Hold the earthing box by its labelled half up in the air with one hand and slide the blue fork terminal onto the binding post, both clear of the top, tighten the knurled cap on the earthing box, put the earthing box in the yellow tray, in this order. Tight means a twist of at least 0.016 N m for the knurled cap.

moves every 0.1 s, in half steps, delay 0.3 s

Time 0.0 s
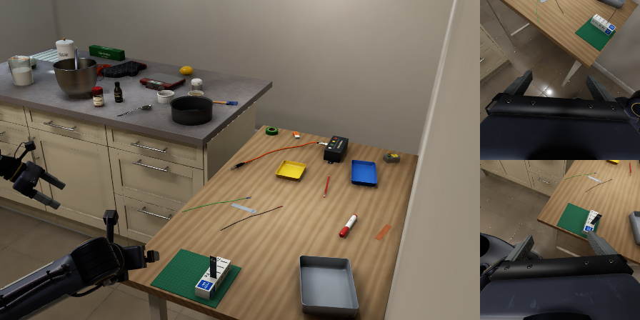C529 R438680452505565576599485506110e367669381 L368691534574566512521494402110e267657475

hold
R500496500 L500498500
R500490500e500492500 L500490500e500492500
R500482500e500482500 L500482500e500480500
R500474500e498472499 L499474502e500472500
R498466499e498464499 L499466502e500464500
R497458500e500458500 L500456500e500458500
R499450502e502456501 L500450500e500456500
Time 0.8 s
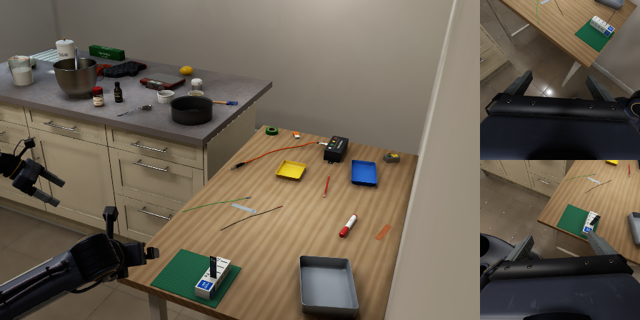C529 R439677452505565576599485506110e368667381 L369688534574566512521494402110e267655475

R500446500e503456502 L500448500e500458500
R500454500e502458501 L500454500e500460500
R500460500e500460500 L498460499e500460500
R500460500e500458500 L498460499e500460500
R499458502e500460500 L500458500e500460500
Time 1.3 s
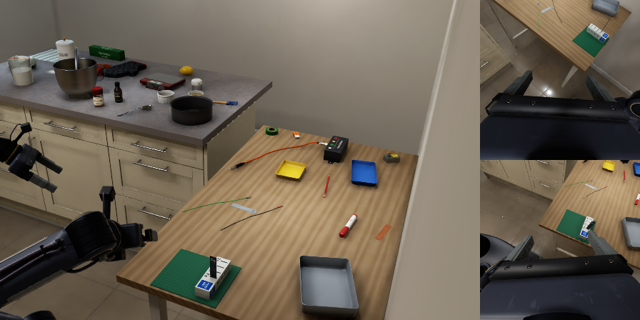C529 R438664452505565576599485506110e368656381 L369675534574566512521494402110e267644475

R499460502e500460500 L499460502e500460500
R500458500e500458500 L499460502e500458500
R500456500e500458500 L500458500e500458500
R500458500e500458500 L500458500e500458500
R500458500e500458500 L500458500e500460500
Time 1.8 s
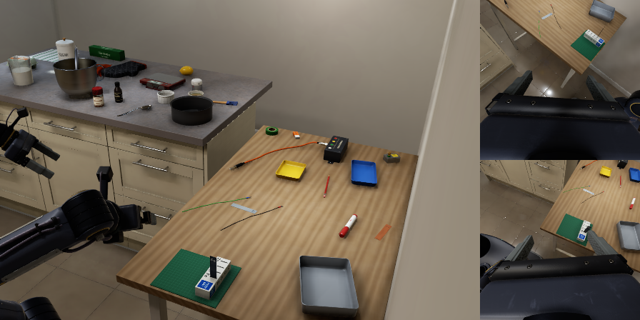C529 R438653452505565576599485506110e368645381 L368664534574566512521494402110e267633475

R500460500e500460500 L500458500e500460500
R499460502e498460499 L500460500e500460500
R499458502e500460500 L500460500e500460500
R498458499e500460500 L498460499e500460500
R498464499e498460499 L497462500e500460500
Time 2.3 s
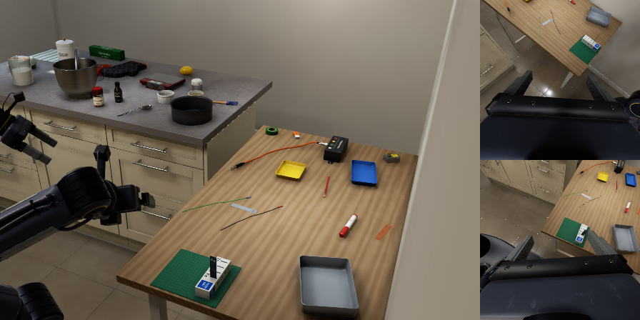C529 R439642452505565576599485506110e368634382 L369653534574566512521494402110e267622475

R500462500e498460499 L499460502e500458500
R500460500e500460500 L500460500e500458500
R500456500e500460500 L500458500e500460500
R500458500e500460500 L500460500e500460500
R499460502e500460500 L500460500e500460500
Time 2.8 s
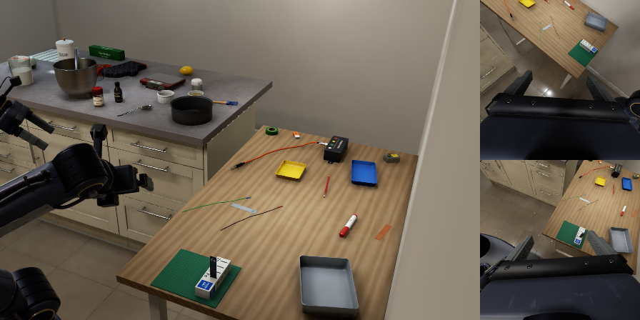C529 R438631452505565576599485506110e368623381 L368642534574566512521494402110e267611475

R499460502e500460500 L500458500e500460500
R500460500e500460500 L499460502e500460500
R500460500e500460500 L499462502e500460500
R500464500e498460499 L500464500e500460500
R497468500e497462498 L500468500e498460499
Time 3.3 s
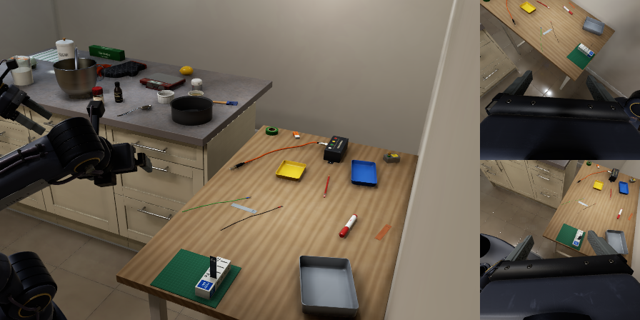C529 R438619452505565576599485506110e368612381 L369630534574566512521494402110e267600475

R498476499e497470498 L498476499e498468499
R500486500e498482499 L498486499e498482499
R500494500 Le500494500
hold
L499498502
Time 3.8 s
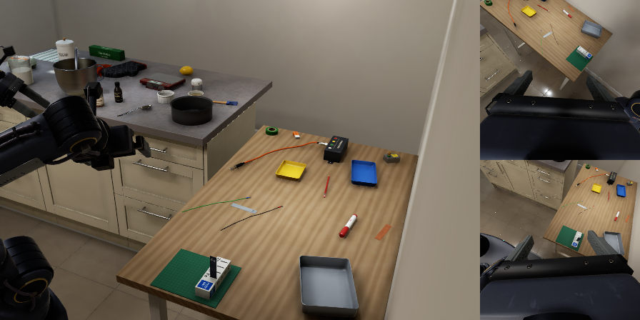C529 R438611452505565576599485506110e367602381 L368623534574566512521494402110e267589475

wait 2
L500498500
B502502497
B505505493
B509509488
B513513483
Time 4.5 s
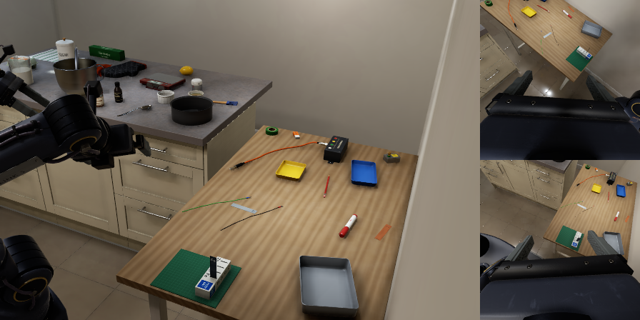C529 R439611452505565576599485506110e367601381 L369622534574566512521494402110e267588475

B516516478
B520519473
B523522469
B526525464
B529527461
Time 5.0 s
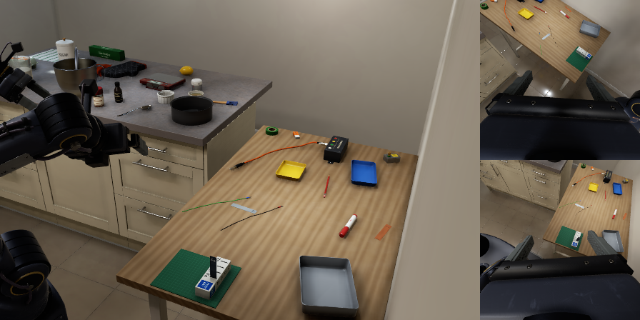C529 R436611454510565575599485499110e362601387 L372622540575566507515494401110e267588486

B533530456
B536533453
B538536449
B541538445
B544540441
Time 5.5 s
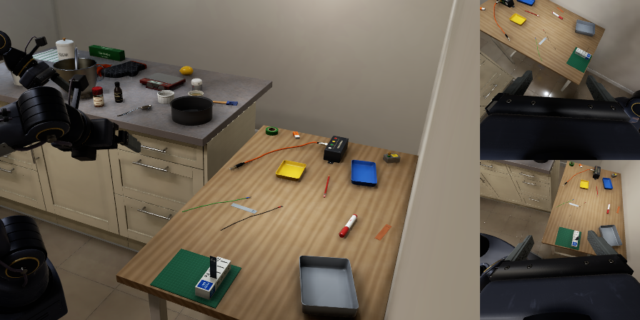C529 R433611460521565573598485485110e350601403 L382622555575566496500494400110e269588515

B545541441
B548544436
B549545435
B551546434
B553546432
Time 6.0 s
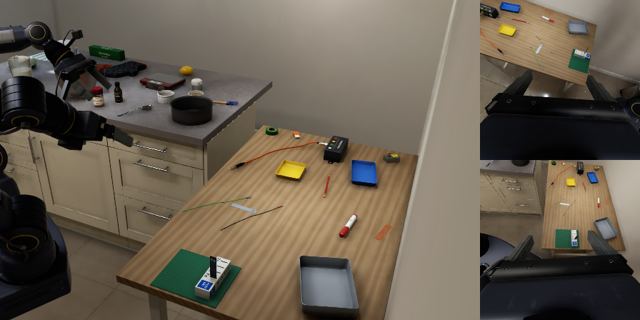C529 R428611469537565567592485464110e335601432 L399622573572566480478494403110e280588558

B553547430
B554548429
B556550426
B556550426
B555549428
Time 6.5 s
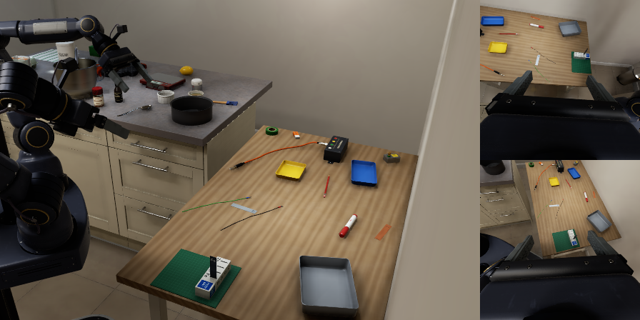C529 R426611482553565555580485441110e327601469 L425622589564566462454494412110e306588604

B555549429
B556549427
B555549428
B553548430
B553547431
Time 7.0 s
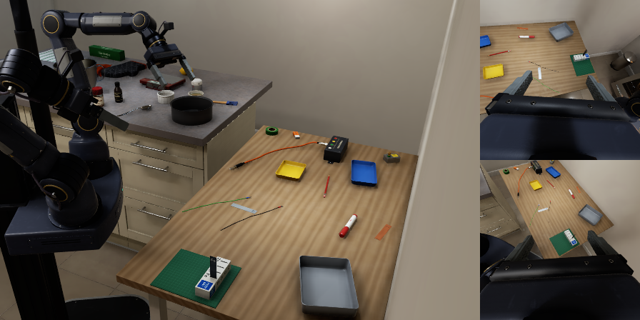C529 R427611495566565538560485422110e328601510 L455622599551566445431494428110e345588646

B550545434
B549544435
B546542439
B545540441
B543539443
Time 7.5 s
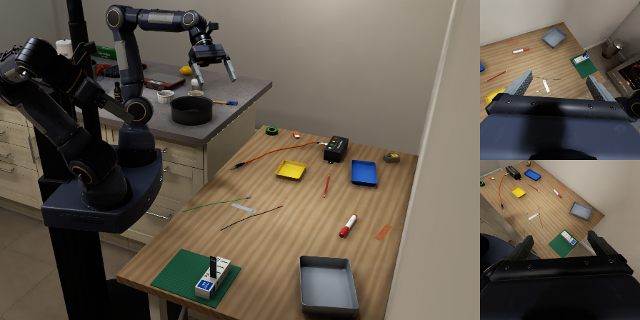C529 R432611506573565520538485409110e340601547 L486622600535566434415494448110e393588674

B540537447
B536534452
B533531456
B531529459
B528526462
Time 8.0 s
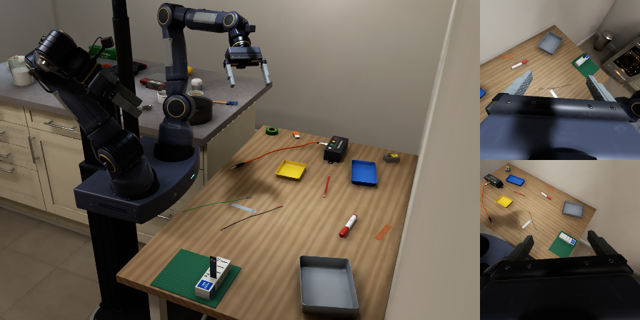C529 R438611515576565504518485403110e357601575 L511622594520566428406493467110e436588687

B524523467
B521520472
B517516477
B513513481
B510510486
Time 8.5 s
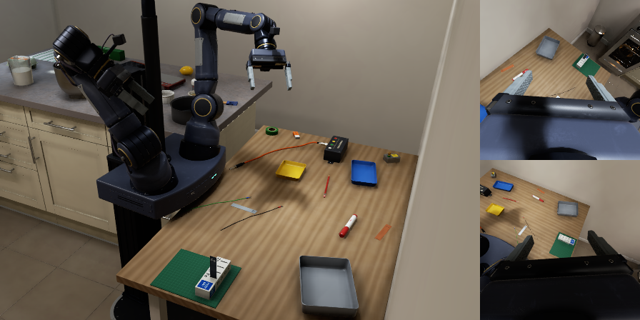C529 R443611519576565493503485401110e372601591 L527622588510566426402494481110e468588690

B507506491
B503503496
hold
hold
hold
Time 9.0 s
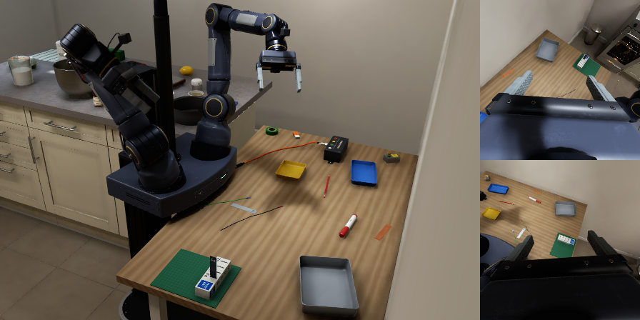C529 R445611521575565489498485401110e380601597 L532622584506566425401494487110e481588690

hold
L509508512502496501460
L520516527502492501460
L533530550504488501460
L545542566506484502460
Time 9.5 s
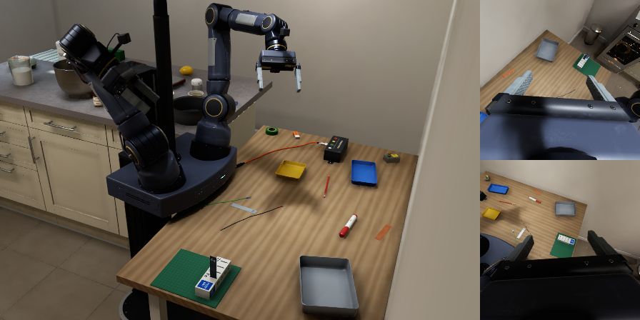C529 R445611521575565489498485401110e380601597 L532622584506566425401494487110e481588690

L554548575508480503500
L560552580509478502500
L562554581509476502500
L561554578509476502500
L561554575509476502500
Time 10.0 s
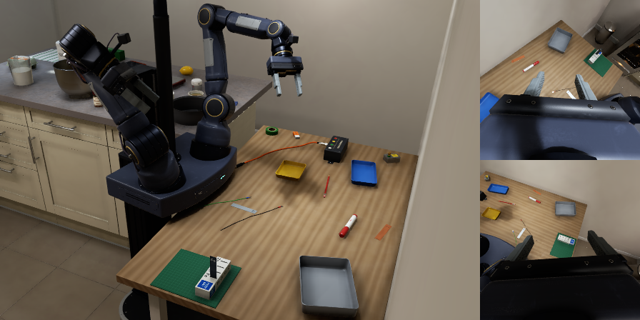C529 R445611521575565489498485401110e380601597 L543632600515570430404493472062e474589691

L564554578509476502500
L565554576507476500500
L565554573507474500500
L568556573507472500500
L567554570506472499500
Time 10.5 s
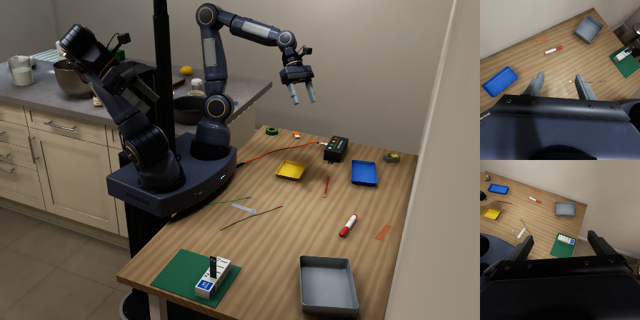C529 R445611521575565489498485401110e380601597 L560647622528575440413494451062e473588688

L572558571504472498500
L571558568504472498500
L574556565504470498500
L575556563505470496500
L575556561504470495500
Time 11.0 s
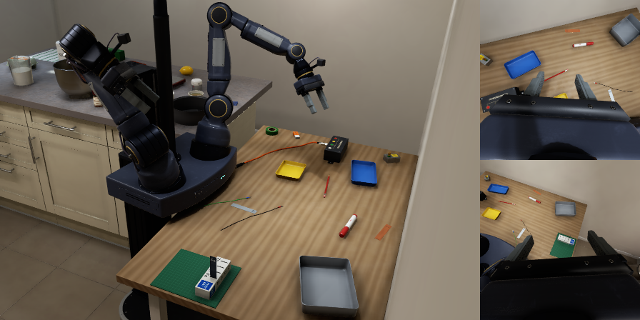C529 R445611521575565489498485401110e380601597 L579663642542578453428497430062e482587686

L577554557502468494500
L578556556502468494500
L581558553502468494500
L581556548500468493500
L584556545500468490500
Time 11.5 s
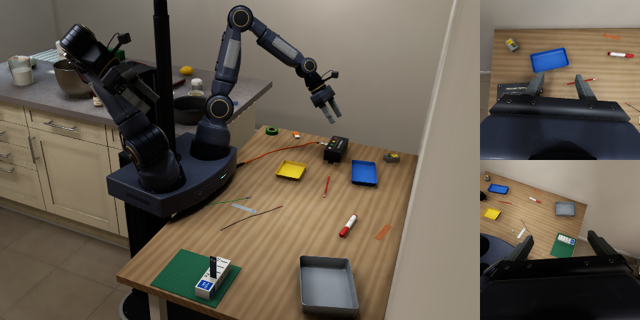C529 R445611521575565489498485401110e380601597 L599679659556577470451501413062e500589685

L586558542500466490500
L589558539498466489500
L588556533500466487500
L587556530498466486500
L589554521496468485500
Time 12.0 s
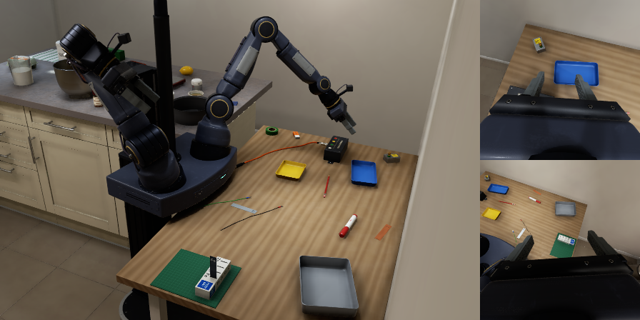C529 R445611521575565489498485401110e380601597 L622696672567573489479504402062e523598684

L590556520496466485500
L586552512498468483500
L580546507498472483500e563576435
L562534504497478488500e549566441
L541520498497484490500
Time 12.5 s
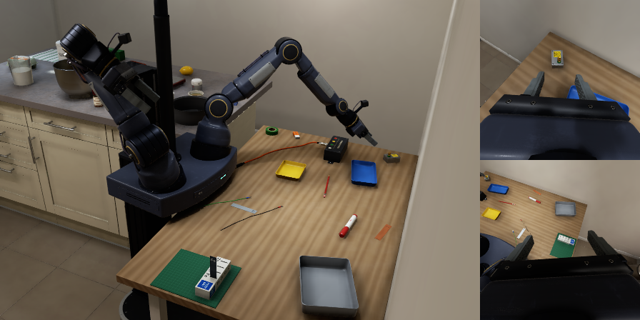C529 R445611521575565489498485401110e380601597 L646712680576565510511503401062e546615676

L520506497
hold
hold
hold
L498498499
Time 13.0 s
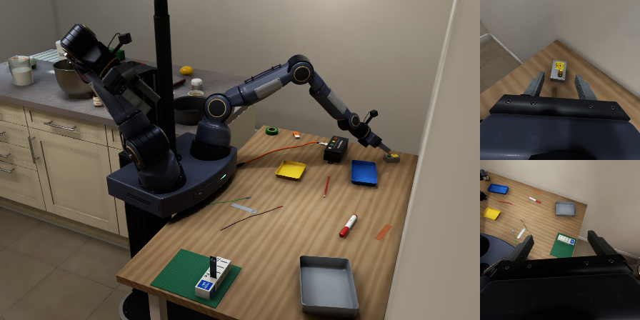C529 R445611521575565489498485401110e380601597 L658719682578559521526500403062e557629664

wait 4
L497496500
hold
hold
hold
L505506504500502500500
L514516505500504500500
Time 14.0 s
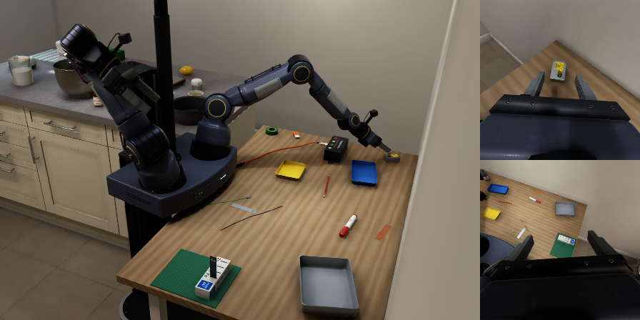C529 R445611521575565489498485401110e380601597 L658719681578558521525500403062e557629664

L526528512500506500500
L535534516501508498500
L538538516501506498500
L536534512498504499500
L536528509
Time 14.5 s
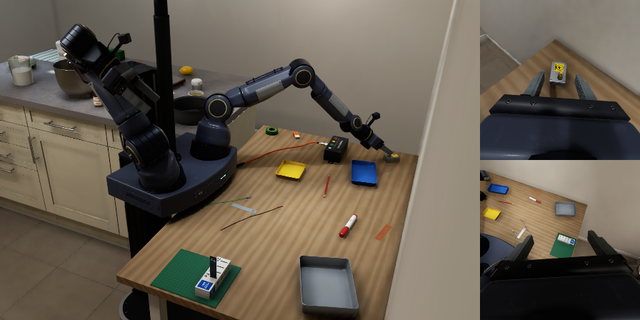C529 R445611521575565489498485401110e380601597 L663723683579559518522500402062e559634666

L531520508
L522514504
L510508503
L504502501
hold
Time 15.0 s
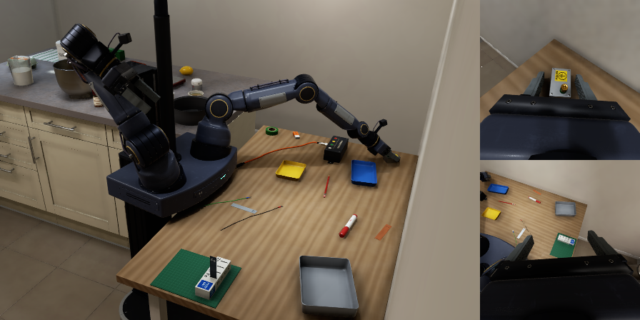C529 R445611521575565489498485401110e380601597 L673732686580558515519500402062e564649667

hold
L499496502
hold
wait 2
L498498499500500500460
L501500498500500500460
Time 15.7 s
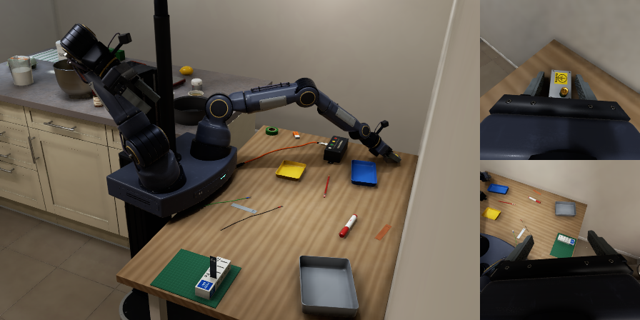C529 R445611521575565489498485401110e380601597 L674733686580558515519500402062e565653666

L501500498500500500460
hold
L498498499500500500460
L497498500500500500490
L497498500500500500490
L497498500500500500490
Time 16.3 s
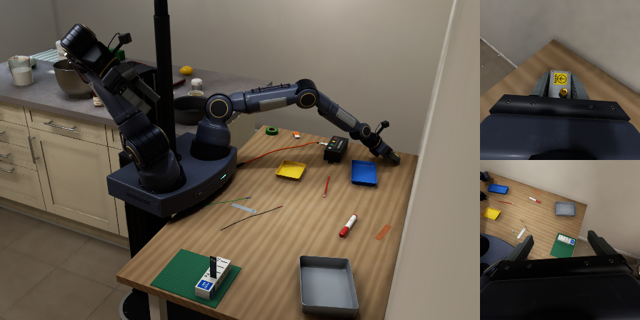C529 R445611521575565489498485401110e380601597 L674733686580558515519500402040e565654665

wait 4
L497484500
L497468498
L493448492
L483440482
L467452463
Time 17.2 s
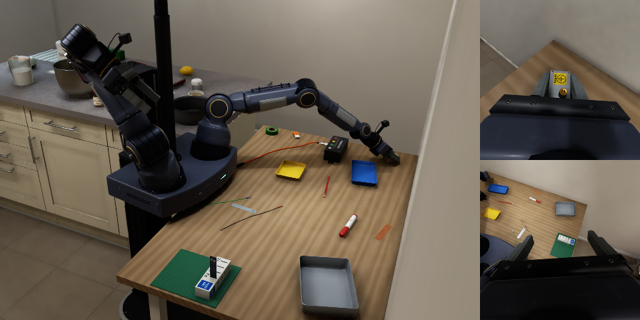C529 R445611521575565489498485401110e380601597 L674732686580559516519500402040e565653665

L453470443
L443486430
L436494422
L436498422
L434498418
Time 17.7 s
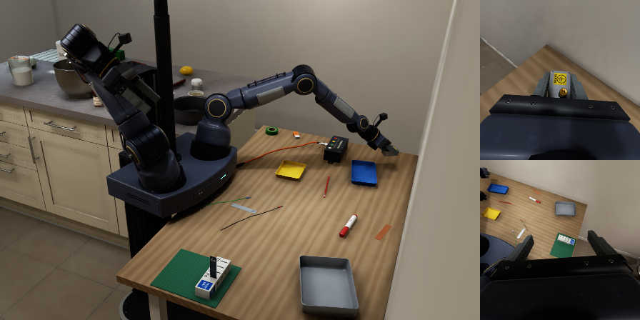C529 R445611521575565489498485401110e380601597 L667721676580558516519500402040e561638660

L434498418
L434500421
L434500418e475474446
L434498418500498500500e473478442
L434498421e474482448
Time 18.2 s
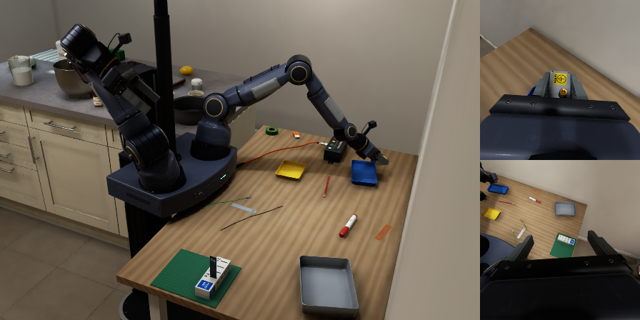C529 R445611521575565489498485401110e380601597 L649720654580558516520500402040e554626652

L433498420e473484450
L434498421
L434500418
L437500423
L445498434
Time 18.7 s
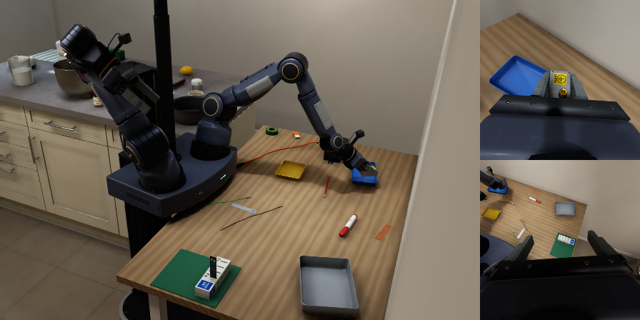C529 R445611521575565489498485401110e380601597 L632720632580558516520500402040e547620638

L457498448
L471498466
L485498484
hold
hold
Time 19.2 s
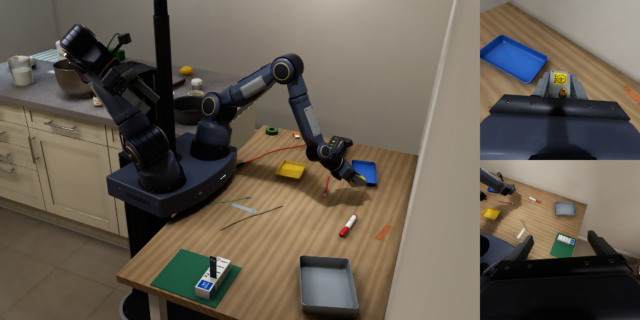C529 R445611521575565489498485401110e380601597 L618720614580558517521500402040e541618628

hold
hold
hold
L500498503
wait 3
B497498500
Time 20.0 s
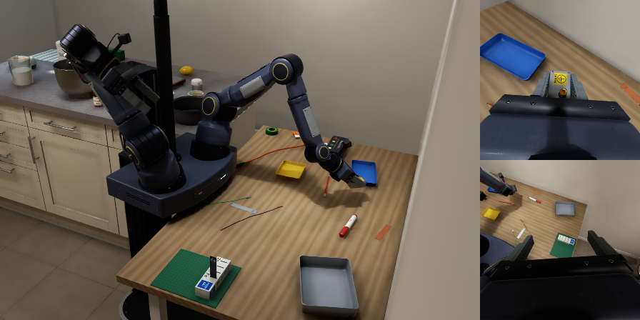C529 R445611521575565489498485401110e380601597 L617720613580558517520500402040e540617627

B489493500
L496496502500500500500 B478485501
B468477501
B460471501
B454467502
B450465502
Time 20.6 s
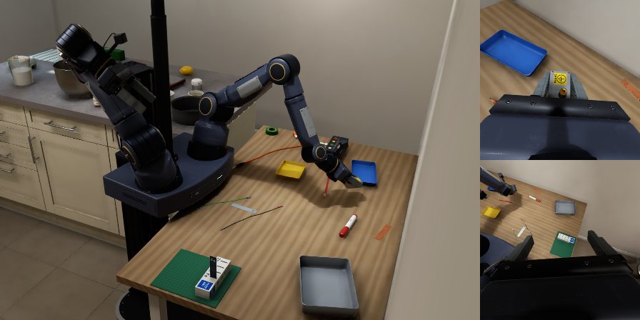C529 R440611521575565489498485401110e374601598 L612721613579559517521500402040e534617627

B452467502
B454468502
B460472501
B469478501
B478484501
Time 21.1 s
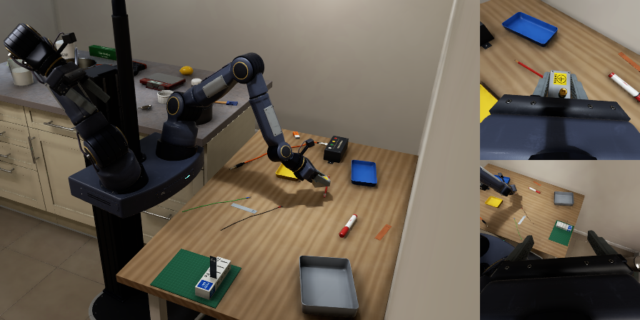C529 R409611519575565489498485401110e344601596 L580720613580558517521500402040e504617626

B490493500
hold
hold
hold
hold
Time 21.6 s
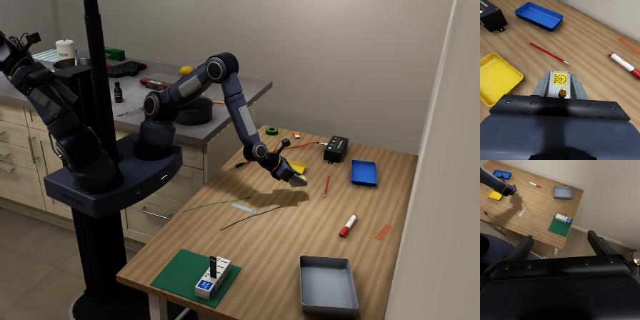C529 R391611518576565490499485401110e326601594 L562720612580558517521500402040e486617625

hold
hold
hold
R512506507500500500460 L499508502
R528516513500498500460 L499522502
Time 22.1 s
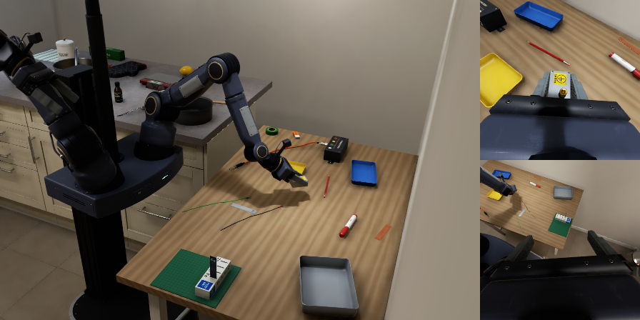C529 R392611518575565489499485401110e326601594 L563720612579558517521500402040e486617625

R548530519501496498460 L499538502
R568542526503496500500 L499546502
R580552533503494500460 L499544502
R584554535502494497460 L499534502
R583556537502494497469 L499522502
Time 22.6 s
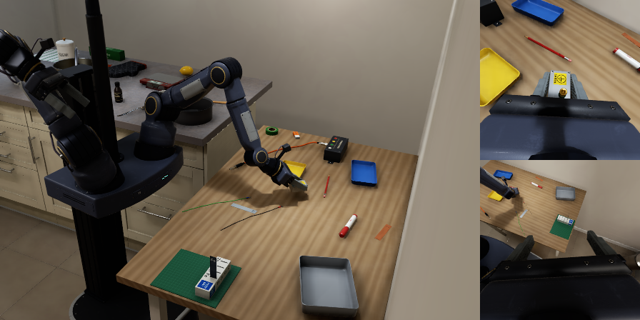C529 R400616521576565491501486401101e326601595 L563727612579558517521500402040e488621624

R581556538503494500500 L499508502500500500523
R581558538503494500500 L497502500
R580558540502494497500
R581562543502492497500
R578560543502494497500
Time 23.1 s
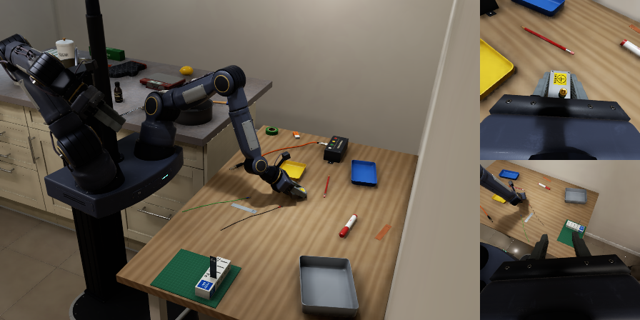C529 R423632531576565497506489401048e328599593 L563733612579558518521500402040e491627622

R574560545504494498500
R574562548504494498500
R574564548502494497500
R570564547501494498500 L499498502
R569564551501492498500 L500496503498500506500
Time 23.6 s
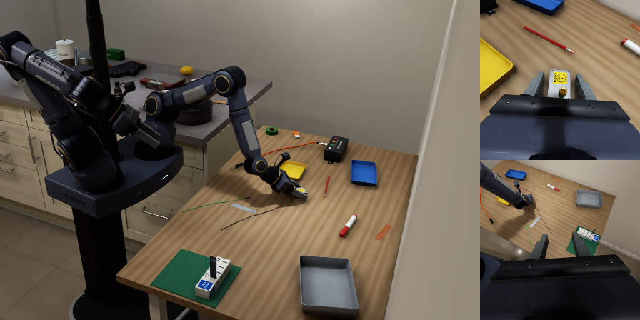C529 R445649542577564504512492401048e333594581 L563734612579558518521500402063e491628622

R568564553502492497500 L500494503498500513500
R567566555502494497500 L500490503496500522500
R565566553502494497500 L500488503494500528500
R564568558504494498500 L502484501492500534500
R563568559504494498500e634542393 L500482500491500536500
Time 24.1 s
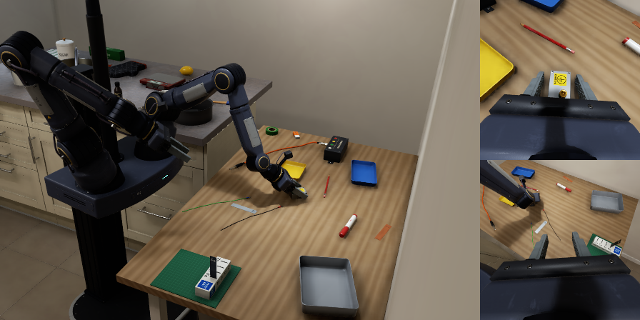C529 R464667556578562510518494402048e350588557 L563733612575564517521501402063e491626623

R562568561502494497500 L502482501493500537500
R559568559502494497500 L500484503493500537500
R556570562501494498500 L499482502491502538500
R555572563501494498500 L499480502491502538500
R552572564502494497500 L498480503491500538500
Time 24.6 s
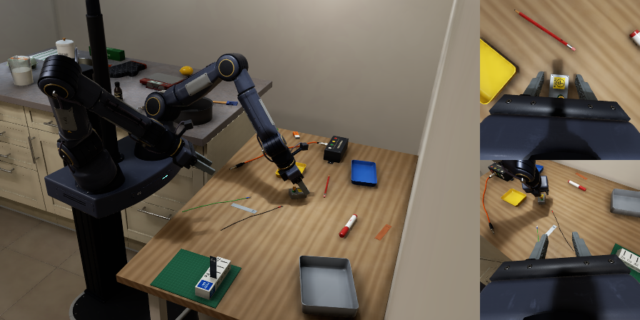C529 R481686571578561516523496403048e384596530 L564729612551585512522500402063e493620637

R549572561504494498500 L496482502493500537500
R546572562504494498500 L496482502494502535500
R545572563502494497500 L497482500493502532500
R542570564502494497500 L496484499494500525500
R539564559501494498500 L496490499495500516500
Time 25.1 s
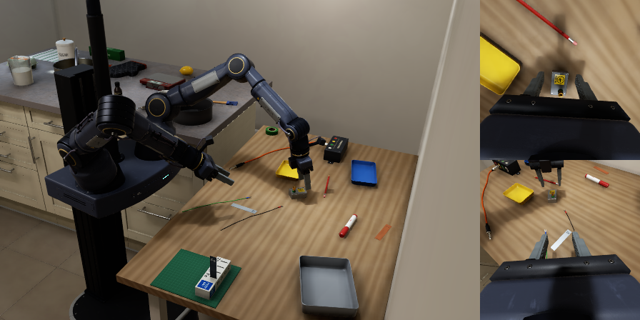C529 R496706588577559522529498404048e419618522 L564724613517598504522500402063e500626654

R527550545501494498500 L496494502498500509500
R514530528
R506514512
hold
hold
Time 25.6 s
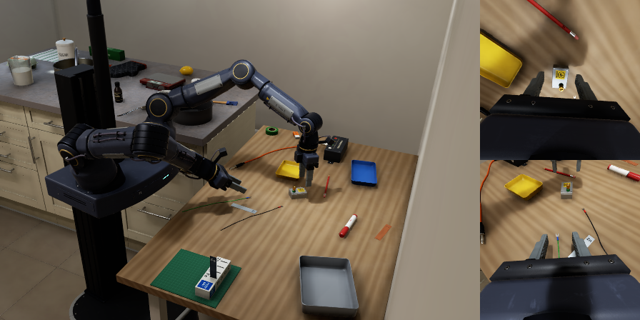C529 R506722603577558527534499406048e439640528 L563722613500600500521500402063e504633656

R497498500
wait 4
R496496499 L497498498
hold
R496498499
hold
hold
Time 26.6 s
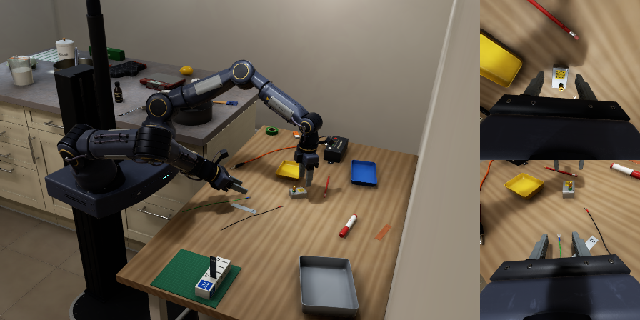C529 R506723604577558527534499406048e440642529 L563722613500600500521500402063e504633656

R500508503500498500472 L496506499
R505518506500496500500 L494516498
R511528508500496500500 L494530498
R516534509500496500500 L496538499
R513532510 L496540499
R508524506501498498500 L497534500
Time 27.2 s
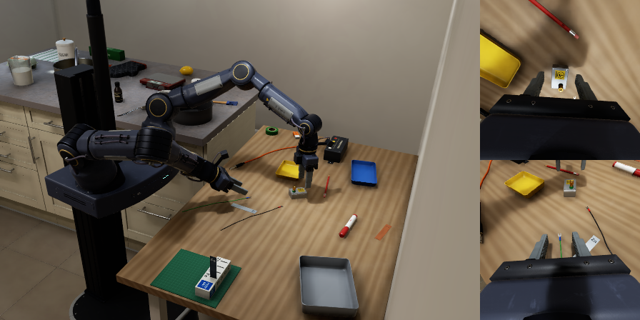C529 R507725605577558529535500406048e441644529 L563724612500600500521500402063e504634655

R503516502 L497526500
R500508500 L497516500
R500502500 L497506500
hold
hold
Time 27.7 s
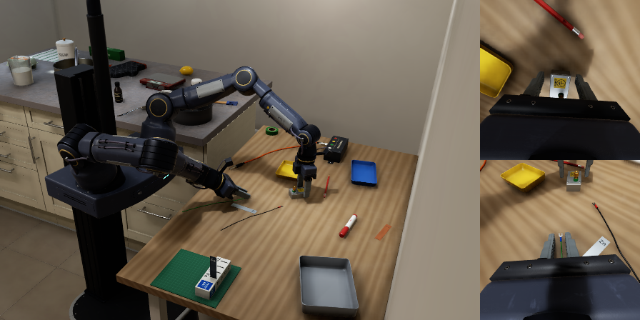C529 R510733607576557531537500407020e444652530 L562734612500600500521500402063e506639655

hold
L498498499
hold
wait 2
R501506498 L496500499500500500460
R504512501 L496500499500500500460
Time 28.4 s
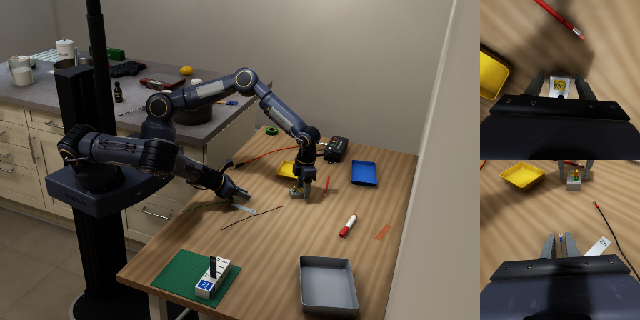C529 R511734607576557531537500407020e444653530 L563735612500600500521500402063e507640655

R503512500 L496500499500500500460
R502514501 L498500499
L500500500500500500460
R502516501 L500498500500500500460
hold
hold
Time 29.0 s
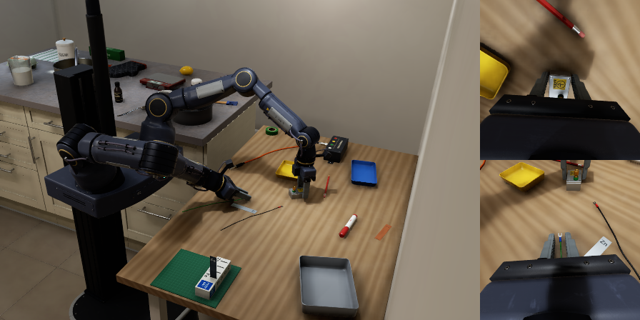C529 R511734607577556531538500407020e444655530 L562735612500600500521500402041e507640654

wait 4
L500498503
hold
hold
hold
R500508500
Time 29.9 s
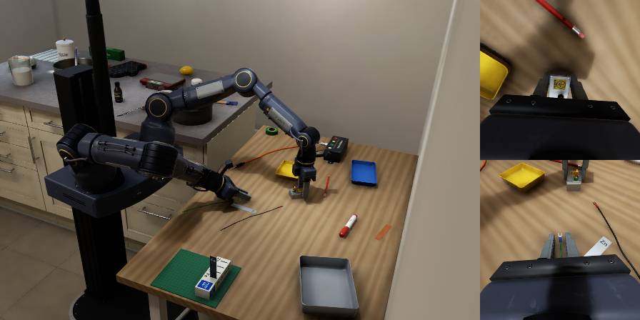C529 R511734607577556531538500407020e444655530 L562735612500600500521500402040e507640654

R498502499499500504480
R498500499
hold
R495500504
hold
hold
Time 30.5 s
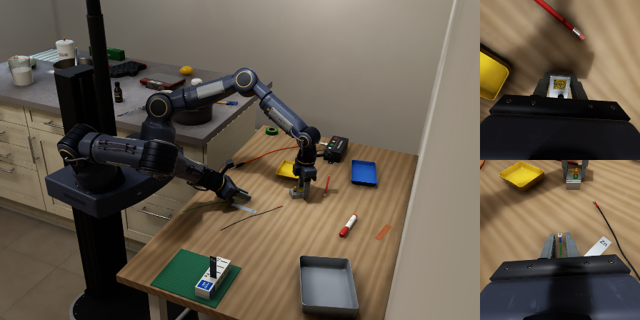C529 R511734606576557531537500407014e444654530 L563735612500600500521500402040e507640655

hold
hold
R497486500e499484504 L497484500
R498470499e497466508 L497468500
R506448502 L497444500
R515438506 L496430502500504500500
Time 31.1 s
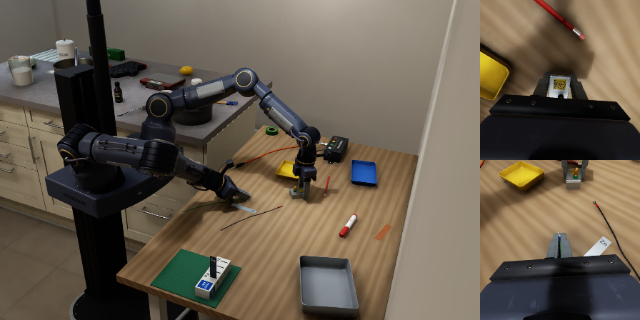C529 R511734607576557531537500407003e444654530 L563735612500600500521500402040e507640655

R533432512 L491434508500512500500
R548432519498502499500 L486450515500518500500
R559436524 L485468524500526500500
R561444525 L481482528500532500500
R554456521 L477488528500532500500
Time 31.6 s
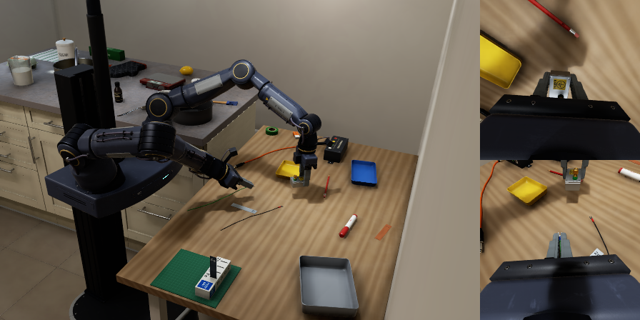C529 R515721608576558531537500407003e443640534 L562721613500600500517500401040e504632657

R541466515 L470490520500528500500
R527480510 L462492507500520500500
R515492506 L458496496502510501500
R509496504 L464498491
R506498502 L473498490
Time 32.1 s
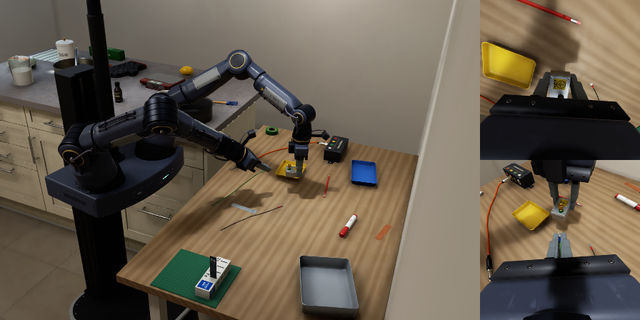C529 R530708614576558530537500407003e444628549 L557717620500600499490499400040e500625665

L486496495500500500500
L494496498
hold
hold
hold
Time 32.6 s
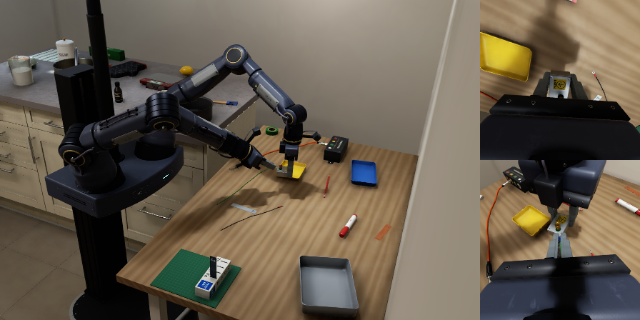C529 R534707616576558530537499407003e445628552 L549716618500600500485500401040e498622666

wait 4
L496498499
L494498498
hold
hold
hold
R501500506502498501500
R506500509502496501500
R506498509
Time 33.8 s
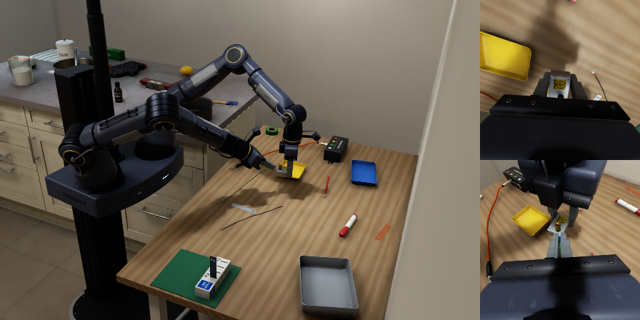C529 R534707616576558530537499407003e445628552 L549716618500600500485500401040e498621666

R506498505
R505498504
R503498502
hold
R504498501
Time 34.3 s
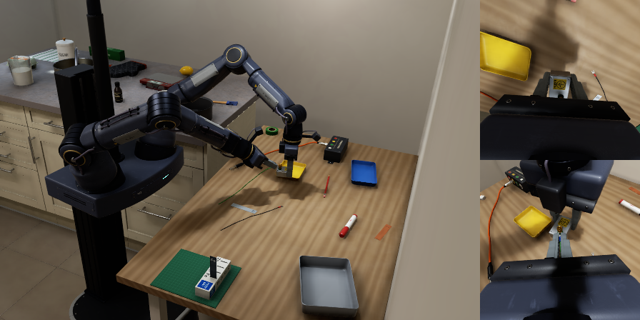C529 R536707617575558531538500408003e445628554 L549716618500600500485500401040e498621666

hold
hold
R502496501500500497500
hold
hold
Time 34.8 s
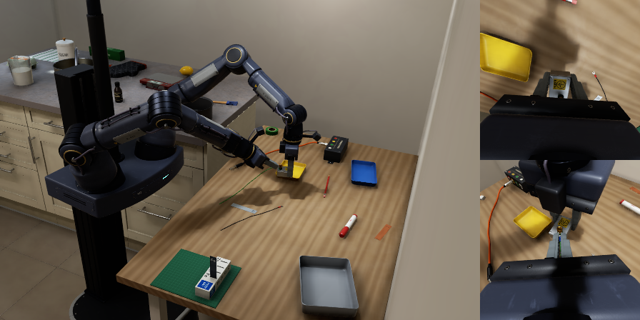C529 R536708618575558532538501408003e446628555 L550716618500600500485500401040e498622666

R497496498
R491496496
R491498496
hold
R497500500
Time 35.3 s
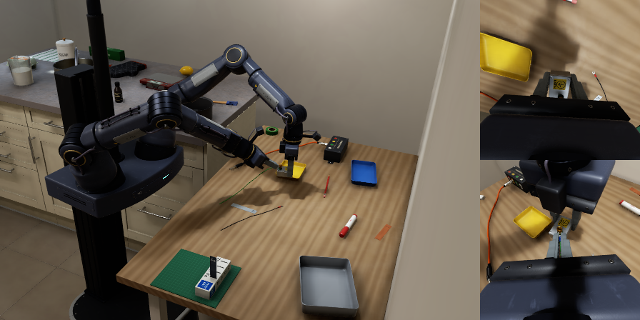C529 R536708618575558531539500408003e446628555 L549716618500600500485500401040e498622666

R499500502
R502500501
R503498502
R503498502
R503496502
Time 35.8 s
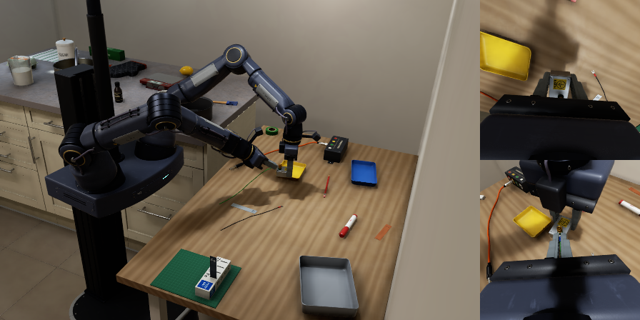C529 R535708617575558531538500408003e446629553 L549716618500600500485500401040e498621666

hold
hold
R494498498
R489496494
R491496496
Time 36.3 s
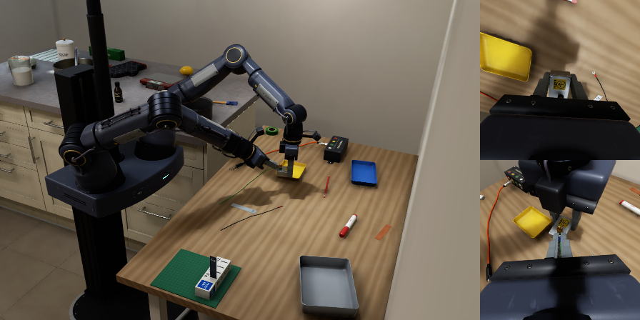C529 R536708618575558531538500408003e446628555 L549716618500600500485500401040e498622666

R494494498
hold
R499496502
R502498501
R503498502
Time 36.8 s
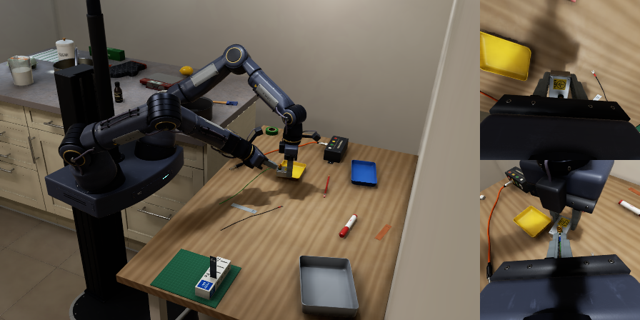C529 R535707617576558531538500408003e445628553 L549716618500600500485500401040e498621666

R503498502
R504498501
R504498501
hold
hold
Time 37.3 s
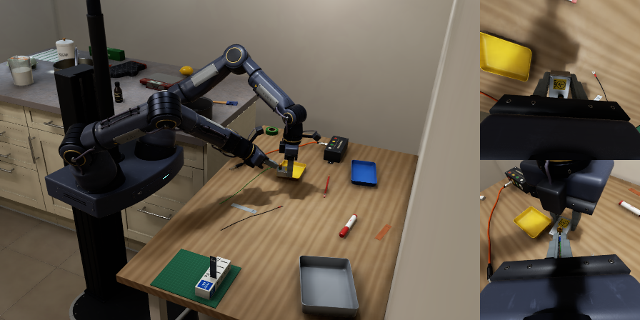C529 R536707618575558531538500408003e446628555 L549716618500600500485500401040e498622666

R494498498
R491498496
R491502496
R494504498
R497502500
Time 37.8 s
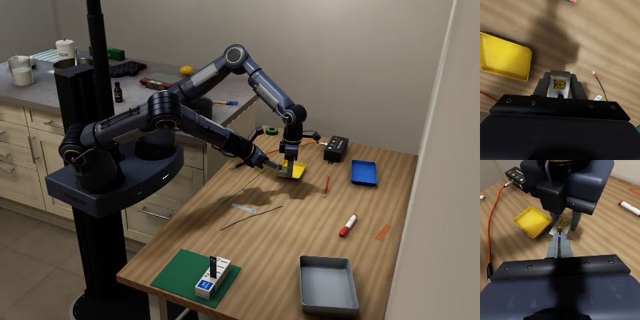C529 R536707618575558531538500408003e446628554 L549716618500600500485500401040e498622666

R500500500
R502500501
R503498502
R503498502
R502498501
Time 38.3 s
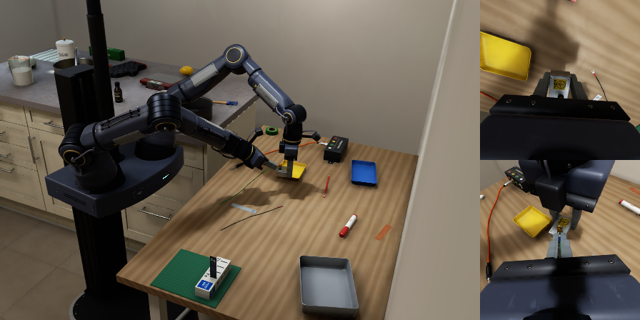C529 R536708617575558531538500408003e446629553 L549716618500600500485500401040e498621666

R500498500
hold
hold
R500498500
R503498502
R505498504
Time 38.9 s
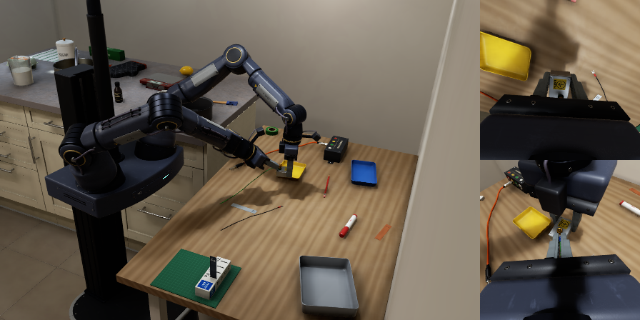C529 R537708618575558531538500408003e446629555 L549716618500600500485500401040e498621666

R503498502
R502498501
hold
hold
R498496499
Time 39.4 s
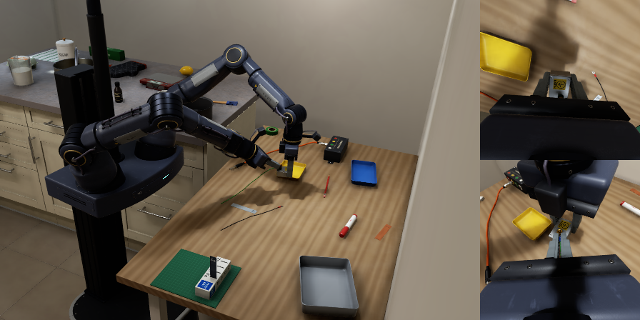C529 R538708619575558531538500408003e447629556 L549716618500600500485500401040e498622666

R497494498
R498494499
R502494501
hold
R502496501
hold
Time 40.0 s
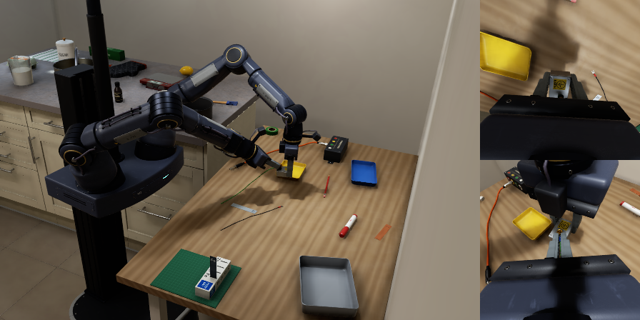C529 R538708618575558531539500408003e446629556 L549716618500600500485500401040e498622666

hold
R498498499501500498514
R497500498
hold
R497500500
R499502502502500494500
R502500501505500486500
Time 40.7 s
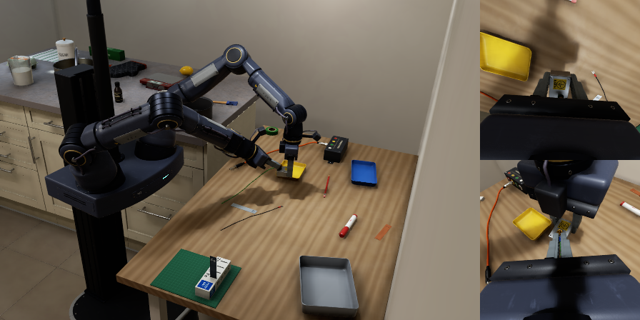C529 R538708618575558532539500408003e447629556 L549716618500600500485500401040e498622666

R503496500507500480500
R503494502508500479500
R505496504508500479500
R504496501509500482500
R502496497506500489500
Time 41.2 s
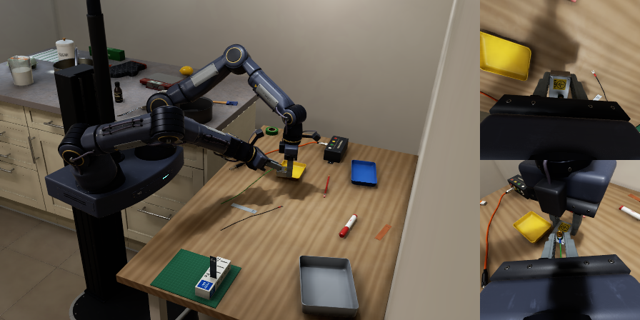C529 R539708619580550533539500408017e448638548 L549716618500600500485500401040e498621666

R504496495
R510496500
R515498504
R518498506
R518498506
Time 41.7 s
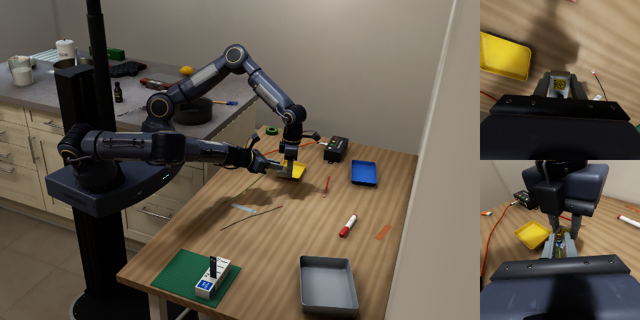C529 R541708619585538536538500408018e449651540 L549716618500600500485500401040e498621666

R516498505
R515498506
R506498509
R493498512
R484498508
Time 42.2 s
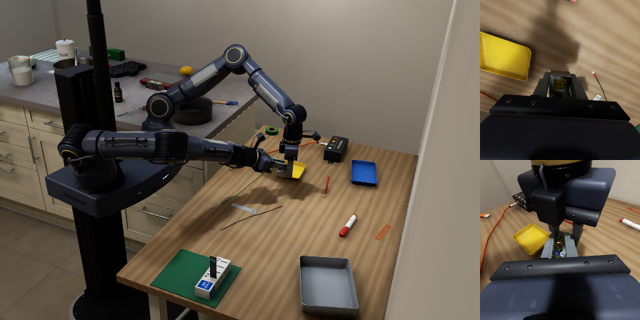C529 R546708621585538536539500408018e451651544 L549716618500600500486500401040e498622666

R480496500
R476496495
R476498492
R478498493
R479498494
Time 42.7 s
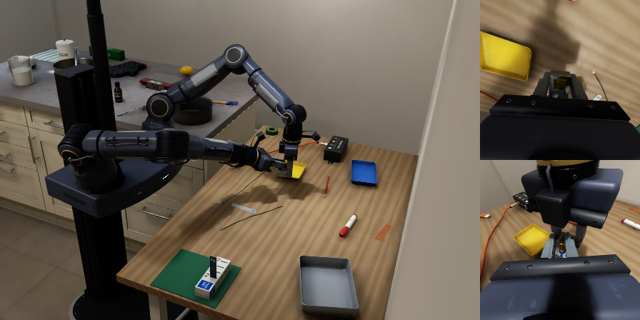C529 R545708622585538535538500408018e451651545 L549716618499600500485500401040e498621666

R488498489
R499498484
R510498490
R514498501
R518498506e507496520
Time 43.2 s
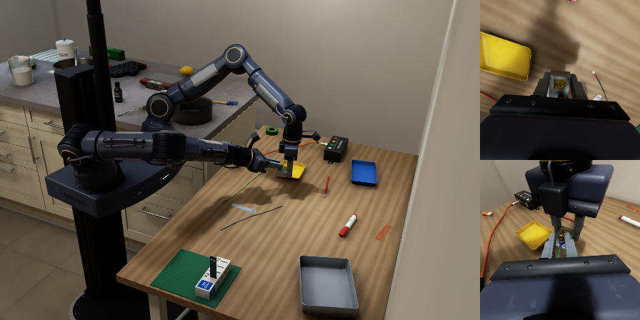C529 R540708620585538536538500408017e450651541 L549716618500600500485500401040e498621666

R518498506
R516496505
R515496506
R506498509
R493498512 L497498500
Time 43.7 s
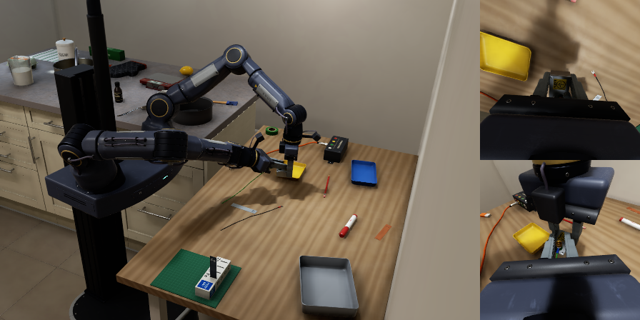C529 R545708620585538536539500408018e451651544 L549716618500600500486500401040e498622666

R483498510
R480498500
R476498495
R478498493
R476498492
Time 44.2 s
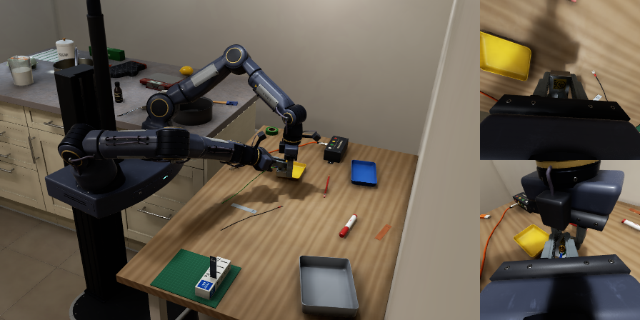C529 R546707622586538535538500408018e451651546 L549716618499600500485500401040e498622666

R476498495
R484498498
hold
hold
hold
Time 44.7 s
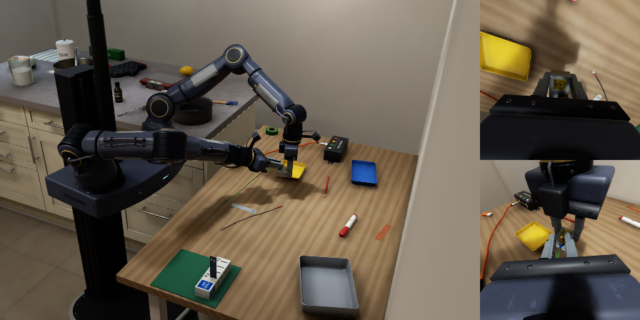C529 R541707620586538535538500408018e450650542 L549716618499600500485500401040e497622666

R498498496
R499496494500496500500
R501494496500486500500
R501496498500474500500
R502496501501470498500
R500496500501470498500
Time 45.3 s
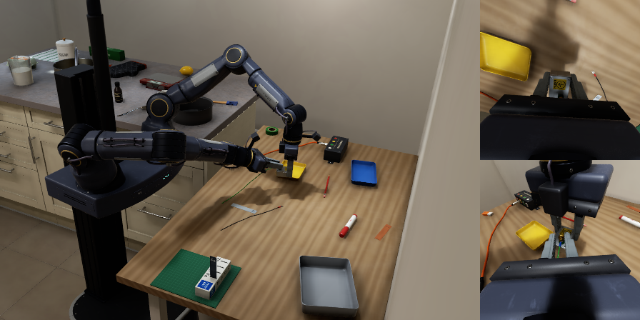C529 R540707620585538536539500408017e449650541 L549716618500600500485500401040e498622666

R497496500500480500500
hold
R497498500
R498498499500500500497
hold
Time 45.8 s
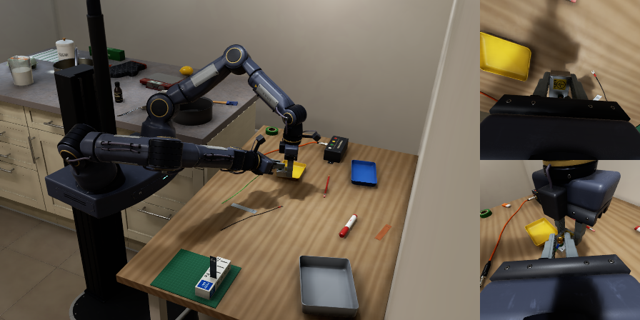C529 R541707620574538555559500420017e447653536 L549716618500600500485500401040e498622666

hold
hold
hold
R496498499500500500497
hold
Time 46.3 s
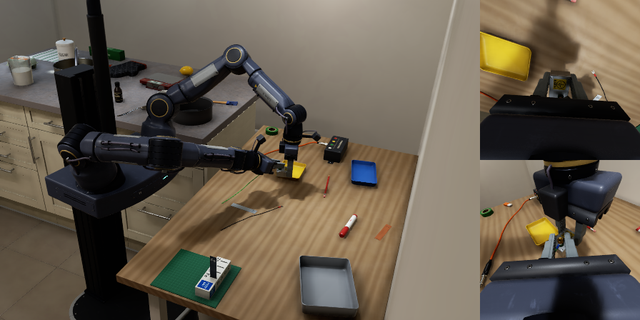C529 R541707620574538555560500420017e447653536 L549716618500600500485500401040e498622666

R497498500500500500497
hold
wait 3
R498498499500512500500
R498498499500524500500
R498498499500532500500
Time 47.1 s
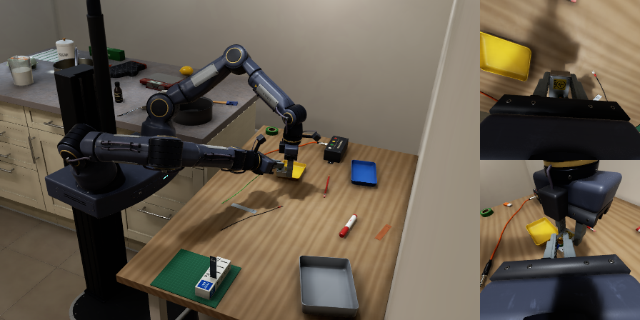C529 R541707620574538555560500420012e447653536 L549716618500600500485500401040e498622666

R497498498501536498500
R497498498501536498500
R497498498500534500500e515486546
R497498498499532502500
R497498498500528500500
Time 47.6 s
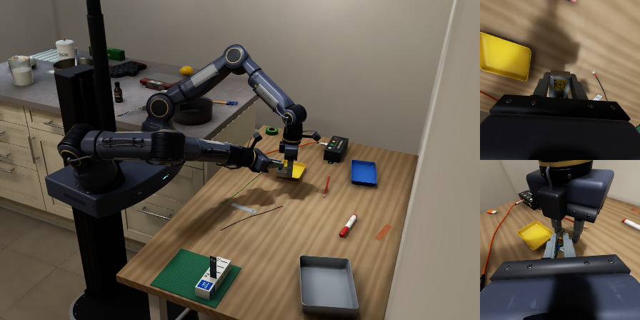C529 R541707620585538537540500408012e449650541 L549716618499600500485500401040e498622666

R497500498500516500500
hold
hold
hold
R497498500500500500506
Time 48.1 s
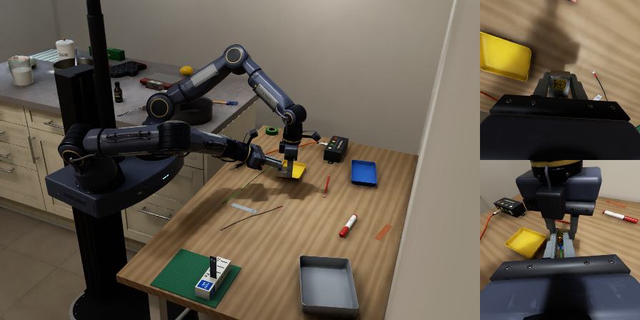C529 R541707619591538514515500401012e452648551 L549717618500600500485500401040e498622666

hold
hold
hold
hold
hold
hold
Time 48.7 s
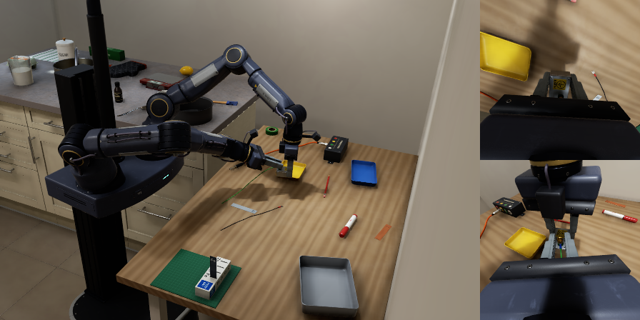C529 R541707619591538514515500401018e452648551 L549716618500600500486500401040e498622666

R496498499501492498500
R494498498501484498500
R494500498500478500500
R493500500500476500500
R491502498500478500500
R491500498500480500500
R496500495500488500500
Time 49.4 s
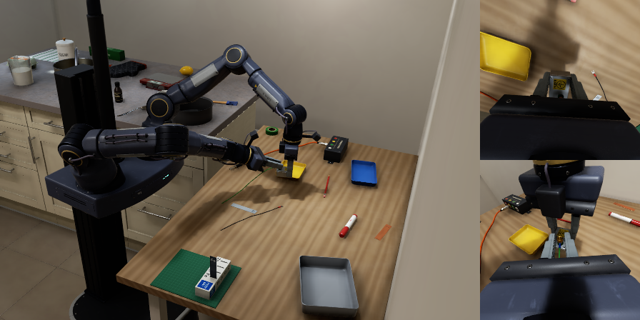C529 R541707619589538526528500404018e451648547 L549716618500600500485500401040e498622666

R503498492
R510498497
R515498504
R518498506
R518498506
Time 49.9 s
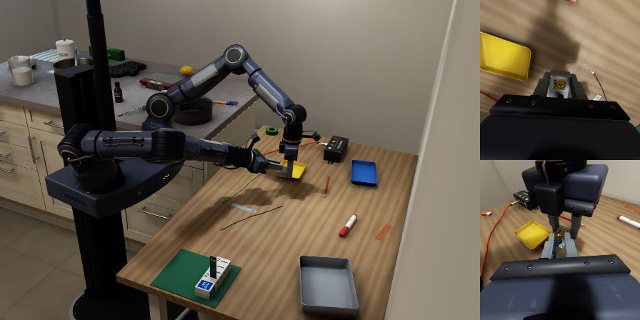C529 R541707618585538536538500408018e449649541 L549716618500600500486500401040e498622666

R518498506
R515496506
R507496510
R495498514
R484500508
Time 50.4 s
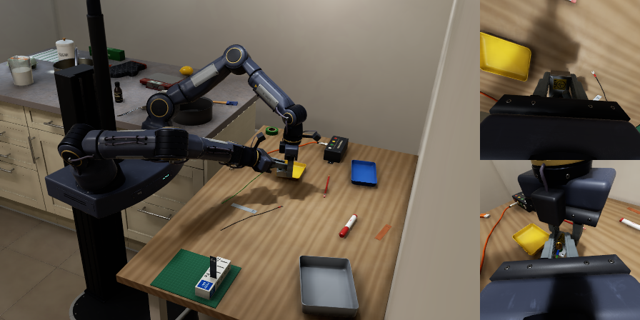C529 R546708621585538536538500408018e451650545 L549716618500600500486500401040e498622666

R478498499
R476498495
R476498495
R476498495
R478498493
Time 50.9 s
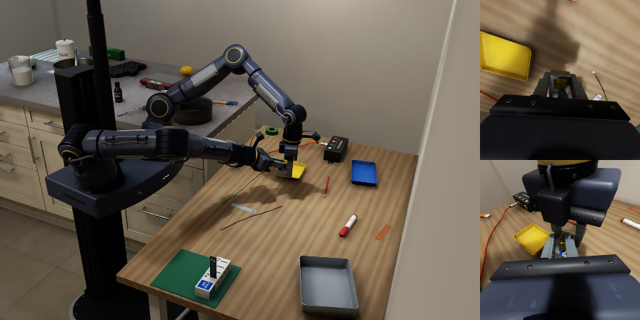C529 R544707622586538535538500407018e451650546 L549716618499600500485500401040e498622666

R482496497
hold
R494498501
hold
hold
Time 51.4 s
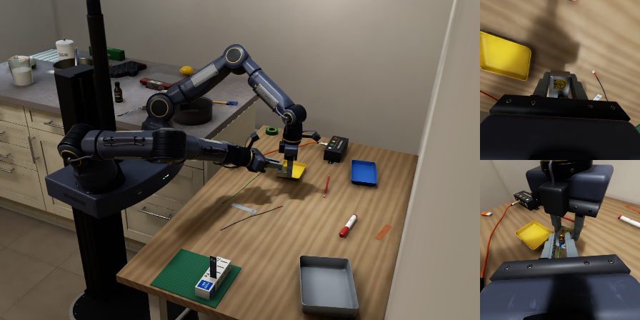C529 R540707620586538535538500407018e450650542 L549716618499600500485500401040e498622666

R500498497
R504496495500496500500
R505494496500486500500
R503496500500474500500
R500496500501468498500
R497496500501470498500
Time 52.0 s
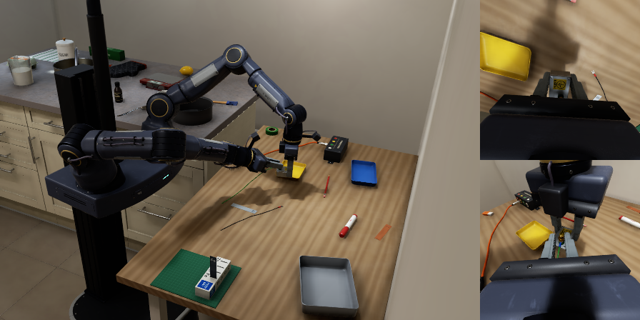C529 R540707620585538537541500409018e449649542 L549716618500600500485500401040e498622666

R497496500500482500500
hold
hold
R498498499500500500496
hold
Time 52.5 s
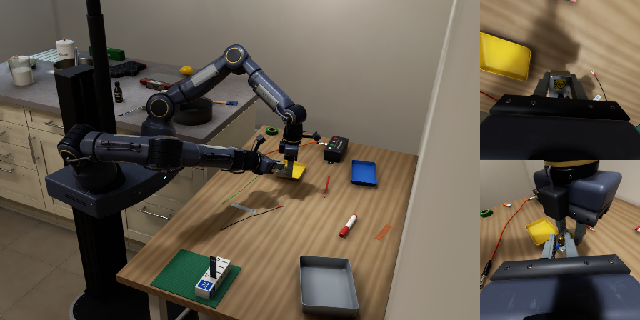C529 R541707620574538555560500420018e447653536 L549716618500600500485500401040e498622666

hold
hold
R496498499501500498497
hold
R496498499500500500497
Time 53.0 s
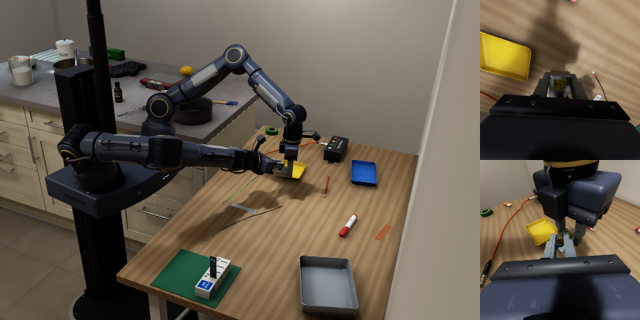C529 R541707620574538555560500420014e447652536 L549716618500600500485500401040e498622666

hold
R497498500
hold
hold
R497498498500512500500
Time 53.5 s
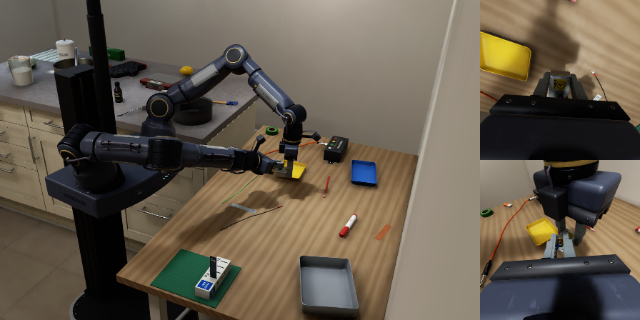C529 R541707620574538555560500420012e447653536 L549716618499600500485500401040e498622666

R498498499500524500500
R498498499500530500500
R497498498500534500500e513478540
R498498496500536500500
R497498498500538500500
R497498498500534500500
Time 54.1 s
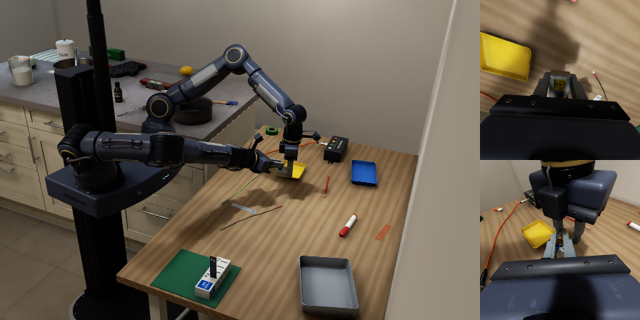C529 R541707620582538544547500412012e449651539 L549716618500600500485500401040e498622666

R497498498500526500500
R497498498500516500500
hold
hold
hold
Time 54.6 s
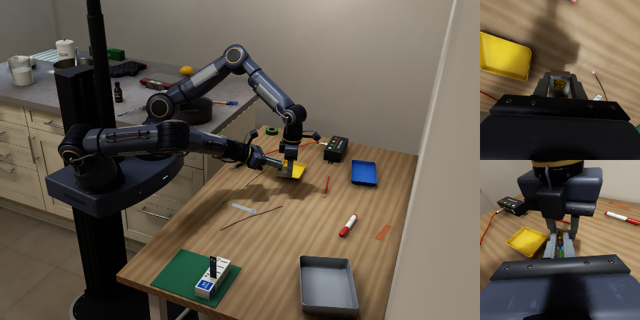C529 R541707619591538516517500402012e452647551 L549716618499600500485500401040e498622666

R498498499500500500506
hold
hold
hold
hold
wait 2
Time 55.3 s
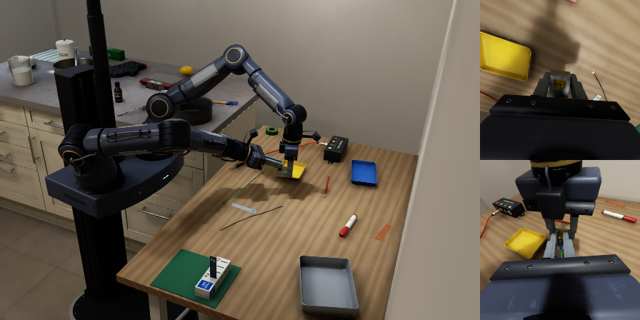C529 R541707619592538513515500401015e452647552 L549716618500600500486500401040e498622666

hold
R497498500500498500500
R494498501500490500500
R494500498500482500500
R492502497500478500500
R491502498501476498500
R492500501501478498500
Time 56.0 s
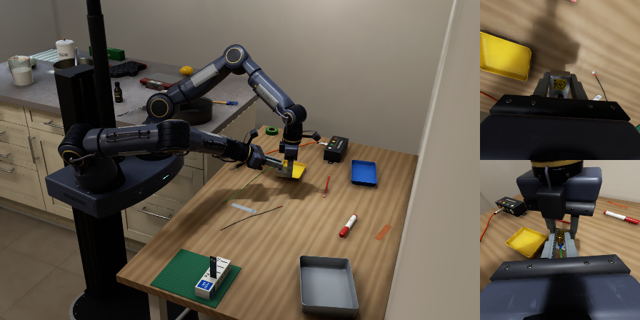C529 R541707619591538518519500402018e452647551 L549716618500600500485500401040e498622666

R494500498500482500500
R499498494500488500500
R503496492
R510498497
R516498502
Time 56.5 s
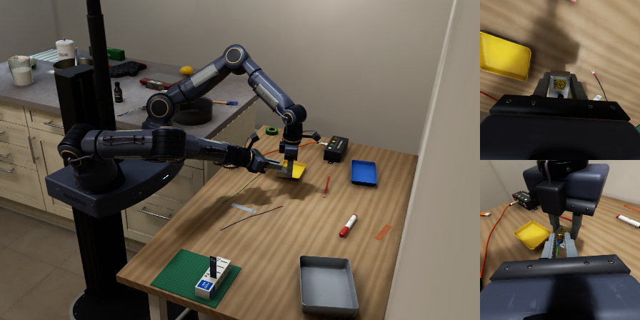C529 R540708619586538535538500407018e449649542 L549716618500600500485500401040e498622666

R519498504
R519498504
R519498504
R515498506
R506498512
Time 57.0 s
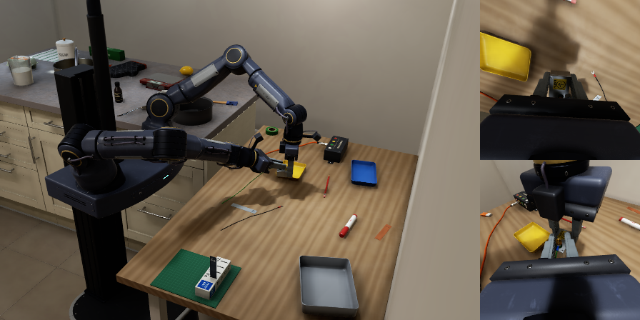C529 R544707620585538536539500408018e450649543 L549716618500600500486500401040e498622666

R494498515
R483498510
R480498497
R475498494
R475498494
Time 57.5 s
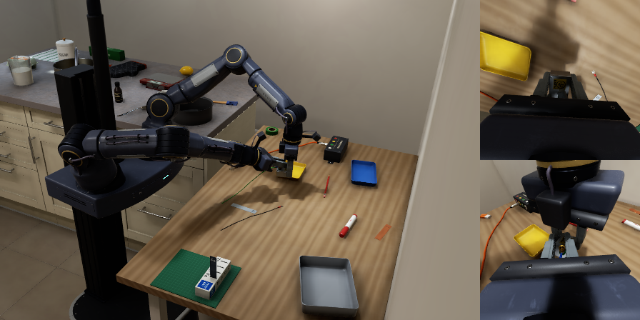C529 R546707622585538536539500408018e451650547 L549717618499600500485500401040e498622666

R476498495
R478498496
R484498498
hold
hold
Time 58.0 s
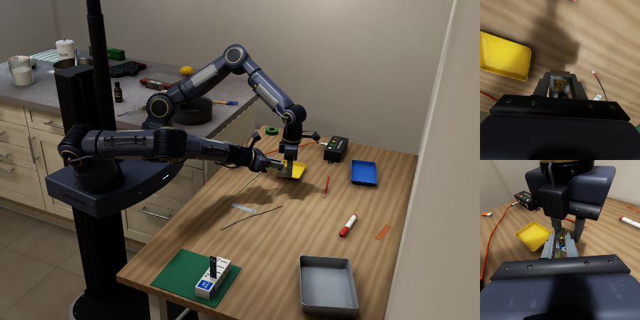C529 R541707620585538536539500408018e450649543 L549717618500600500485500401040e497622666

hold
R498496499
R502494494500498500500
R504494495500486500500
R501496498500474500500
R501496498500470500500
R499496502500470500500
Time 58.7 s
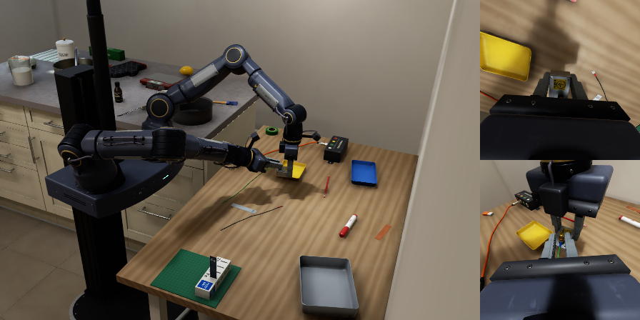C529 R540707620585538536539500408018e449649542 L549716618500600500485500401040e497622666

R499496502501480498500
hold
hold
R496498499500500500497
hold
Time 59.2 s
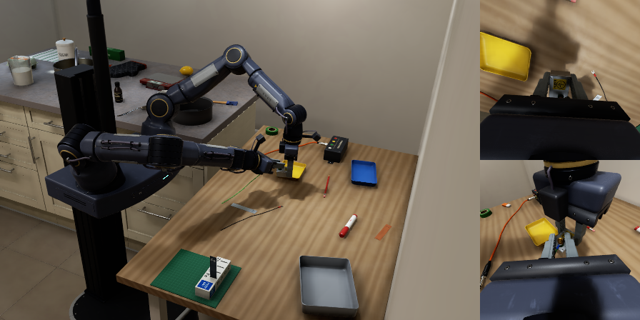C529 R541706620575538555559500420018e447652536 L549716618500600500485500401040e498622666

hold
R498498499500500500497
R498498499500500500497
hold
R497498500500500500497
hold
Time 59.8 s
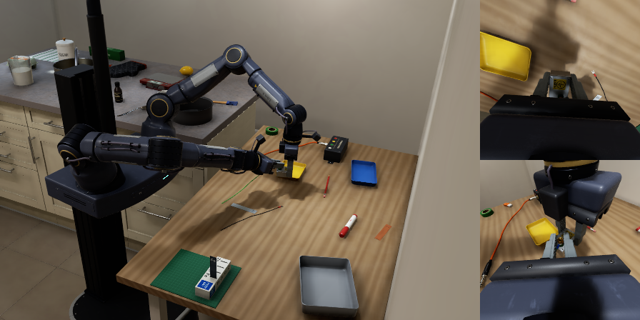C529 R541707620574538555560500420014e447653536 L549716618500600500485500401040e497622666

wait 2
R498498499500512500500
R498498499500524500500
R498498499500532500500e510476533
R498498499500536500500
R497498498500536500500
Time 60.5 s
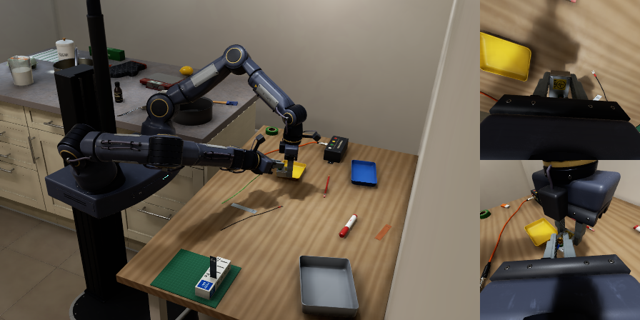C529 R541707620577538551555500417012e448652537 L549716618499600500485500401040e498622666

R498498496500536500500
R498498496500534500500
R497498498500528500500
R497498498500516500500
hold
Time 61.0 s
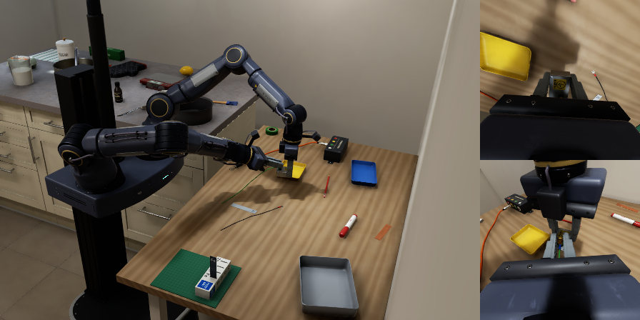C529 R541707619590538523525500403012e451647547 L549716618499600500485500401040e498622666

hold
R497496500501500498515
hold
hold
hold
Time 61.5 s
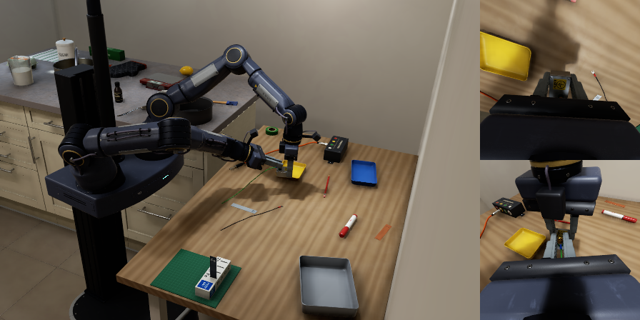C529 R541707619591538514515500401012e452646553 L549716618500600500486500401040e498622666

hold
hold
hold
R491494498
R487490498
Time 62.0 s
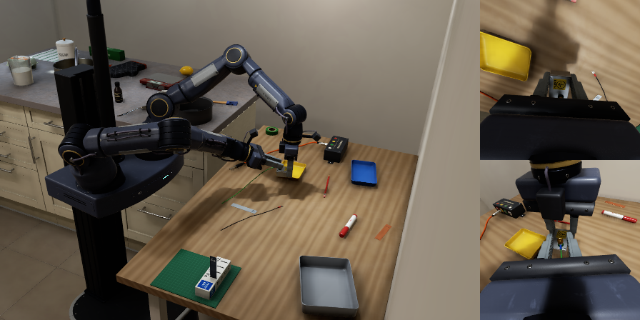C529 R541706619592538514515500401027e452646552 L549716618500600500485500401040e498622666

R478482496
R471474496 L499496502
R466466495 L500492513
R464458495 L506488529
R462448497 L512486554
R462442497500502500500 L518484573
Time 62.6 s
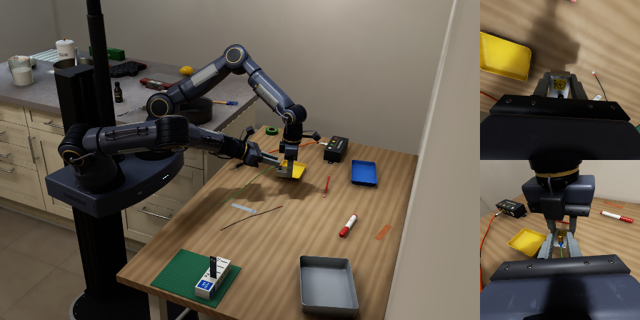C529 R537703619592538514515500401027e451643550 L549716618500600500485500401040e498622666

R471454498 L521490586e488494536
R481466498498502499500 L523498592
R490482497 L521508588501498498500
R496492499500502500500 L519520584
L515530564
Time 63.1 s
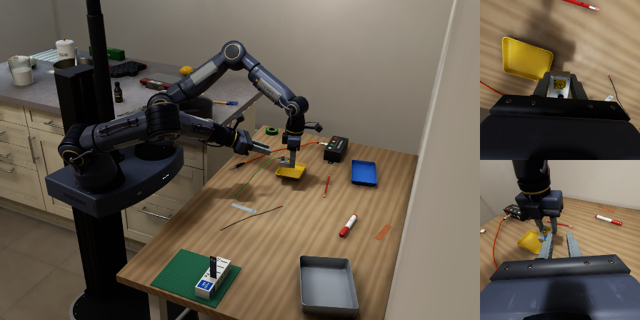C529 R528690618592538513514500401027e445632547 L553714634500600500485500401040e495620674

L509536542
L503528520
L498520506
L498510499
hold
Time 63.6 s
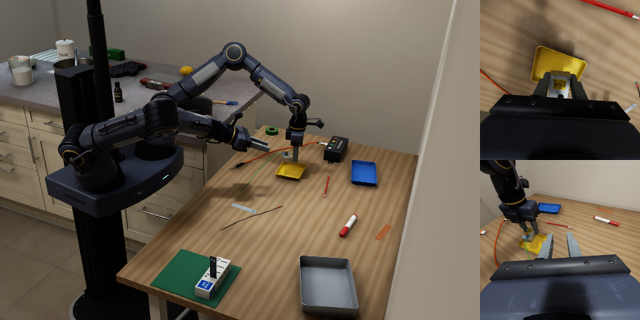C529 R528688618592538512513500401027e444630548 L559720653500600500486500401040e495624682

hold
L496496499
hold
hold
L498508499
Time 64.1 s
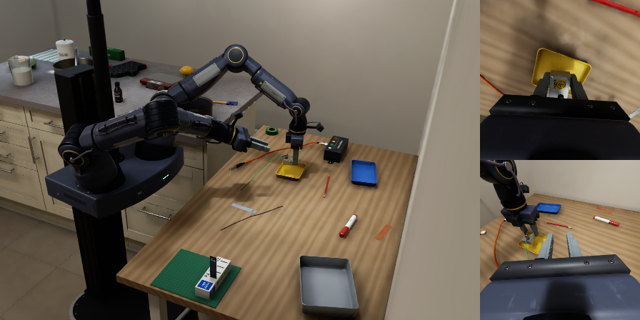C529 R528688618592538512513500401027e444630547 L559724654500600500486500401040e496625682

L497522498
L496534499
L496538499
L497530500
L497520500
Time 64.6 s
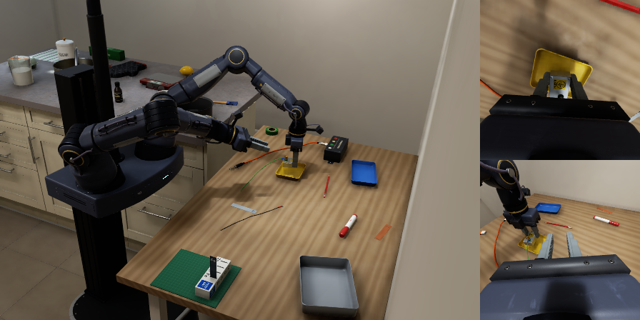C529 R528688618592538512513500401027e444630548 L559727654500600500486500401040e497627682

L497510500
L497504500
L497500500
hold
hold
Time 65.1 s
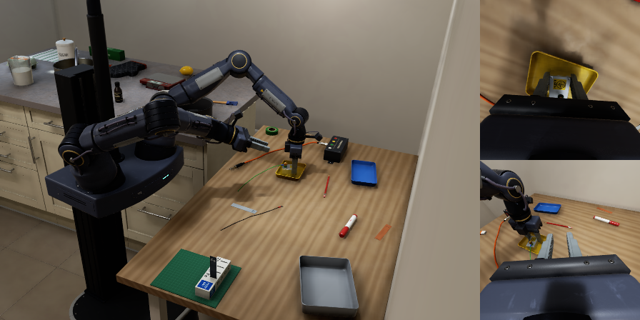C529 R528688618592538512513500401027e444630547 L559734654500600500486500401040e499631682

L497500500500500500510
hold
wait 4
L498500499
hold
hold
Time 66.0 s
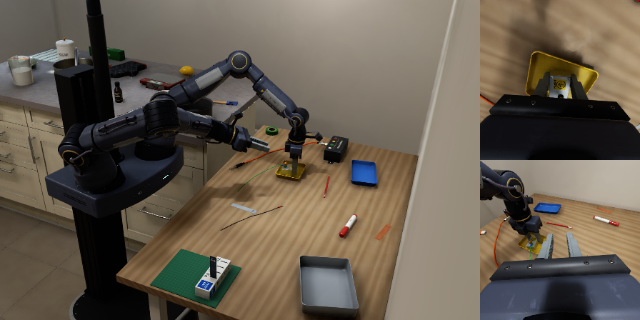C529 R528688618592538512513500401027e444630548 L559734654499600500486500401040e500631682

hold
L497492500
L496482499
L496464499
R496498499 L493446500
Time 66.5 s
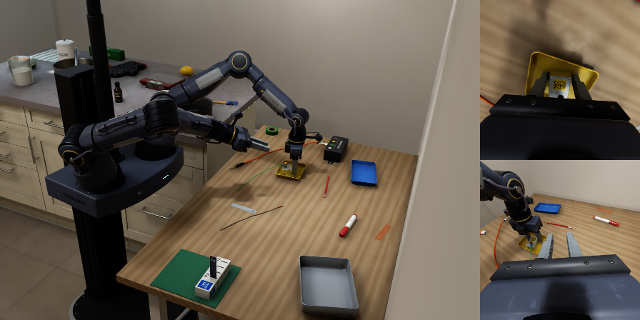C529 R528688618592538512513500401027e444630548 L559734654500600500486500401050e500631682

L480434503
L464430505
L446430509
L433432513
L437442511
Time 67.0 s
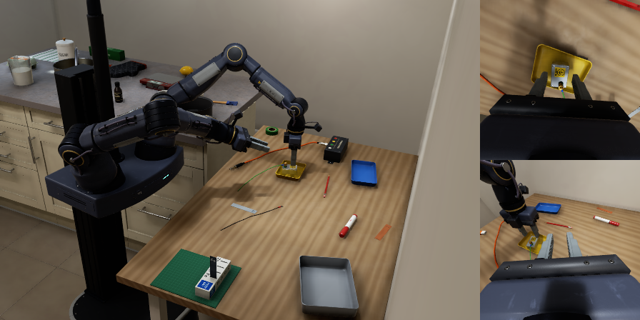C529 R528688618592538512513500401027e444630547 L556722654500600500486500401050e495624683

L452458507
L472476504
L487488500
hold
hold
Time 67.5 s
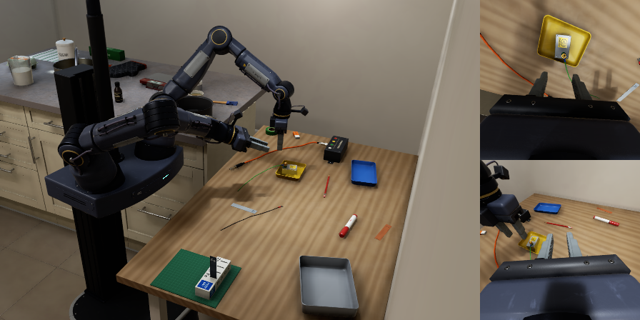C529 R527688618592538512513500401027e444630547 L542708657500600500487500401050e481609687

hold
L496498499
hold
hold
hold
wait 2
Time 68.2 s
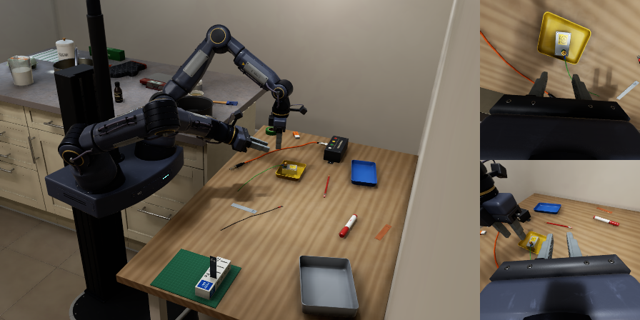C529 R528688618592538512513500401027e444630547 L541707657500600500487500401050e480608687

hold
hold
hold
hold
hold
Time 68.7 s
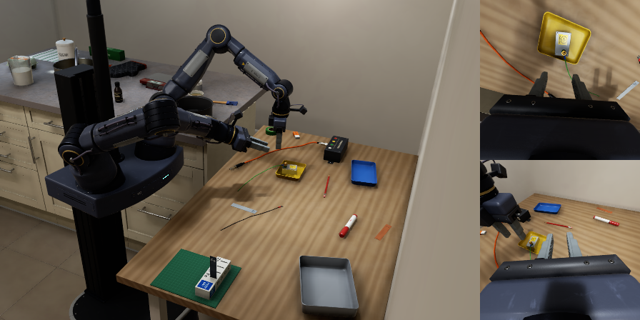C529 R528688618592538512513500401027e444630547 L541707657500600500487500401050e480608687

hold
hold
hold
hold
hold
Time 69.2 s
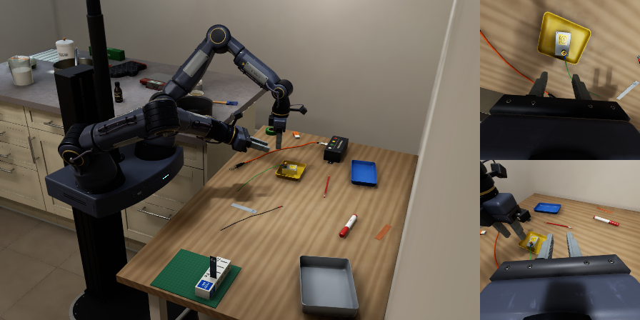C529 R528688618592538512513500401027e444630547 L541707657500600500487500401050e480608687

done
